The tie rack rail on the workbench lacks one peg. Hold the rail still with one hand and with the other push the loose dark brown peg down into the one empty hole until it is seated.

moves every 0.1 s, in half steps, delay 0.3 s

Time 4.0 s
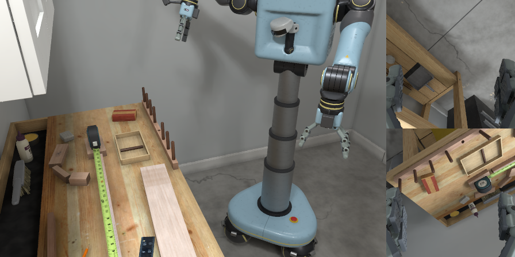C529 R484594606470592476493473404104e483534697 L593645475500600500589500454104e628613541

hold
R500504500 L500504500
R500514500e500516500 L500514500e500516500
R501528502e500530500 L501528502e500532500
R501542502e496550500 L501542502e500544500
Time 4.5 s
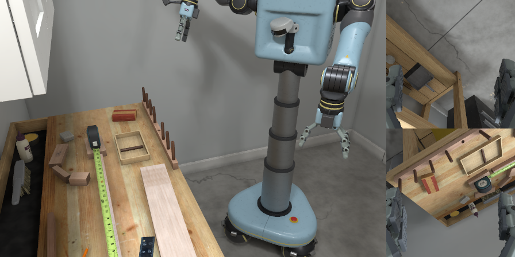C529 R484594606470592476493473404104e483534697 L593645475500600500589500454104e628613542

R500552500e487570498 L500552500e501548502
R500554500e487570498 L500554500e500548500
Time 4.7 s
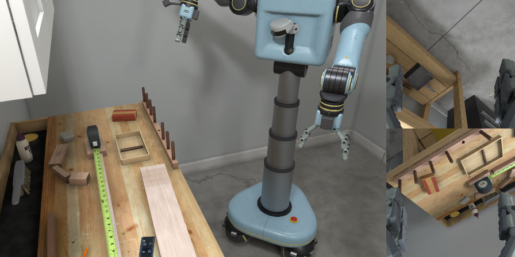C529 R484596606470592476493473404104e482536697 L593647475500600500589500454104e628614542

R500546500e495558499 L500548500e500546500
R501540502e497550499 L500542500e499544498
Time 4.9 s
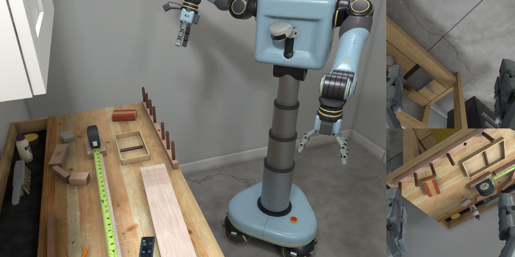C529 R484601606470592476494473404104e482541697 L593652475500600500589500454104e628619542

R501542502e495556499 L500546500e499546498
R501542502e495556499 L500546500e499546498
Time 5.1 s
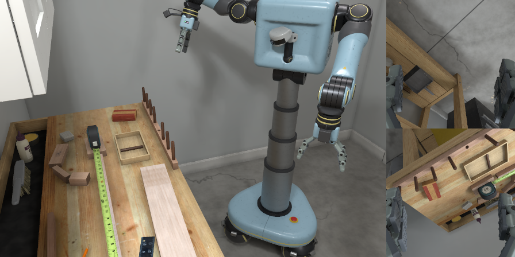C529 R484607606470592476494473404104e480549697 L593657475500600501589500454104e628624542

R500542500e496554498 L500546500502500499500e499546498
R501542502e495558499 L501548502e499546498
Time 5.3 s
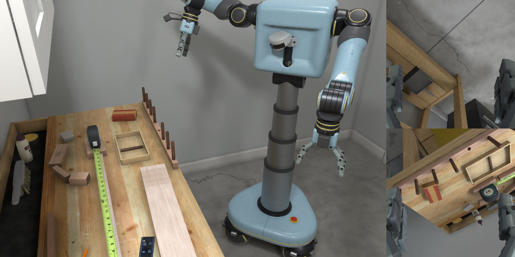C529 R484611606470592476494473404104e480554696 L593662475500600500589500454104e628629542

R501542502e492564498 L501552502502500499500e500548500
R501542502e492564498 L501550502e500548500
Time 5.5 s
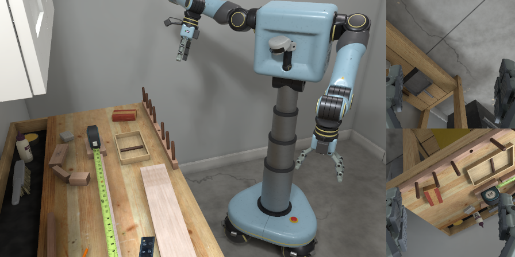C529 R484616606470592476494473404104e479561696 L593667475500600501589500454104e628634542

R501536502e497548499 L501542502e499544498
R501522502e504526502 L501528502e498536497
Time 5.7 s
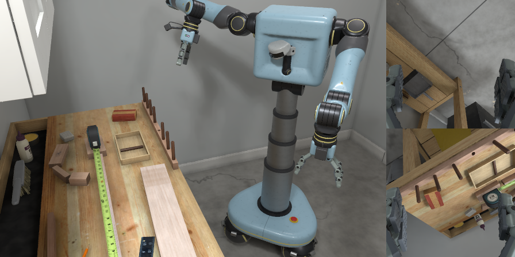C529 R484620606470592476494473404104e479567696 L593673475500600501589500454104e628638541

hold
L500500500500500500500
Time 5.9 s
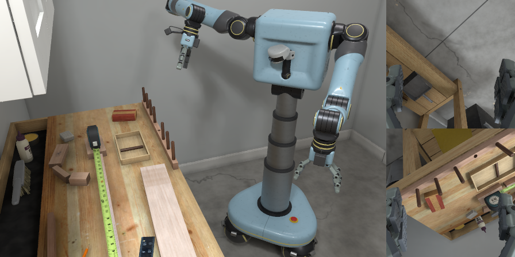C529 R484625606470592476494473404104e478574696 L593678475500600502589500454104e628644541

hold
hold
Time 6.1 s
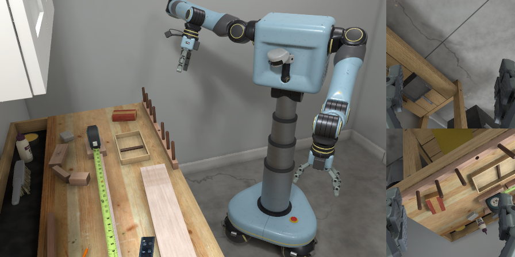C529 R484626606470592476494473404104e478577696 L593680475501600502589500454104e628648541

hold
R492504479489510493460
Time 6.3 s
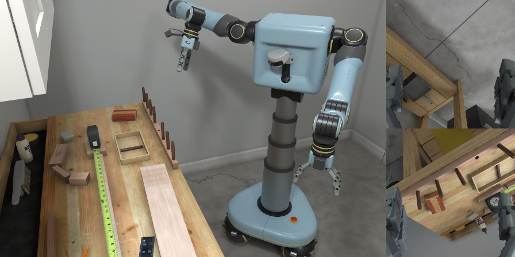C529 R484626606470592476494473404104e478577696 L593680475501600502589500454104e628648541

R481508460477518488460
R473510451472524484460
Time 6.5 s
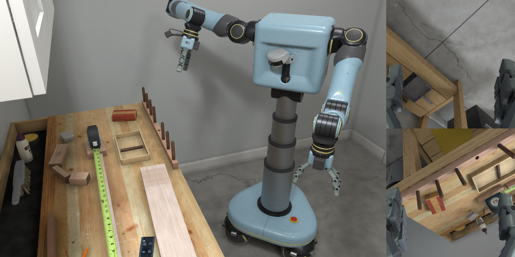C529 R484626606470592476494473404104e478577696 L593680475501600502589500454104e628648541

R473508451472524484460e477596477
R475504454475526485460e483596475
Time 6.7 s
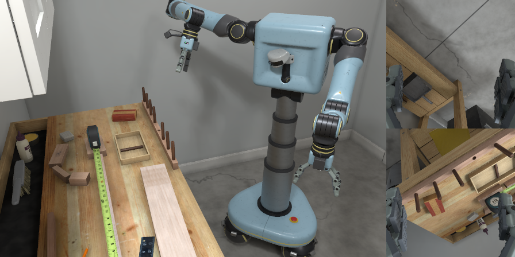C529 R483627603472592473488468406102e478578696 L593680475501600502589500454104e628648541

R475506454475526485462e487586475 L503500501
R472508456476528484500e491578473
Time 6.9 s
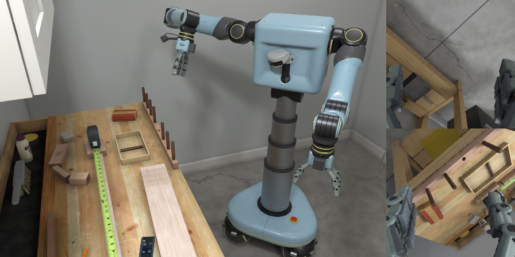C529 R480628598475590466478460411079e474589694 L593680475501600502589500454104e628648541

R470508457478528483500e494576471
R469508460478528483500e500570465
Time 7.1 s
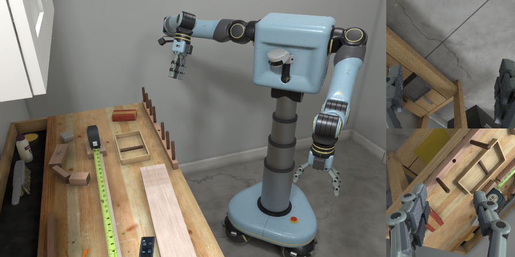C529 R478628593477588460468454417050e472599691 L593680475501600502589500454104e628648541

R468510461480528482500e501568467
R469512463482530481500e504566463
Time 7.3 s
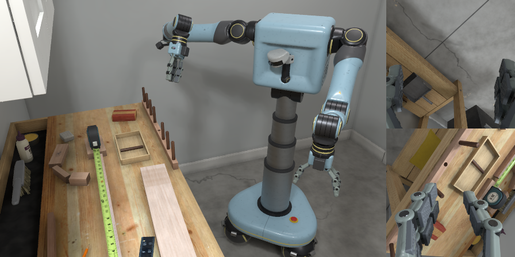C529 R474629589478586455457450425034e472607688 L593680475501600502589500454104e628648541

R469512463482530481500e509560460
R468514465484530481500
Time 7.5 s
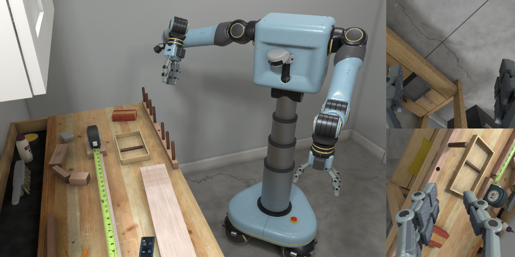C529 R471630584479584450446448434034e471614684 L593680475501600502589500454104e628648541

R468516465486530480500
R468518465486530480500
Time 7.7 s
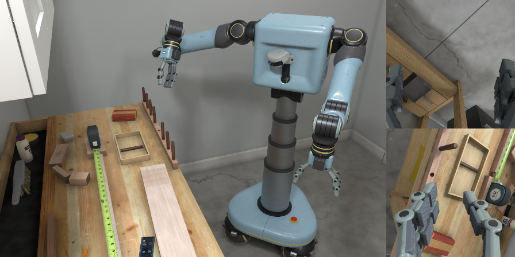C529 R468631580480582447436448444034e472621680 L593680475501600502589500454104e628648541

R468520465488532479500
R467520468490532478500
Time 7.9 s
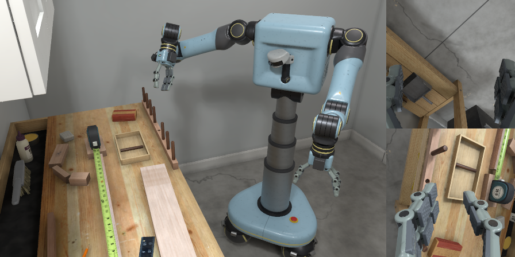C529 R464632577480581445426451454034e473628676 L593680475501600502589500454104e628648541

R470522469490532478500
R470526469491532480500
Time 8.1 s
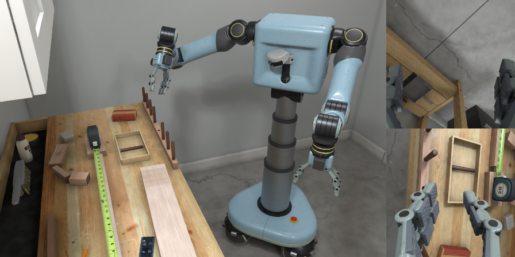C529 R461634573480580443418455465034e474633671 L593680475501600502589500454104e628648541

R473526470492532479500
R473528470494532478500
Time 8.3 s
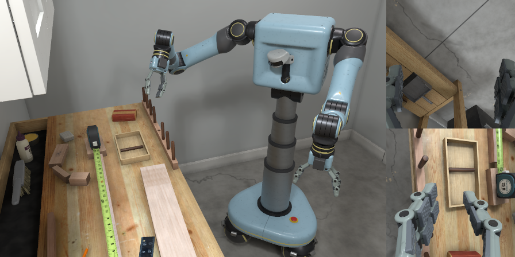C529 R457636569481580443411461476034e475638666 L593680475501600502589500454104e628648541

R473528470496532477500
R476532470498532478500
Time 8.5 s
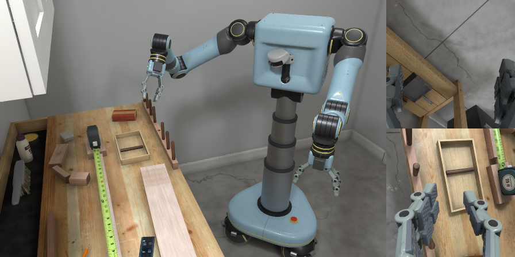C529 R454639566480579442406468488034e477642662 L593680475501600502589500454104e628648541

R478532471498532478500
R481534472498532478500
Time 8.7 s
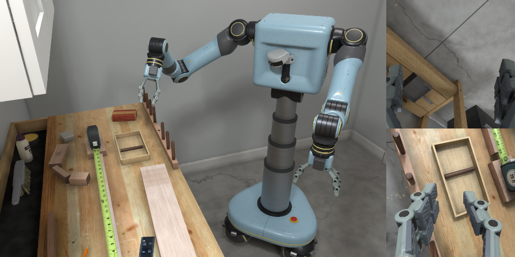C529 R451642563480580443403476499034e479645656 L593680475501600502589500454104e628648541

R481534472501532478500
R484536472503532477500
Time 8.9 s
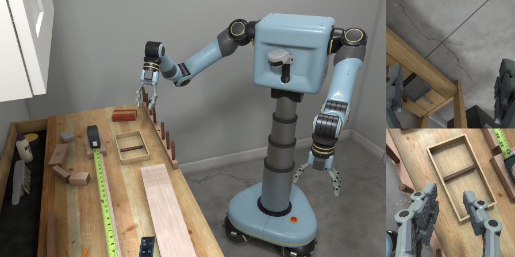C529 R448646559481581445402485511034e481648651 L593680475501600502589500454104e628648541

R486536473506532478500
R489534474507532480500
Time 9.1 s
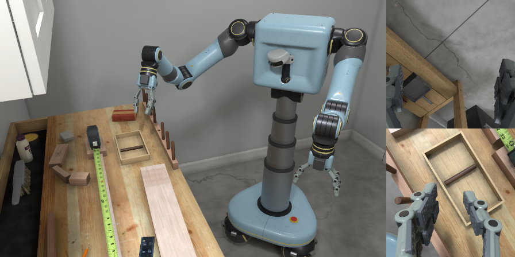C529 R446649556482583447403493522034e483649646 L593680475501600502589500454104e628648541

R492534475507532480500
R495534475508532479500
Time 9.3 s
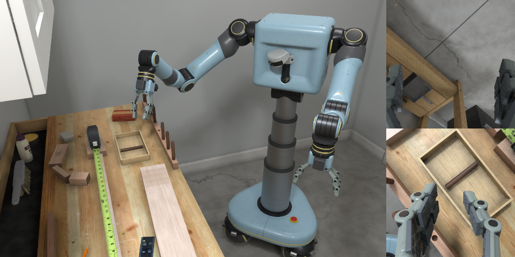C529 R444653553484585450406501533034e485650640 L593680475501600502589500454104e628648541

R496534477511532480500
R498532480512532481500
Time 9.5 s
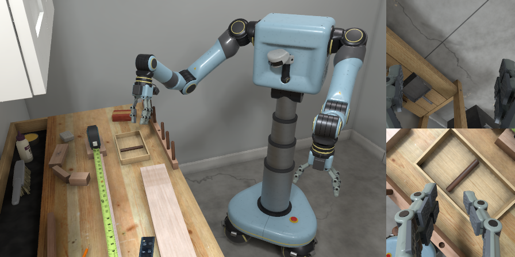C529 R443657550485588454410507544034e487650634 L593680475501600502589500454104e628648541

R500530481513532483500
R503528485516532484500
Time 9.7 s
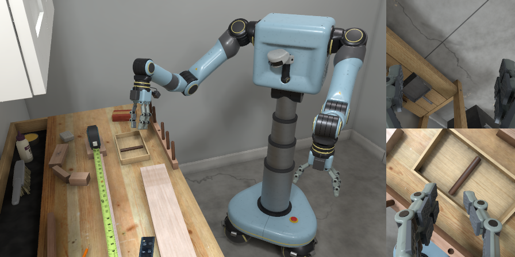C529 R442661548487590459417513554034e489650629 L593680475501600502589500454104e628648541

R505526488518532483500
R504522491519532484500
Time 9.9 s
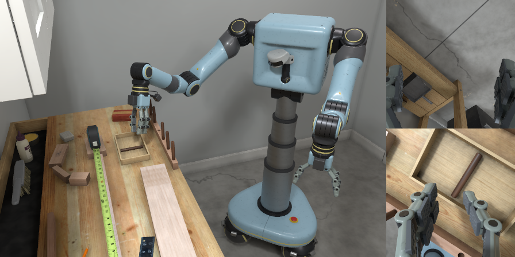C529 R442664545489593464425516564034e490648623 L593680475501600502589500454104e628648541

R506520494521530488500
R506516499522530490500
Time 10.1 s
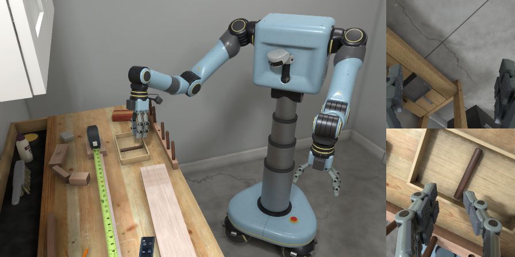C529 R442667544492595471434516573034e492646618 L593680475501600502589500454104e628648541

R508512502522530490500
R507508508523530491500
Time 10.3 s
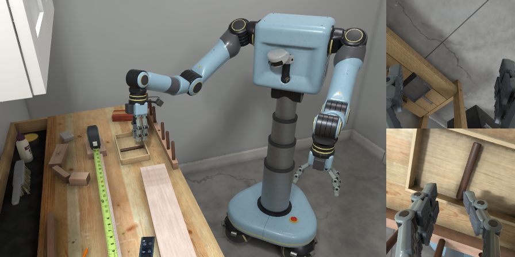C529 R442670543494598479444514581034e493643613 L593680475501600502589500454104e628648541

R509504511524528493500
R505500509514518496500
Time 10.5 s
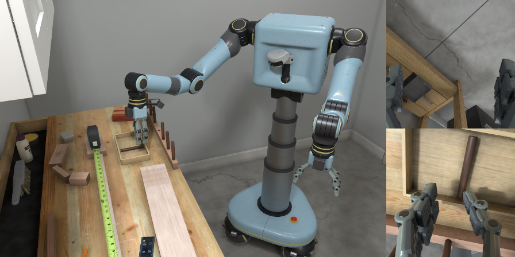C529 R443672543496599487454510588034e494639609 L593680475501600502589500454104e628648541

hold
R501500502
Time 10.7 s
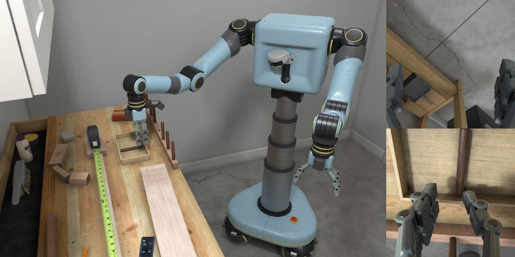C529 R443673543499600496464504593034e495635605 L593680475501600502589500454104e628648541

hold
R498500501
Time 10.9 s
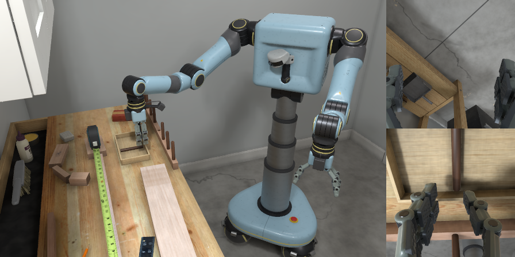C529 R444673544500600500469500595034e495631603 L593680475501600502589500454104e628648541

R485508502498500501500
R472518503496500500500
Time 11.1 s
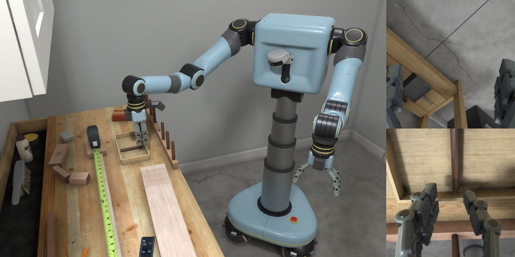C529 R444673544500600500469500595034e495632603 L593680475501600502589500454104e628648541

R472530503496500500500
R478536502496500500500
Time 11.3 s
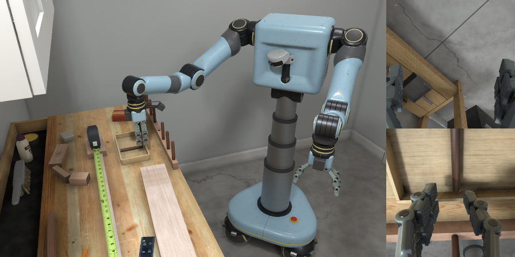C529 R443673544500600500469500595034e495632603 L593680475501600502589500454104e628648541

R488534503
R495526503
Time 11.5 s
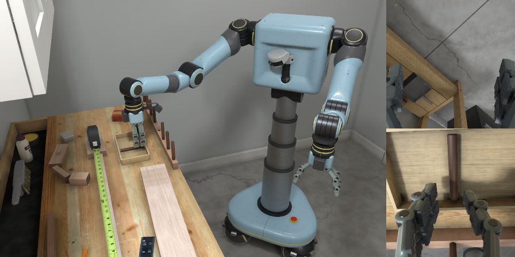C529 R440676544500600498469502595034e494630603 L593680475501600502589500454104e628648541

R500514500498500501500
R500506500498500501466
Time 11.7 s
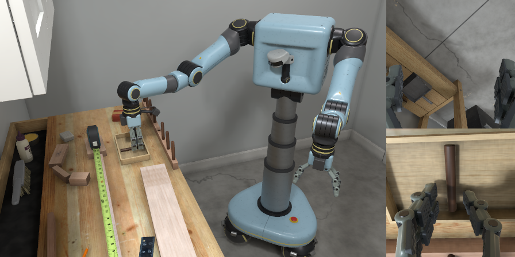C529 R438680544500600497469503595034e493628603 L593680475501600502589500454104e628648541

hold
hold
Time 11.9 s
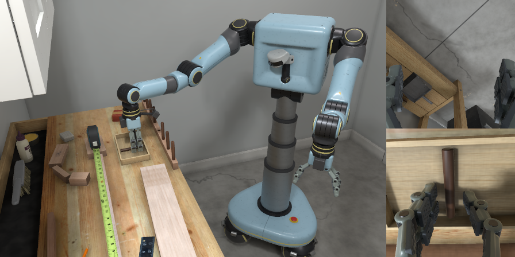C529 R438681545500600497469503595033e493628604 L593680475501600502589500454104e628648541

R502506499
hold
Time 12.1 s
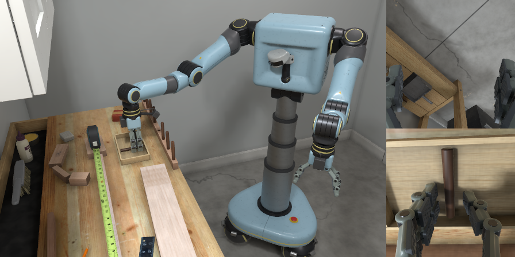C529 R438681545499600497469503595028e493629604 L593680475501600502589500454104e628648541

L500498500
hold
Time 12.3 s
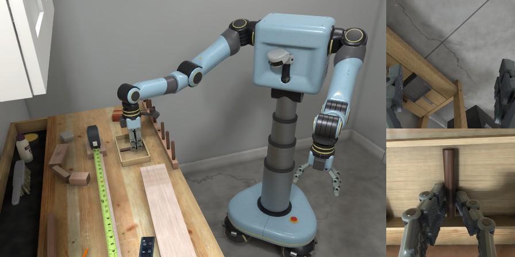C529 R438681544499600496469503595012e493629604 L593680475501600502589500454104e628648541

hold
R502502499 L500496500
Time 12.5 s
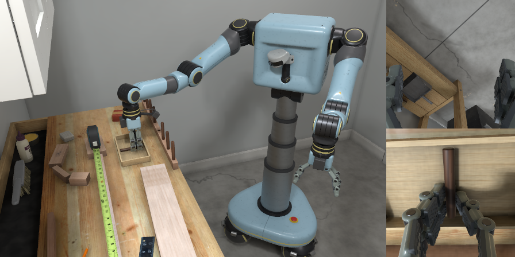C529 R437681544499600496469503595011e493629604 L593680475501600502589500454104e628648541

R502490499e503484501 L500484500e500482500
R502472499e503464501 L500468500e500464500
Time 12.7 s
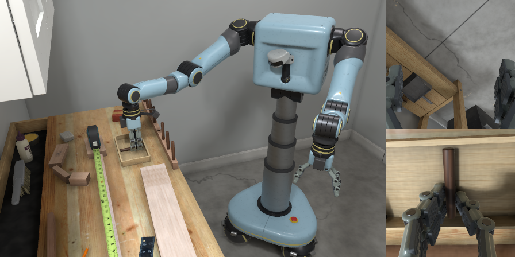C529 R437681544499600496469503595011e493629604 L593680475501600502589500454104e628648541

R501452502e503450501 L500452500e500450500
R502444503e501448502 L501444502e500448500
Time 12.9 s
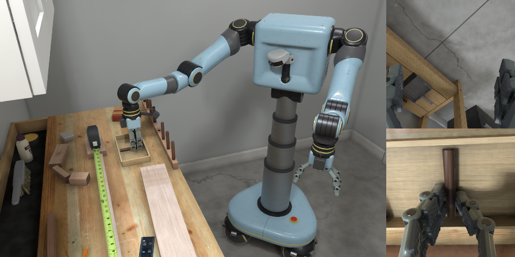C529 R438681544500600496469503595011e493629604 L593680475501600502589500454104e628648541

R501446502e500448500 L501446502e500450500
R500454500e502448499 L501454502e501454502
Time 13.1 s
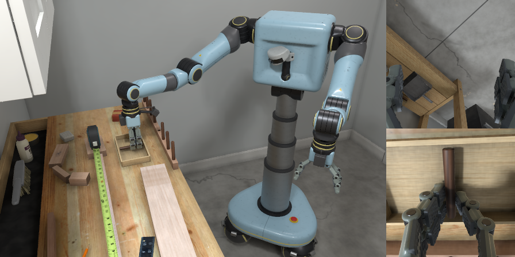C529 R437678544500600496469504595011e493625604 L593676475501600502589500454104e628645541

R500460500e502452499 L501462502e501456502
R501460502e502454499 L500462500e501456502
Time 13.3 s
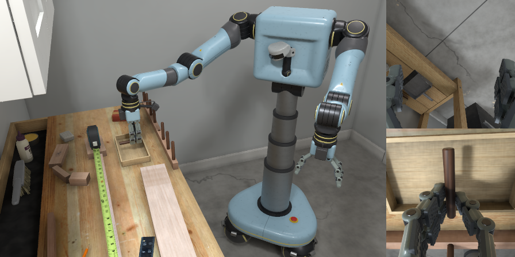C529 R438672544499600496469504595011e493620604 L593669475501600502589500454104e628639541

R501458502e502452499 L500460500e501456502
R500458500e502450499 L501458502e501454502
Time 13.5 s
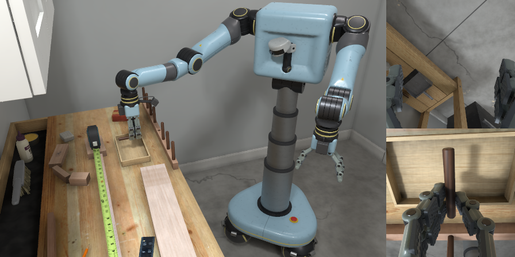C529 R438667544500600496469503595011e493614604 L593665475501600502589500454104e628634541

R500458500e502450499 L501458502e501454502
R501462502e502450499 L501464502e501456502
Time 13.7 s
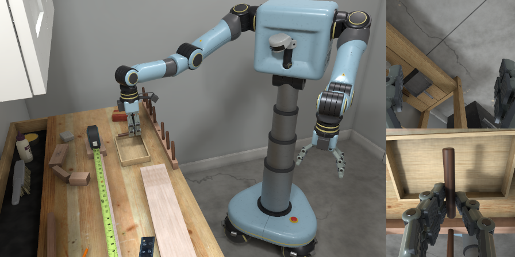C529 R438663544500600496469503595011e493610604 L593661475501600502589500454104e628630541

R501476502e502458499 L500476500e501466502
hold
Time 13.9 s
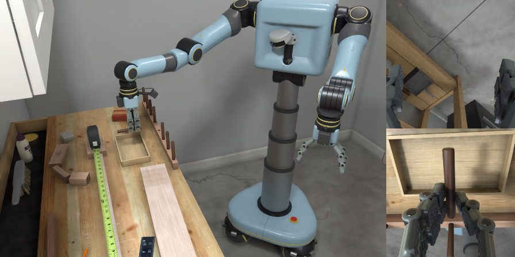C529 R438659544500600496469504595011e493604604 L593657475501600502589500454104e628625541

hold
hold
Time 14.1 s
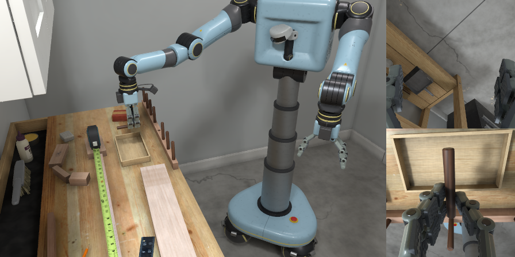C529 R438655544500600496469503595011e494599604 L593653475501600502589500454104e628620541

R500496500
L501496502
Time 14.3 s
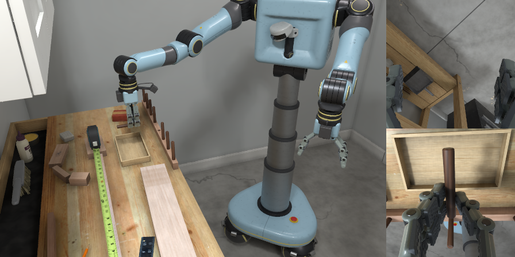C529 R438655544500600496469503595011e494596603 L593653475501600502589500454104e628618541

R504492500 L495498503499494503460
R509484495 L479502501500482507460
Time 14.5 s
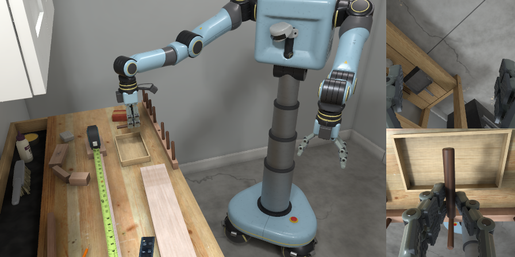C529 R438655544500600496469503595011e494596603 L593653475501600502589500454104e628619541

R517478490 L465504500498470513460
R528476481 L459504501499466514460
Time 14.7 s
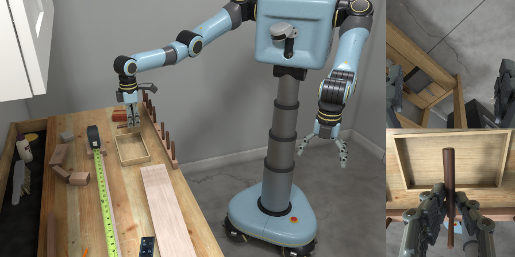C529 R438655544500600496469503595011e494596603 L593653475501600502589500455104e628619541

R540482474 L460502503499466514461
R549488469 L460500503502464515500
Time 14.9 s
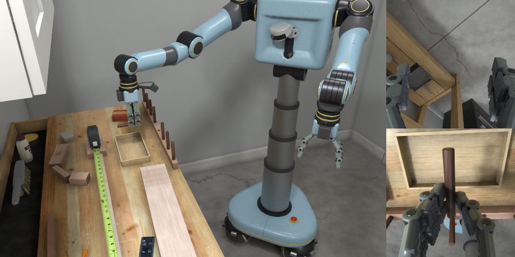C529 R439653544499600496469503595011e494597603 L590653475497600502592503462086e628619542

R552494467 L460502503502464515500
R555496463 L460500503502466515500
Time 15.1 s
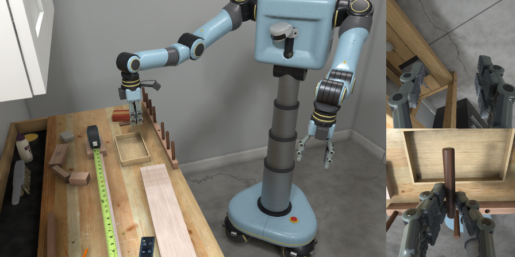C529 R442651541499600496469504595011e495599603 L586654475492600501596508474057e627619542

R554498466500498500500 L461500505505466516500
R545500471497494502500 L461498505505466516500
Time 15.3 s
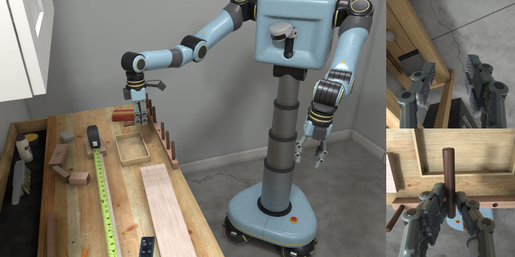C529 R447650538499600496469504595011e498601602 L582654475487599500598513487040e626619543

R538500473492488507500 L461498505506466515500
R529500478491484508500 L460496507507466517500
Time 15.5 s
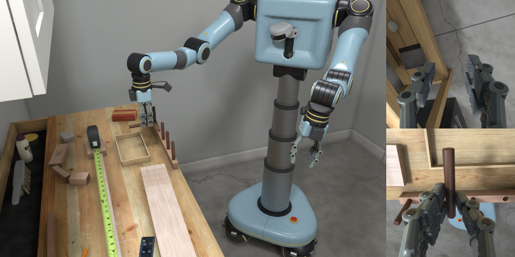C529 R453650534500600496469503595011e501602600 L577654475482598499598518499040e625619543

R528500481489484509500 L460496507507466517500
R527500482489484509500 L462496506509468516500
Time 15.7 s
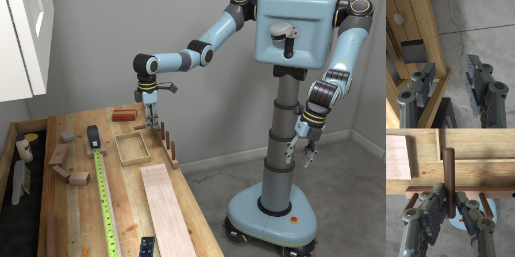C529 R457650531498600495466504594011e504605598 L573654476477597498596523512040e625619544

R527502482489482509500 L464494505511468514500
R526500480489482509500 L464494505512468516500
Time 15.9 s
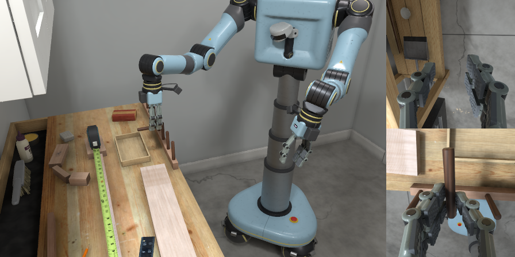C529 R460650529495599491460506592011e506609599 L569654476471596498593528525040e624619544

R526502480488482507500 L464494505512468516500
R526500480488482507500 L463492508514468515500
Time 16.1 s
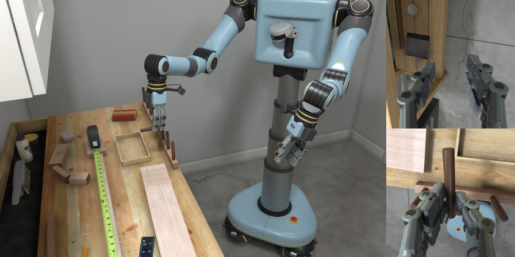C529 R463650527493599486455509589011e508613600 L565654477467594498588532536040e623619545

R526500480489482509500 L463492508514468515500
R526500480489482509500 L465492507515468517500
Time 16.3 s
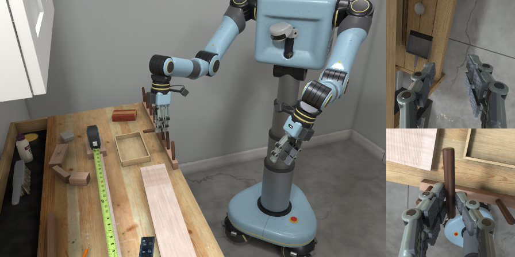C529 R466650525490598482449511585011e511616600 L561653477462592498581535548040e622619545

R527500479489482509500 L467492508516470516500
R528500481489482509500 L467490508518470515500
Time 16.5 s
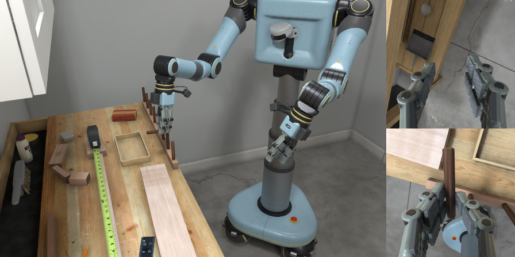C529 R469650523489597477443513581011e513619601 L557652478457590498572536559040e622619546

R527500482489484509500 L466488509518470515500
R527500482489484509500 L467488508518470515500
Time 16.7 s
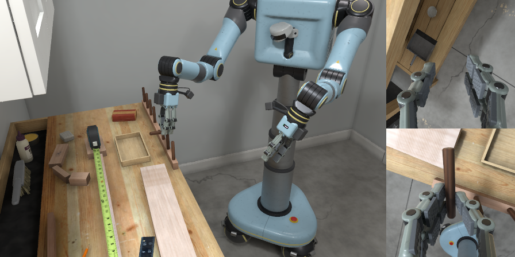C529 R471650521488595473437514577011e515622602 L553652479452588497563536569040e621619546

R526498480489482509500 L467488508518472515500
R527500482489482509500 L467488508518472515500
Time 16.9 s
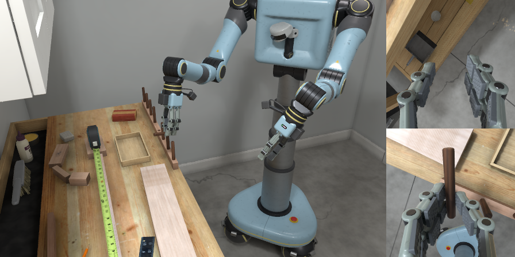C529 R474650518486594468432514572011e517624602 L550651479448585498553534578040e620619547

R527500479489482509500 L467486508521472516500
R528502481489482509500 L470486508523472515500
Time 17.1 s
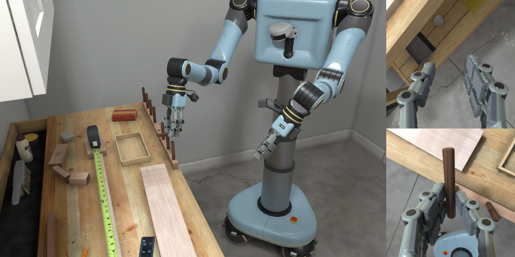C529 R477650516485592464427515567011e520627603 L546650480444583498543531585040e620620547

R528498481487482510500 L472486507523474515500
R528500481487482510500 L470486508523474515500
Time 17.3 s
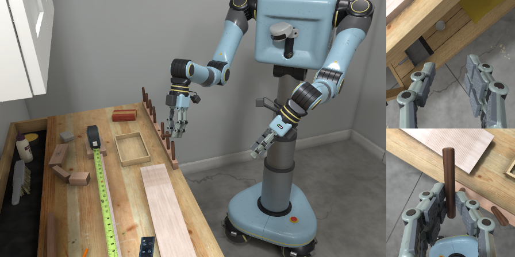C529 R480650515485590459423515562011e522629603 L543648481440580497532527591040e619620548

R528500481489482509500 L470486508523474515500
R527500482489482509500 L472486507524474514500
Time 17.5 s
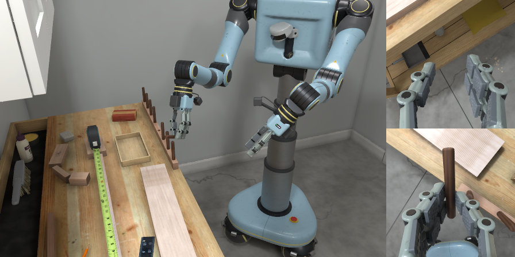C529 R483651512484588455418514556011e524630604 L540647482436577498521520596040e618620548

R526498480488482507500 L472486507524474514500
R528498481488482507500 L473484509524476514500
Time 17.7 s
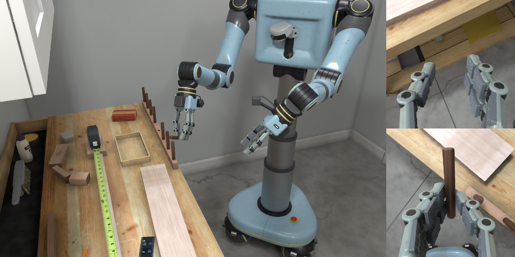C529 R486650510484585450414514550011e527632605 L536646482432573498511513598040e618620549

R528500481489482509500 L473484509525476515500
R528500481489482509500 L475484508527476514500
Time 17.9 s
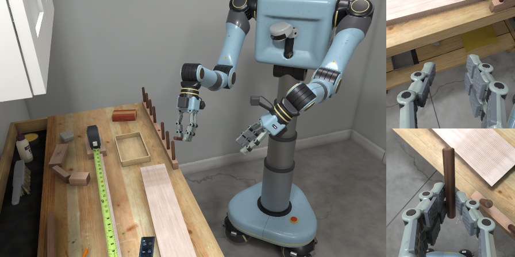C529 R488650508485582445411513544011e529634605 L533644483429570498501504600040e617620549

R528500481489482509500 L476484507527478514500
R528500481489482509500 L476484507526478513500
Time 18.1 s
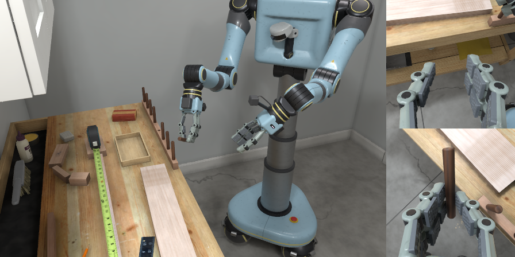C529 R491651506487580441408512537011e531635606 L530643484426567498493495600040e616620550

R527498482489484509500 L476482507527478514500
R527498482489484509500 L476482507529478513500
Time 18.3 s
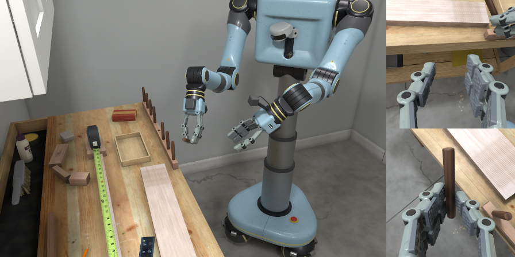C529 R494651504488577437405510531011e533636607 L528641485423563498485485598040e616620550

R528500481487482510500 L476484507529480513500
R530500480487482510500 L477484509529480513500
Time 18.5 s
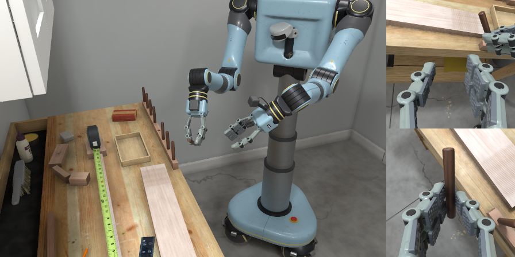C529 R497651502489574434403508524011e535637607 L525640485420560497478475594040e615620551

R528498484489482509500 L479482508529480513500
R524498486490484506500 L481482507530482512500
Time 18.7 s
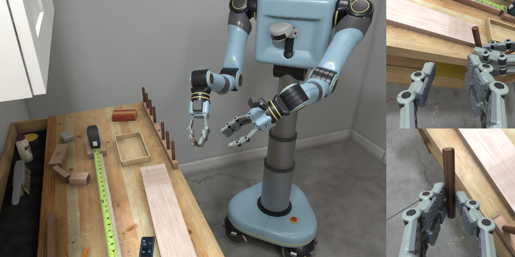C529 R500651500491571430402506518011e536638607 L522638486417556497472463589040e615620551

R519498489493488504500 L482484506525486511500
R510500494497494502500 L490490503514492508500
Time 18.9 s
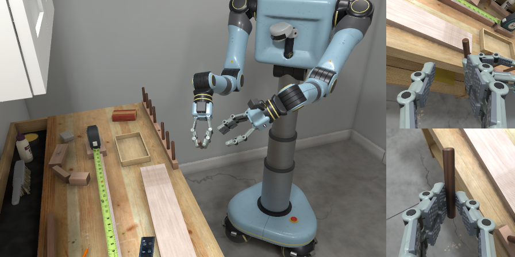C529 R503651498493568427401503512011e538639608 L520636487415552497468453582040e614620552

L498496501504496502500
hold
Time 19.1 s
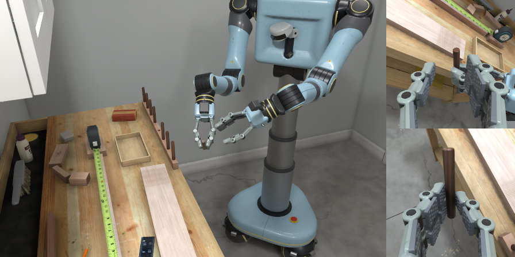C529 R505650497496565424400501506011e539639608 L518635487413549497465443574040e614620552

hold
hold
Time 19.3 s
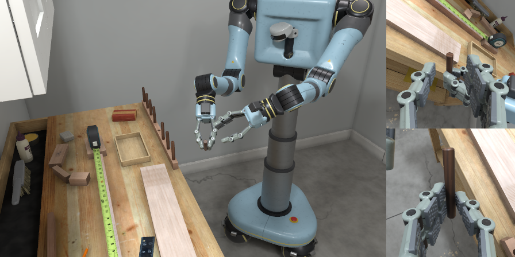C529 R506650496496564423400500505011e540639608 L517634487412547497465439571040e613620553

L485514506
L469530511502502499500
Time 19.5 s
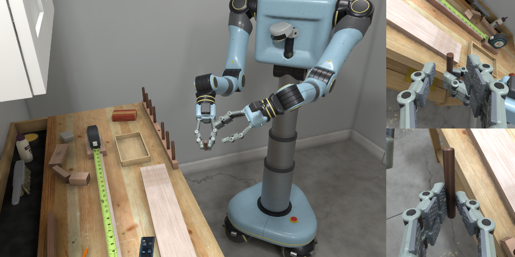C529 R506650496496564423400500505011e540640608 L517634487412548496464440571040e613620553

L456538512
L452536510
L459528506
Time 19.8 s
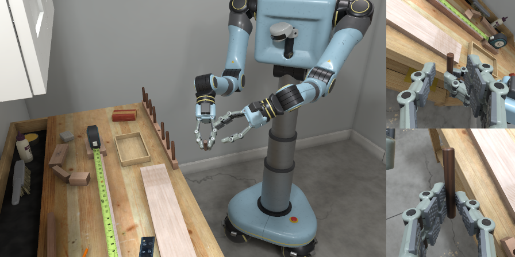C529 R506650496496564423400500505011e540640608 L516635487412548496464440571040e613620553

L469518502
L486508499
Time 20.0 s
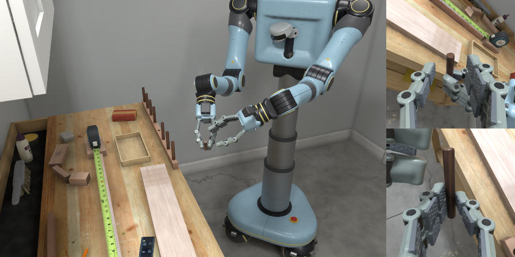C529 R506650496496564423400500505011e540640608 L512639489412548498465439571040e611617553

L496502500
hold
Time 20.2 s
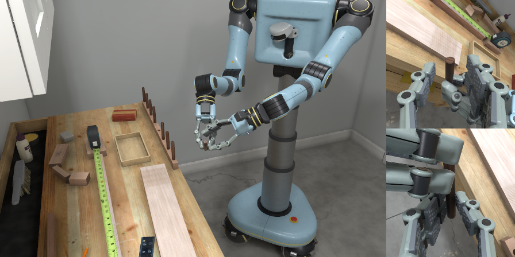C529 R506651496496564424400500505011e540640608 L507643490412548498465439571040e609613552

L500498500500500500460
hold
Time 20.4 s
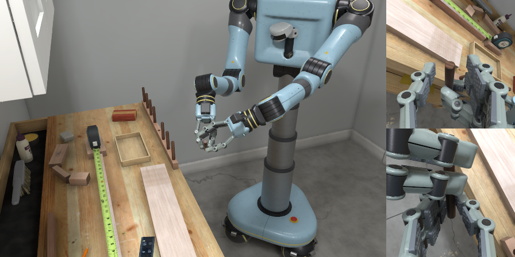C529 R506651496496564423400500505011e540640608 L505644489412548498465439571040e607610551

hold
hold
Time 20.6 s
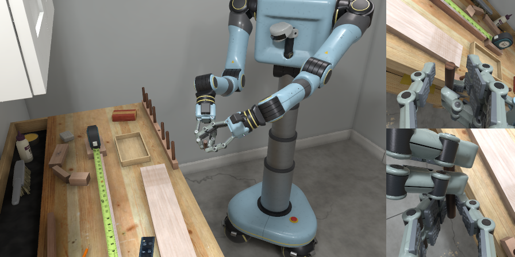C529 R506651496496564424400500505011e540640608 L505644489412548498465439571040e607610551

hold
hold
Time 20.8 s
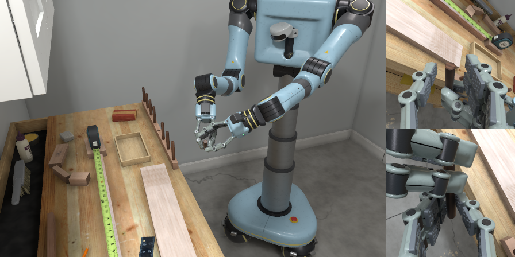C529 R506651496496564423400500505011e540640608 L505644489412548498465439571032e607610550

hold
hold
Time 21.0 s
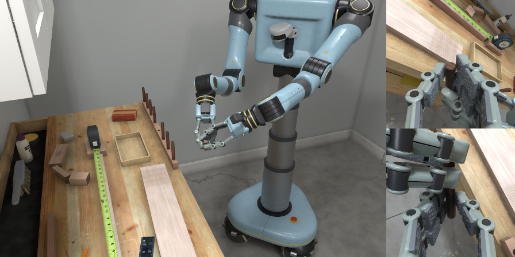C529 R506650496496564423400500505011e540640608 L505644489412548498465439571012e607610550

hold
hold
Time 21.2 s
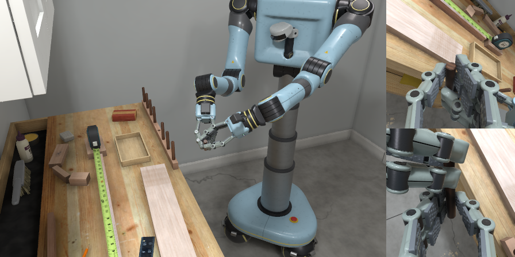C529 R506651496496564423400500505011e540640609 L505644489412548498465439571011e607610550

R501498502501500502540
R501498502501500502540
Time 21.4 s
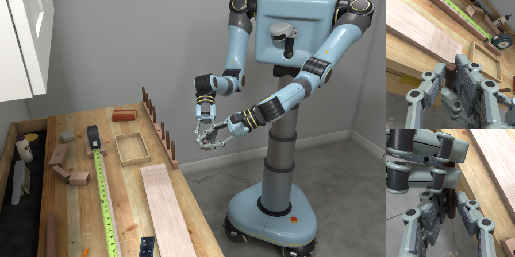C529 R506651496496564423400500505011e540640609 L505644489412548498465439571011e607610550

R501498502500500500540
R501500502500500500536
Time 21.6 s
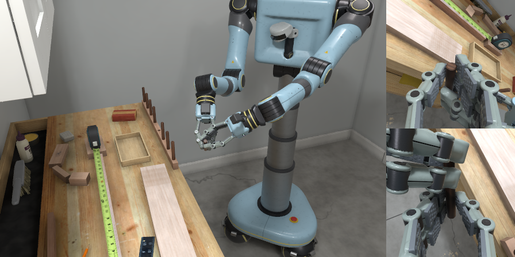C529 R506651496496564423400500505011e540640609 L505644489412548498465439571011e607610550

hold
hold
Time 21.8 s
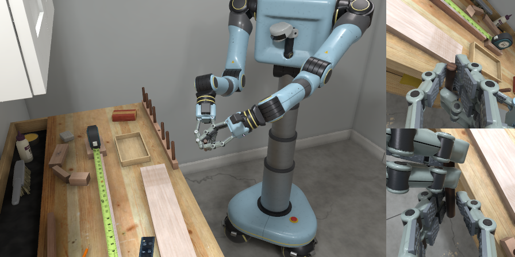C529 R506650496496564423400500505020e540640609 L505644489412548498465439571011e607610550

hold
hold
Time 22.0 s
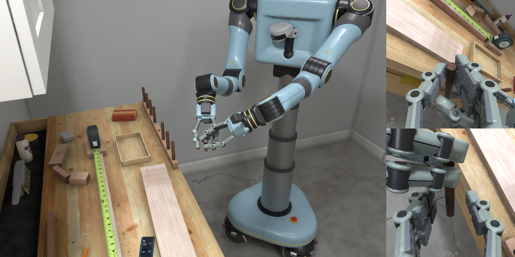C529 R506651496496564423400500505047e540640609 L505644489412548498465439571011e607610550

R500490512
R499474533
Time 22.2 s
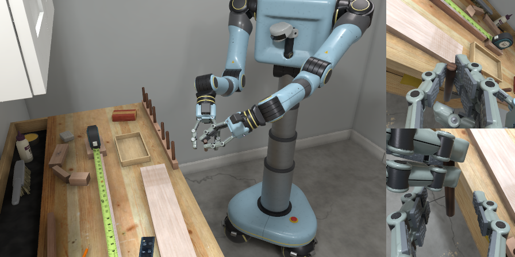C529 R506651496496564423400500505056e540640609 L505644489412548498465439571011e607610550

R488466558505496501500
R473472581517492506500
R456484591526490508500
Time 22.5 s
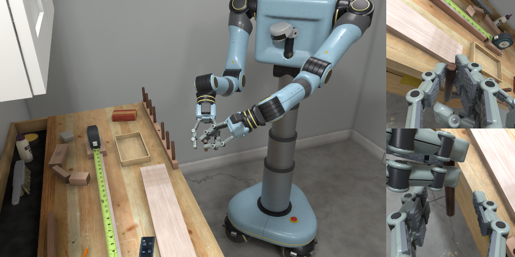C529 R506650497496564423400500505056e540640609 L505644489412548498465439571011e607610550

R444498594528488509500
R437508593529488511500 L508500502493502504500
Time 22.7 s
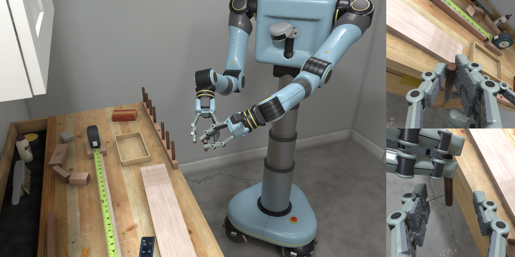C529 R505647503496565424400499504056e539642612 L505644489412548498465439571011e607610550

R432510593529486511500 L521500508483506510500
R432510593529486511500 L536502514473510514500
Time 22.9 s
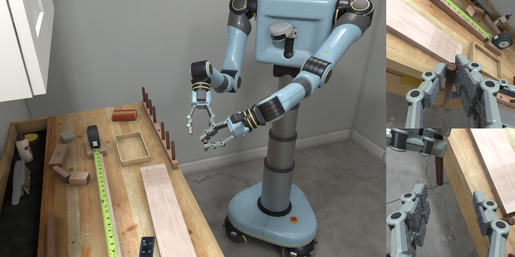C529 R501645512496571430400496501056e534643614 L505644489412548498465439571011e607610550

R432510593530488512500 L541502515468514517500
R433510595530488512500 L542502517466516518500
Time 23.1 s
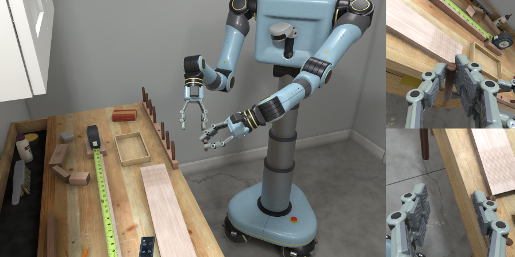C529 R494645521496578437400492496056e527643618 L505644489412547497466440572011e608611551

R433510595531488509500 L541502515466516518500
R433510595529488511500 L541502515466514518500
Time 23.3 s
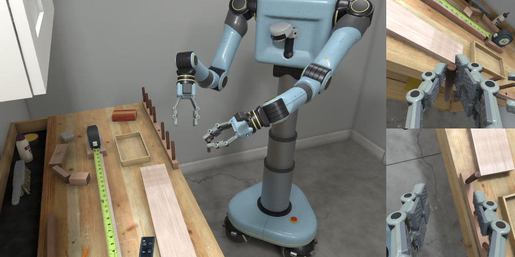C529 R487647531496583445401489490056e520642622 L509644491410543496470446578011e610619555

R432510593526488513500 L541502515467514519500
R436508591523488512500 L542502517467514519500
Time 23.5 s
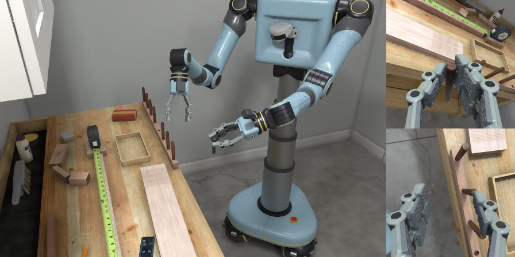C529 R481648540494589454402486484056e513641626 L513644492407537496478454586011e614626558

R436508589520490511500 L544502516466514518500
R444506577516494507500 L542502517466514518500
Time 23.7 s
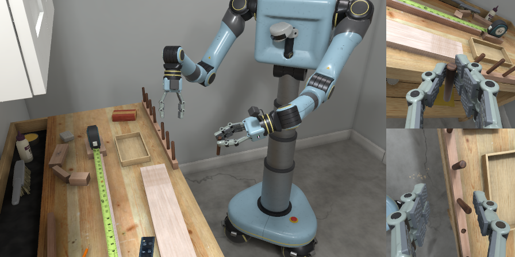C529 R473649550493593463404484478056e507639631 L517644493405531496485464592011e617631561

R457506560512498500500 L542502517466516518500
R472502540508500498500 L541502515466514518500
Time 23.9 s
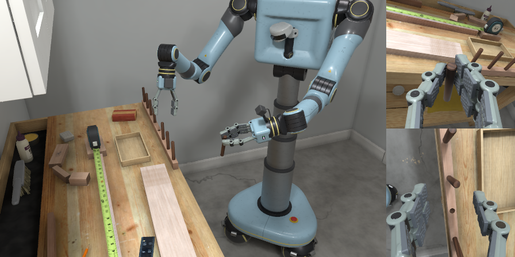C529 R467650559490595470406482473056e502637637 L522645495403524498491474596011e621635563

L540504513470514516500
L531502509478510513500
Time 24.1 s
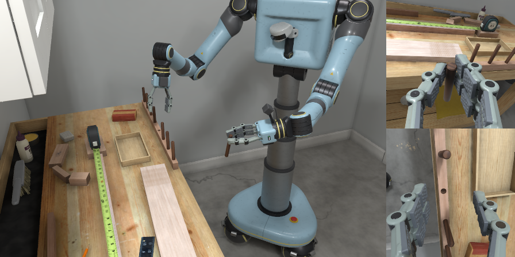C529 R460651567488596476407480469056e497635644 L526645497402518500497486599011e625638564

L515500505488506507500
L504498502
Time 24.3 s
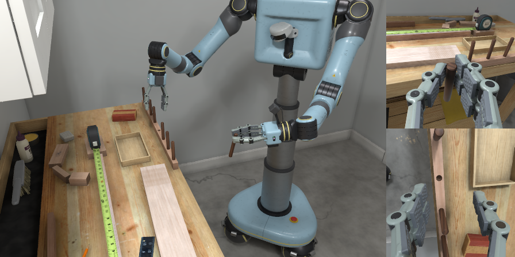C529 R457651572489597478407482468056e494633647 L531645498401512503503498600011e628640565

hold
hold
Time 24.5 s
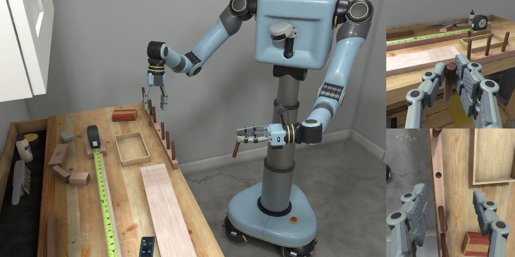C529 R457651572489597479407482468056e494633648 L534646499400508506506507600011e631642565

R501522509505500497500
R500546519512502493500 L500500500
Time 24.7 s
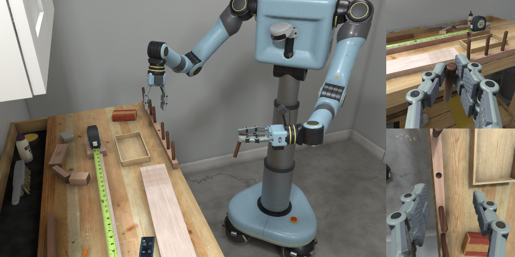C529 R457651572489597479407482468056e494633648 L535646500400507507507509599011e631642565

R497564530519502489500
R494568541522502490500
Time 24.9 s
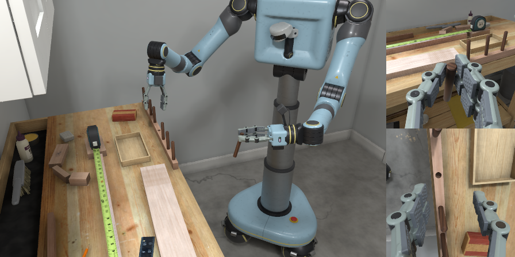C529 R457651572489597479407482468056e494633647 L535645500400507507507509599011e631642565

R491566552522500490500
R487558561519500489500
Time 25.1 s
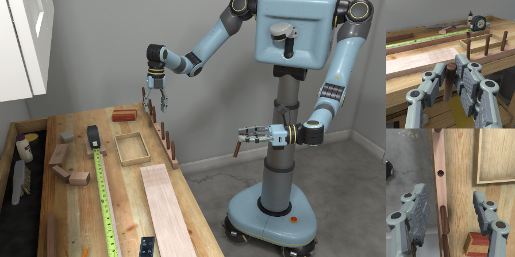C529 R457656574491598483406486468056e495634648 L535646500400507507507509599011e631642565

R481544569
R478534573503502498500
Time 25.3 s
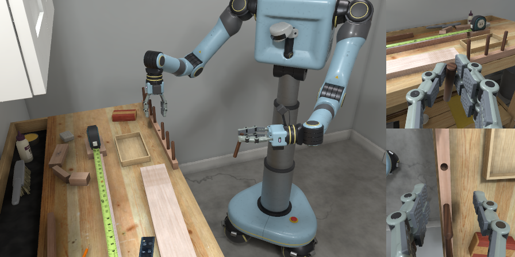C529 R456663578495599491406492468056e496635648 L534646500400507507507509599011e631642565

R477530572
R480530561
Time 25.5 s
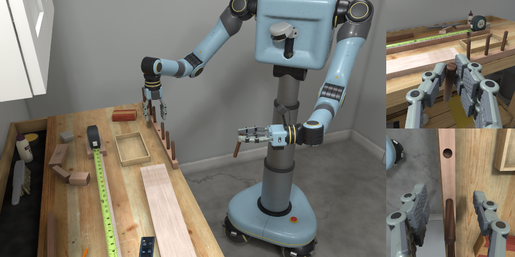C529 R454670584499600498405499467056e495635650 L535646500400507507507509599011e631642565

R487532538
R496530516
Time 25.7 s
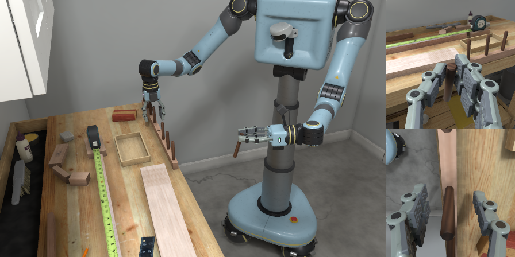C529 R452674591500600500405500468056e493634657 L534646500400507507507509599011e631642565

R500518504
hold
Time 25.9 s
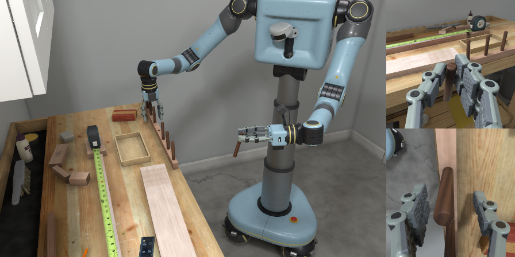C529 R450677598500600500405500468056e492633664 L534645500400507507507509599011e631642565

R500502500
R500502500500500500460
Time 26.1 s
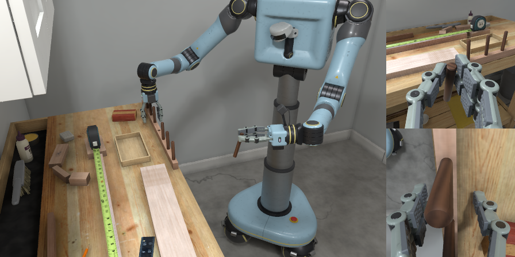C529 R449681600500600500405500468056e492633666 L534646500400507507507509599011e631642565

R502502499500500500460
R502502499500500500460
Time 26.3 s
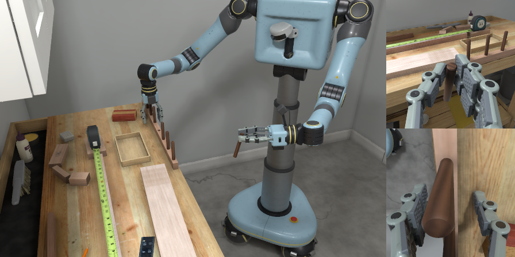C529 R449681600500600500405500468056e492633666 L535646500400507507507509599011e631642565

R500502500500500500460
R500502500500500500464
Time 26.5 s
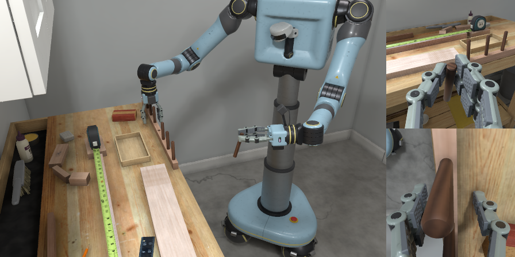C529 R449681600500600500405500468053e492633666 L535646500400507507507509599011e631642565

hold
hold
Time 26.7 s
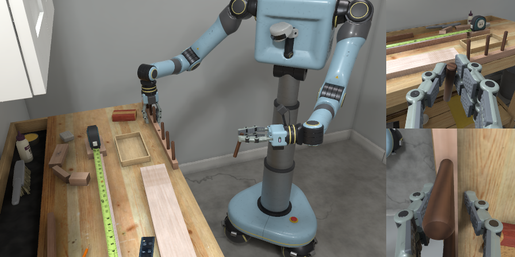C529 R449681600500600500405500468029e493633666 L534646500400507507507509599011e631642565

hold
hold
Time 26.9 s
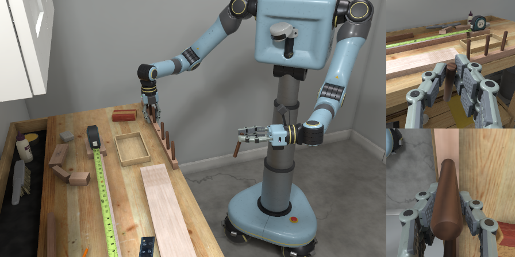C529 R449681600500600500405500468020e493633666 L535646500400507507507509599011e631642565

hold
R502488499
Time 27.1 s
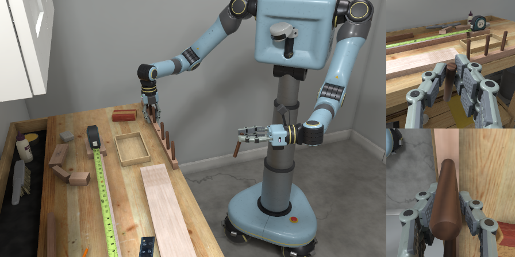C529 R449681600500600500405500468020e493633666 L535646500400507507507509599011e631642565

R506476494
R514466480
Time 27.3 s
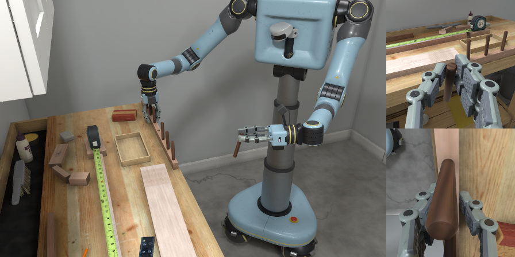C529 R449681600500600500405500468020e493633666 L535646500400507507507509599011e631642565

R525466467
R537476448
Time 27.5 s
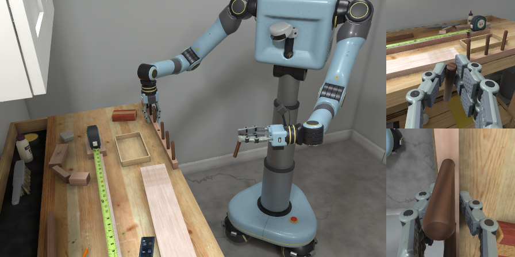C529 R449680600500600501405500468020e492633666 L534646500400507507507509599011e631642565

R546490436
R555496424497498499500
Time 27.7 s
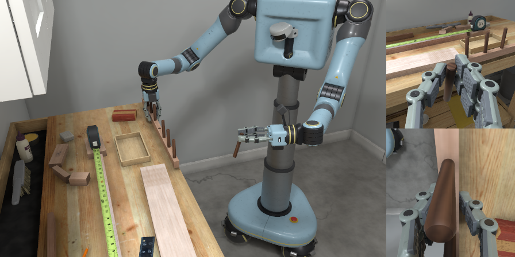C529 R451677597500600501405500468020e492633665 L534646500400507507507509599011e631642565

R559496419
R562498417
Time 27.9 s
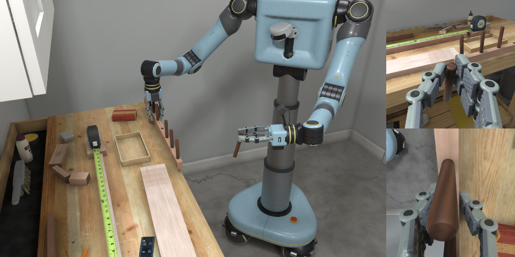C529 R455675592500600501405500468020e494635660 L534646500400507507507509599011e631642565

R562498417
R562498417
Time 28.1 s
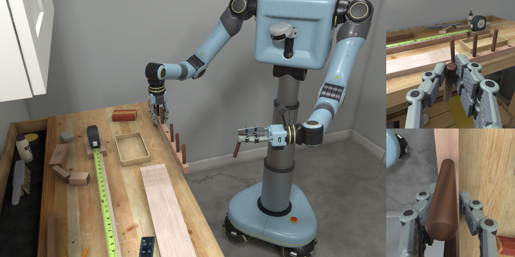C529 R461675584500600501405500468020e498638652 L534646500400507507507509599011e631642565

R561498415497498499500
R562498417
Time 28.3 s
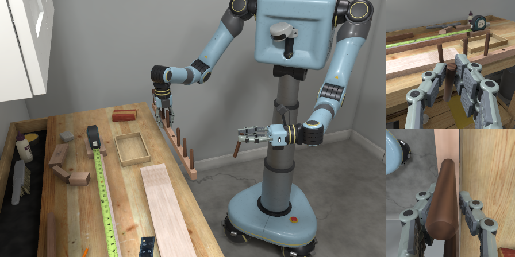C529 R467675575500600501405500468020e504641643 L534646500400507507507509599011e631642565

R562496417
R561496418
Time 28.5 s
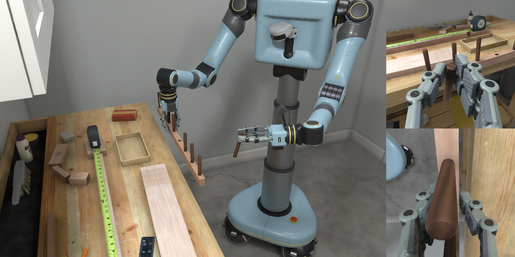C529 R473675567500600501405500468020e510642634 L534646500400507507507509599011e631642565

R561498418
R558498422
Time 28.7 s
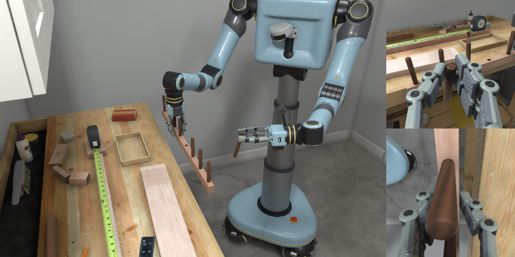C529 R480675558500600501405500468020e516642626 L534646499400507507507509599011e631642565

R555498428 L497500502
R547496438 L480502505502500499500
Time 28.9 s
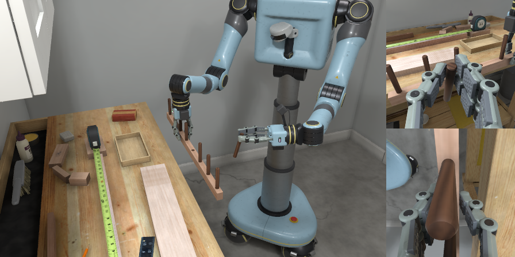C529 R486675549500600501405500468020e521640618 L534646500400507507507509599011e631642565

R538496447 L458504508503500498500
R528496460 L434506511505502497500
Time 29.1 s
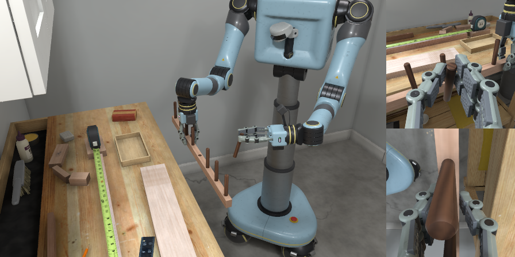C529 R492675541500600501405500468020e526637611 L534646499400507507507509599011e631642565

R520498472497498499500 L423510511504502495500
R511498484 L432508510504500495500
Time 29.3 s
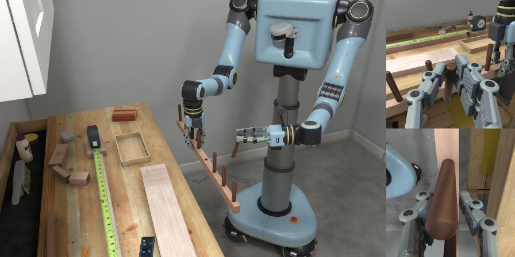C529 R497675535500600501405500468020e530635606 L532646500400507507507508599011e630641565

L451506508
L475504505502500499500
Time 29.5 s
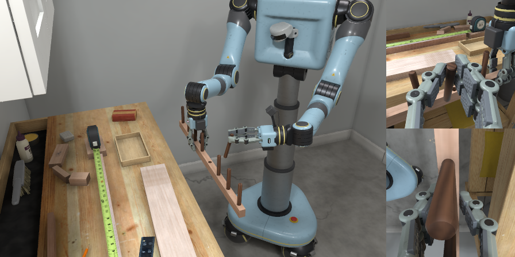C529 R500675531500600501405500468020e532632603 L524647501401508508509506599011e626638564

hold
hold
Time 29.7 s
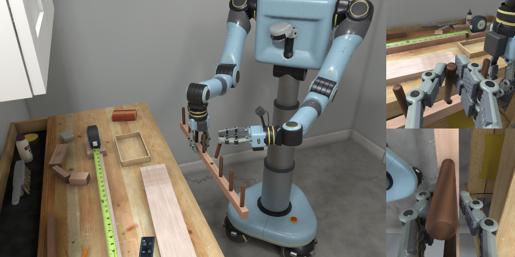C529 R500675529500600500406500467020e533631601 L517648502401509508509505600011e621634562

hold
hold
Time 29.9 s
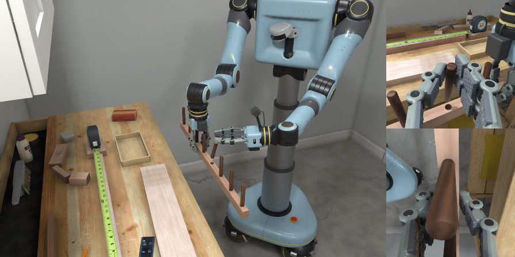C529 R501675529500600500406500467020e533631601 L515648502401510508509504600011e619632561

hold
R501496502 L503498501
hold
L501498502
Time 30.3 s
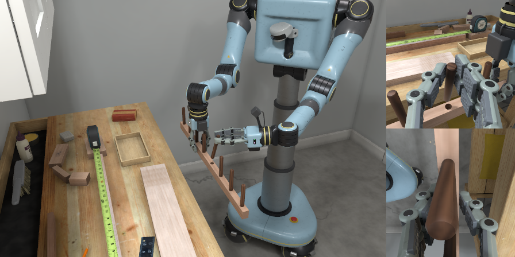C529 R500675529500600500406500467020e533631601 L515648502401510508509504600011e619632561

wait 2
L499510503502500499500
L497518506
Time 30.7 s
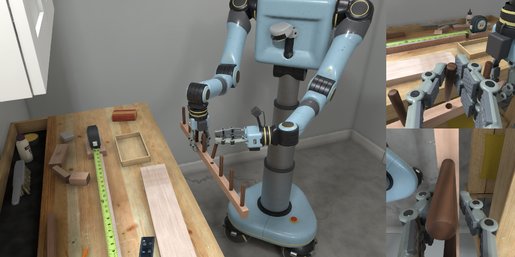C529 R501675530500600500406500467020e533631601 L515648502401510508509504600011e619632561

L499514505
L499504503
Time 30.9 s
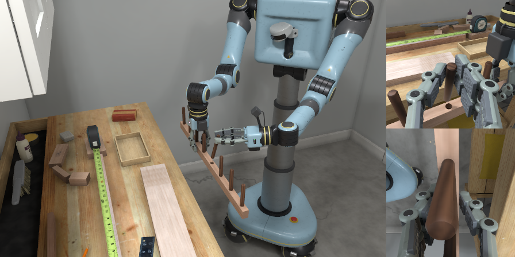C529 R501675530500600500406500467020e533631601 L515648502401510508509504600011e619632561

hold
hold
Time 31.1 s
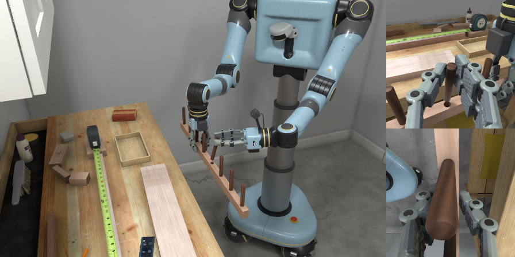C529 R501675530500600500406500467020e533631601 L515651503401510509509503600011e619632561

L500506500
L500512500
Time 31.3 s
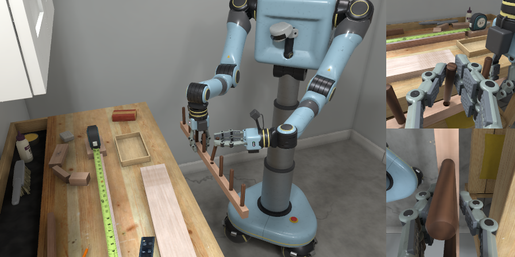C529 R501675530500600500406500467020e533631601 L515651503401510508509503600011e619632561

L502512499
L502508499
L503506501
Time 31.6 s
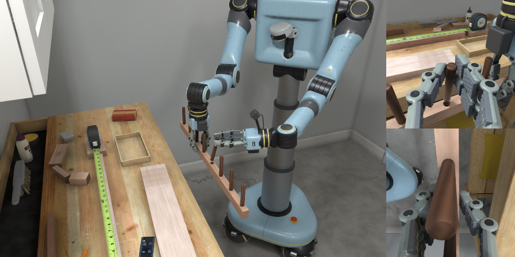C529 R501675530500600500406500467020e533631601 L515652503401510509509503600011e618632561

L504504502
L499502503501500495500
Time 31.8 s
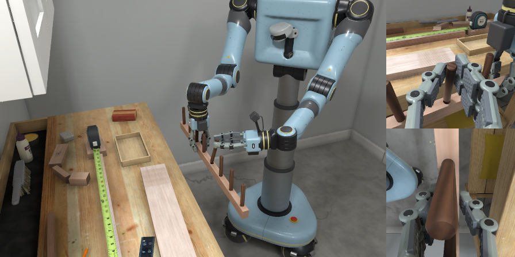C529 R501675530500600500406500467020e533631601 L515653503401510509509503600011e619632560

L493500500504500486500
L486502496506500478500
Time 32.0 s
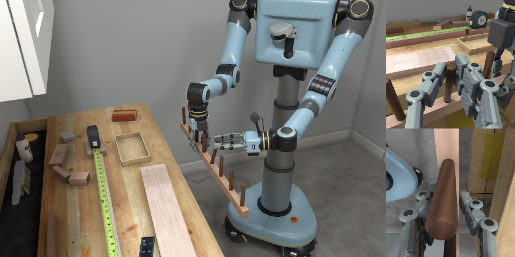C529 R501675530500600500406500467020e533631601 L515654503401510508509503600011e619631560

L483504494507500473500
L482508497506500475500
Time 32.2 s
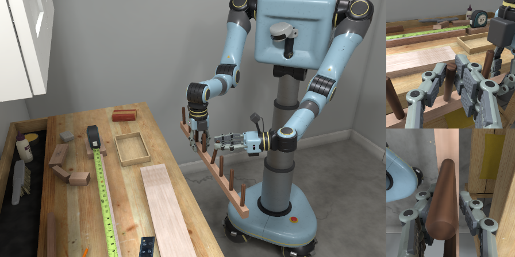C529 R501675530500600500406500467020e533631601 L515654503401511508509503600011e619632560

L485508497505500481500
L492508498504500486500
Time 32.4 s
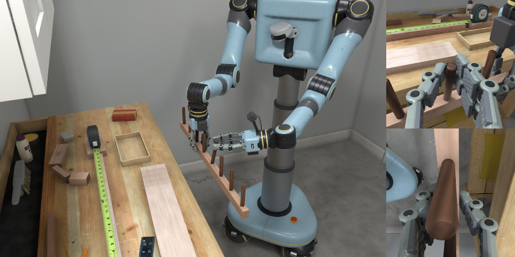C529 R501675530500600500406500467020e533631601 L514655502402518509509500600011e617630560

L497504499
L500502500501498497500
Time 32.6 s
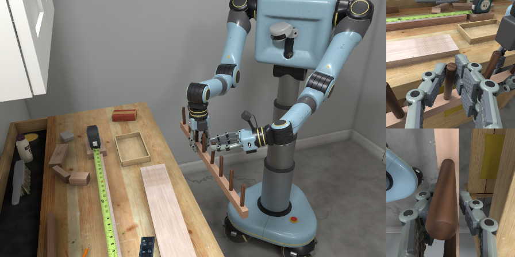C529 R501675530500600500406500467020e533631601 L512655502404527510509497600011e615627558

hold
L501500502500500500500
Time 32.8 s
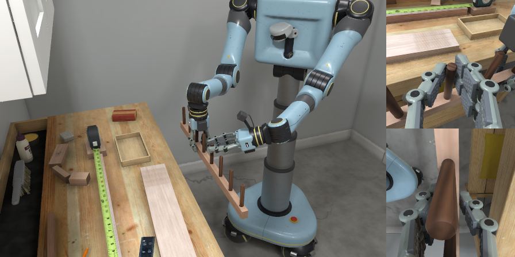C529 R500675530500600500405500467020e533631601 L510656502406532510509495599011e614625557

R500496500497500499500
hold
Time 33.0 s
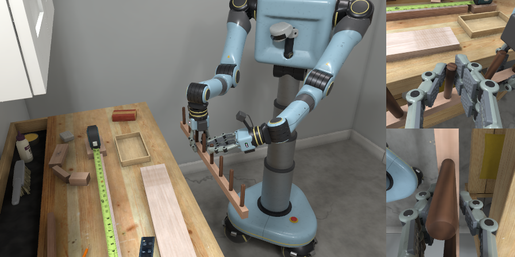C529 R501675530500600500406500467020e533631601 L510657502406533510509494599011e614625557

L501498502500500500534
hold
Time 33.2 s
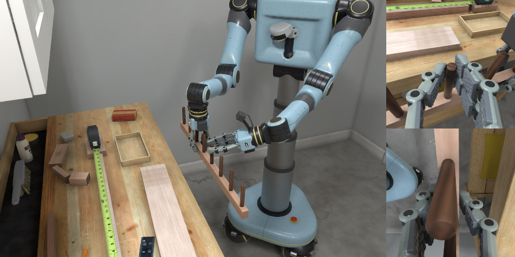C529 R501675530500600501406500467020e533631601 L510657502406533510508494599011e614625557

R501498502
hold
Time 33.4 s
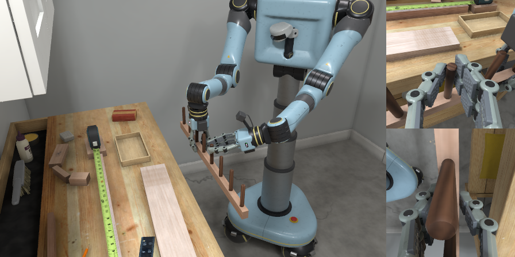C529 R501675530500600501406500467020e533631601 L510657502406533510509494599011e614625557

hold
hold
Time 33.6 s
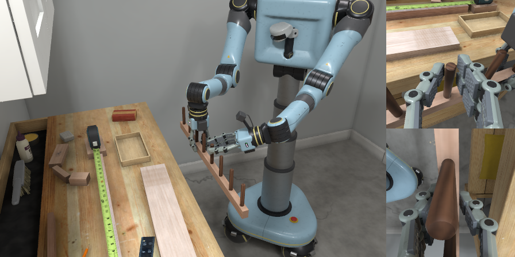C529 R500675529500600500406500467020e533631601 L510657502406533510509494599023e614625557

L504498500
L530490499
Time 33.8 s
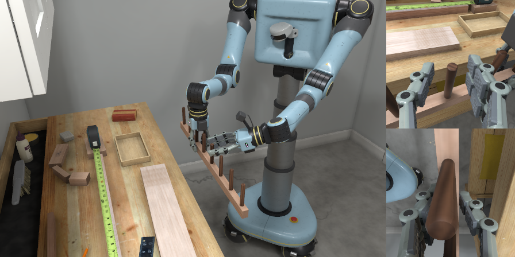C529 R501675530500600500406500467020e533632602 L510657502406533510509494599045e614625557

R499496503 L559480498
R493496511 L585472494
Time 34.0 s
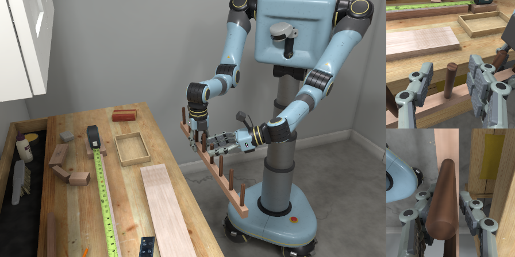C529 R501675530500600500406500467020e533632602 L510657502406533510509494599045e614625557

R484496524 L592470495
R474498539 L581474496
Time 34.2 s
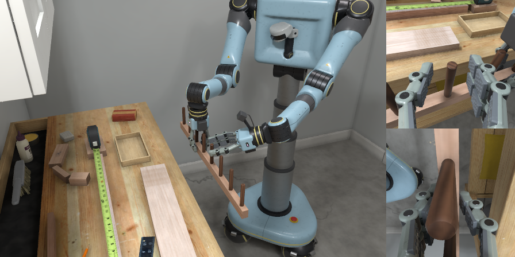C529 R500675530500600500406500467020e533631602 L512656501406533510509494599045e615627558

R464498549 L561478497
R457500560 L532486500
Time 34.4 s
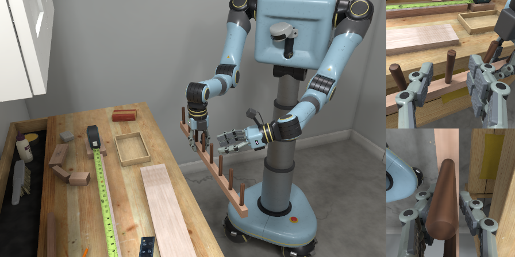C529 R500675530500600500406500467020e532632602 L521653501406533510508494599045e620633561

R448500570
R443498580
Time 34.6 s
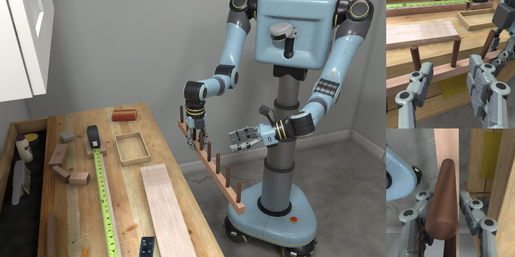C529 R497675534500600500406500467020e531634605 L530651500406534509508494600045e625637562

R438498583
R439498585500502500500
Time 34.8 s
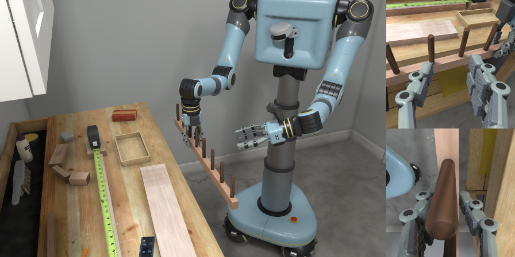C529 R493675540500600499406500467020e528637609 L534649500406533510508494599045e628639562

R439498585
R439498585
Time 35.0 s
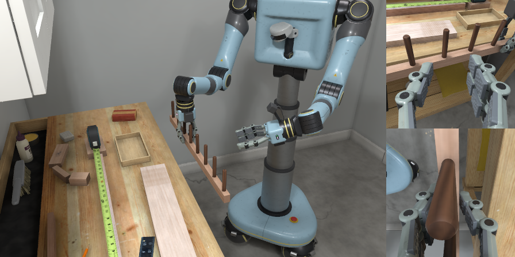C529 R487675548500600499406499467020e523640616 L534649500406533510508494599045e628639562

R439498585
R439498585499502498500
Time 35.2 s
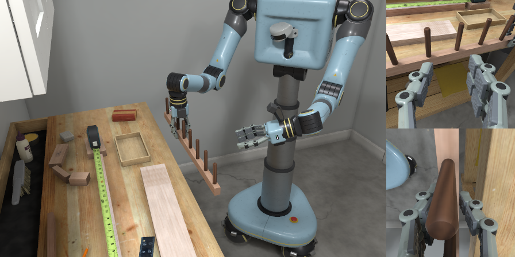C529 R480675557500600499406499467020e518642624 L534649500406533510509494599045e628639562

R439498585
R437498586
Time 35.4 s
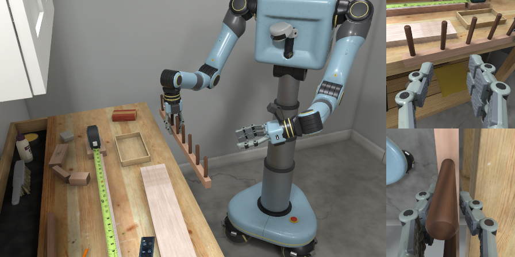C529 R474675565500600499406499467020e512642632 L534649500406533510509494599045e628639562

R439500585
R444500577501502502500
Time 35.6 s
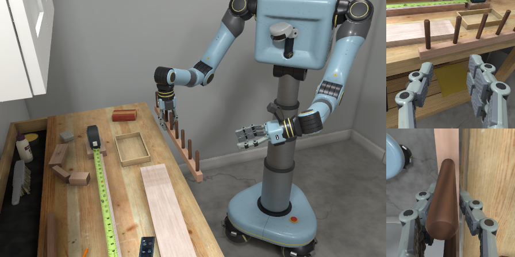C529 R468675574500600499405500467020e506641641 L534649500406533510509494599045e628639562

R452502568
R464514554
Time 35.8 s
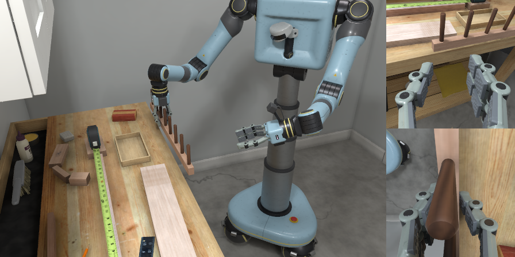C529 R461675583501600499405500467020e500639650 L534649500406533510509494599045e628639562

R474524539
R485528523
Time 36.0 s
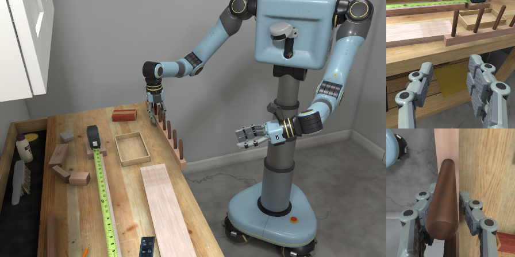C529 R455675591500600499405500468020e495636659 L534649500406533510509494599045e628639562

R495522508
R501512502
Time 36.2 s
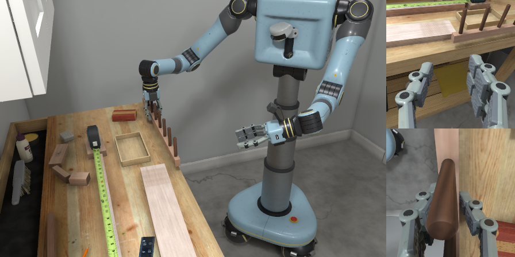C529 R451677597500600499405500468020e492633664 L534649500406533510509494599045e628639562

hold
hold
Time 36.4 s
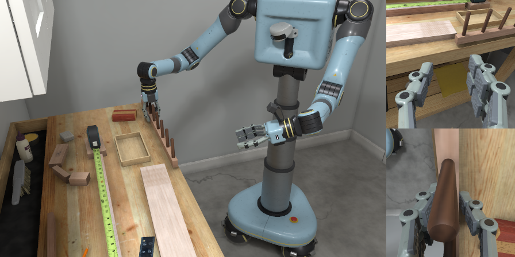C529 R449680600500600500405500468020e492633666 L534649500406533510509494599045e628639562

R500502500500500500535
hold
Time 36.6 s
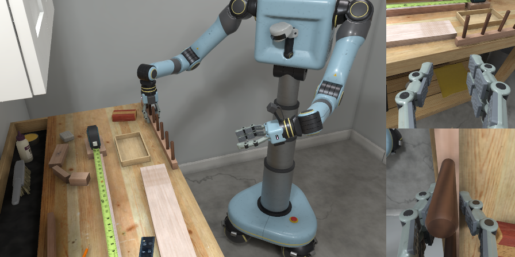C529 R449681600500600500405500468020e492633666 L534649500406533510509494599045e628639562

hold
hold
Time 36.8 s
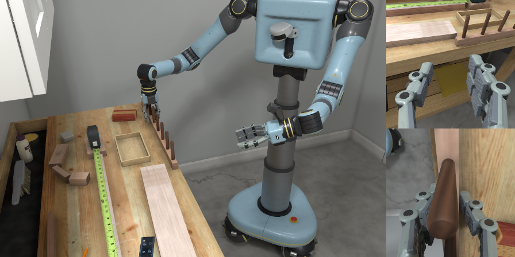C529 R449681600500600500405500468020e492633666 L534649500406533510509494599045e628639562

hold
hold
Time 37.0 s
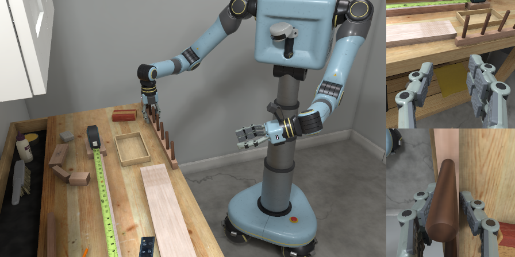C529 R449682600500600500405500468031e492633666 L534649500406533510509494599045e628639562

R502494499
R502476496
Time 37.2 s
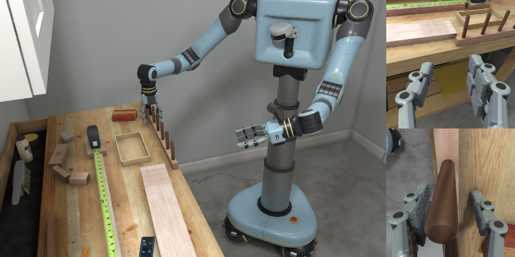C529 R449682600500600500405500468056e492633666 L534649500406533510509494599045e628639562

R505458485
R515454454
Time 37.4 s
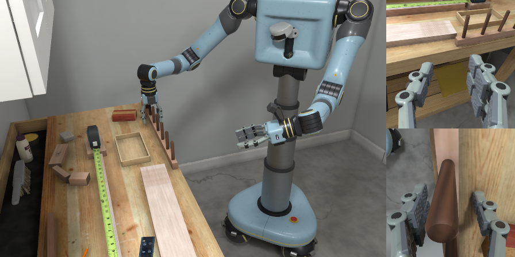C529 R449682600500600500405500468055e492633666 L534649500406533510509494599045e628639562

R526456422497500502500
R532450405490500506500
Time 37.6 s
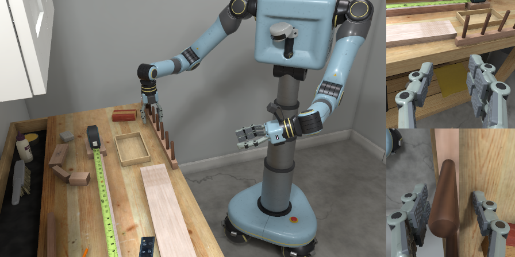C529 R449680599500600500405500468055e492633666 L534649500406533510509494599045e628639562

R532440405481500511500
R528428414475500513500
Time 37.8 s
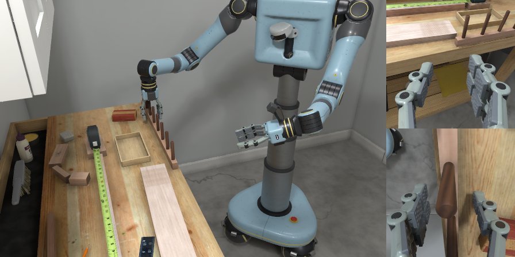C529 R450675596500600500405499468055e492633662 L534649500406533510509494599045e628639562

R525418425473500514500
R531416438474498520500
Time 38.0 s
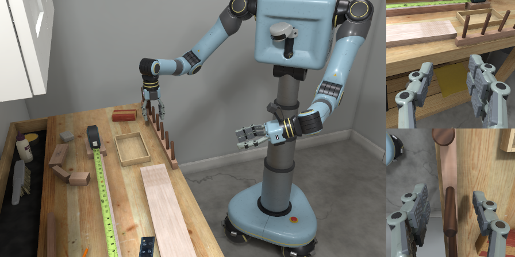C529 R453670586498600497405497468055e494635654 L534649500406533510508494599045e628639562

R542426450475498524500
R568448462476500526500
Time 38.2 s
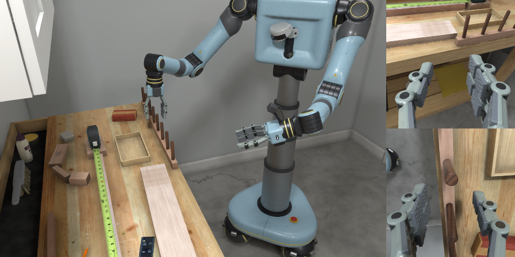C529 R456663577493599488406490469055e496636649 L534649500406533510509494599045e628639562

R589470473478500522500
R585486482483500519500
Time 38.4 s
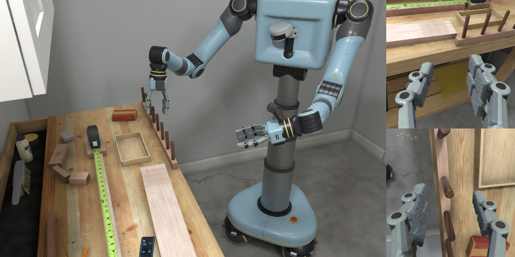C529 R459654570487597479407481470055e497636646 L534649500406533510509494599045e628639562

R567492488488500514500
R536496495493500509500
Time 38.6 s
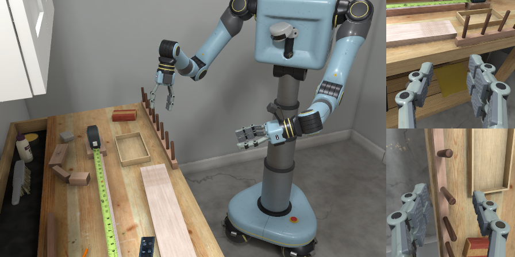C529 R466648566478593470409469472055e501639645 L534649500406533510509494599045e628639562

R513498499
hold
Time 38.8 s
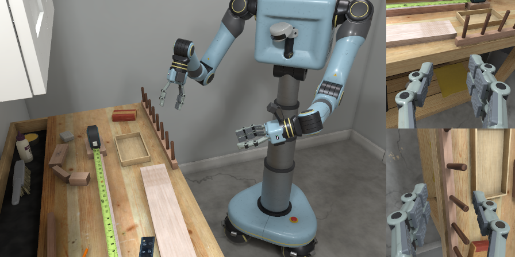C529 R475646564471589464411461475055e510645644 L534649500406533510509494599045e628639562

hold
R500500500
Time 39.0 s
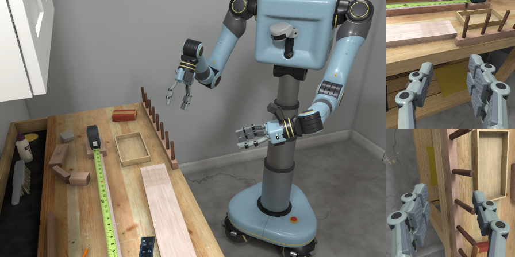C529 R480645563468587461413457476055e516648643 L534649500406533510509494599045e628639562

hold
R500500500
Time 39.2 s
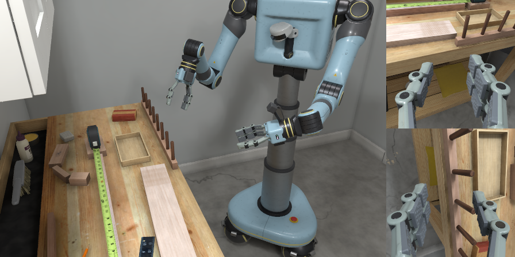C529 R480645563468586461413457476055e516648642 L534649500406533510509494599045e628639562

R502500499
R502500499
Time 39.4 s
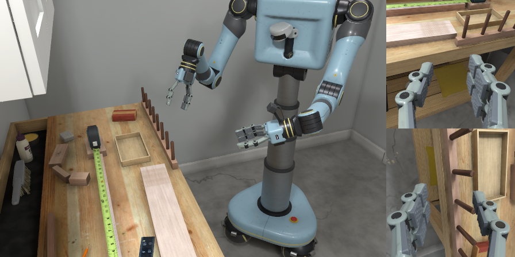C529 R480645563468587461413457476055e516648642 L534649500406533510509494599045e628639562

hold
hold
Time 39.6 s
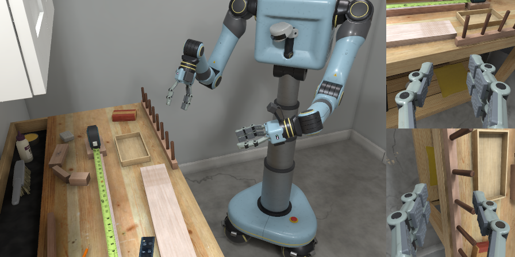C529 R480645563468587462413457476055e516648642 L534649500406533510509494599045e628639562

hold
hold
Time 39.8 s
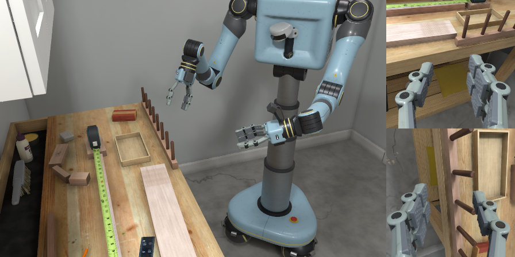C529 R480645563468587462413457476055e517648642 L534649500406533510509494599045e628639562

hold
hold
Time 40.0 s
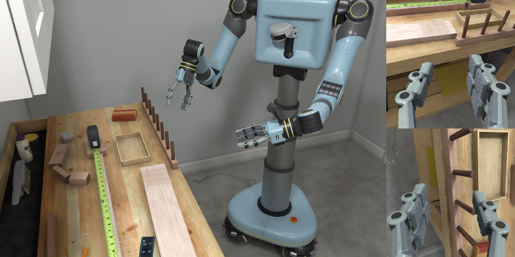C529 R480645563468587461413457476055e517648642 L534649500406533510509494599045e628639562

hold
hold
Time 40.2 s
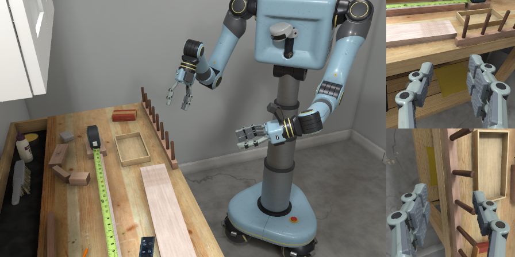C529 R480645563468587461413457476055e517648642 L534649500406533510509494599045e628639562

hold
hold
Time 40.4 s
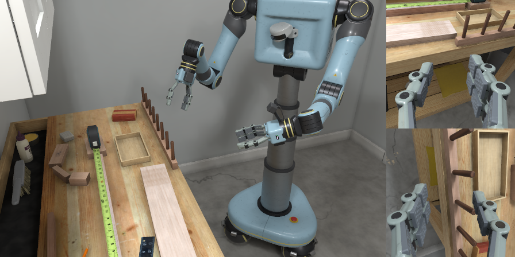C529 R480645563468587462413457476055e517648642 L534649500406533510509494599045e628639562

hold
hold
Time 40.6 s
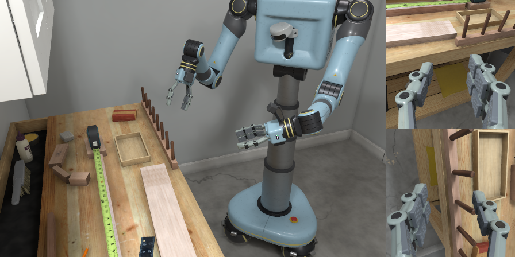C529 R480645563468587462413457476055e517648642 L534649500406533510509494599045e628639562

done
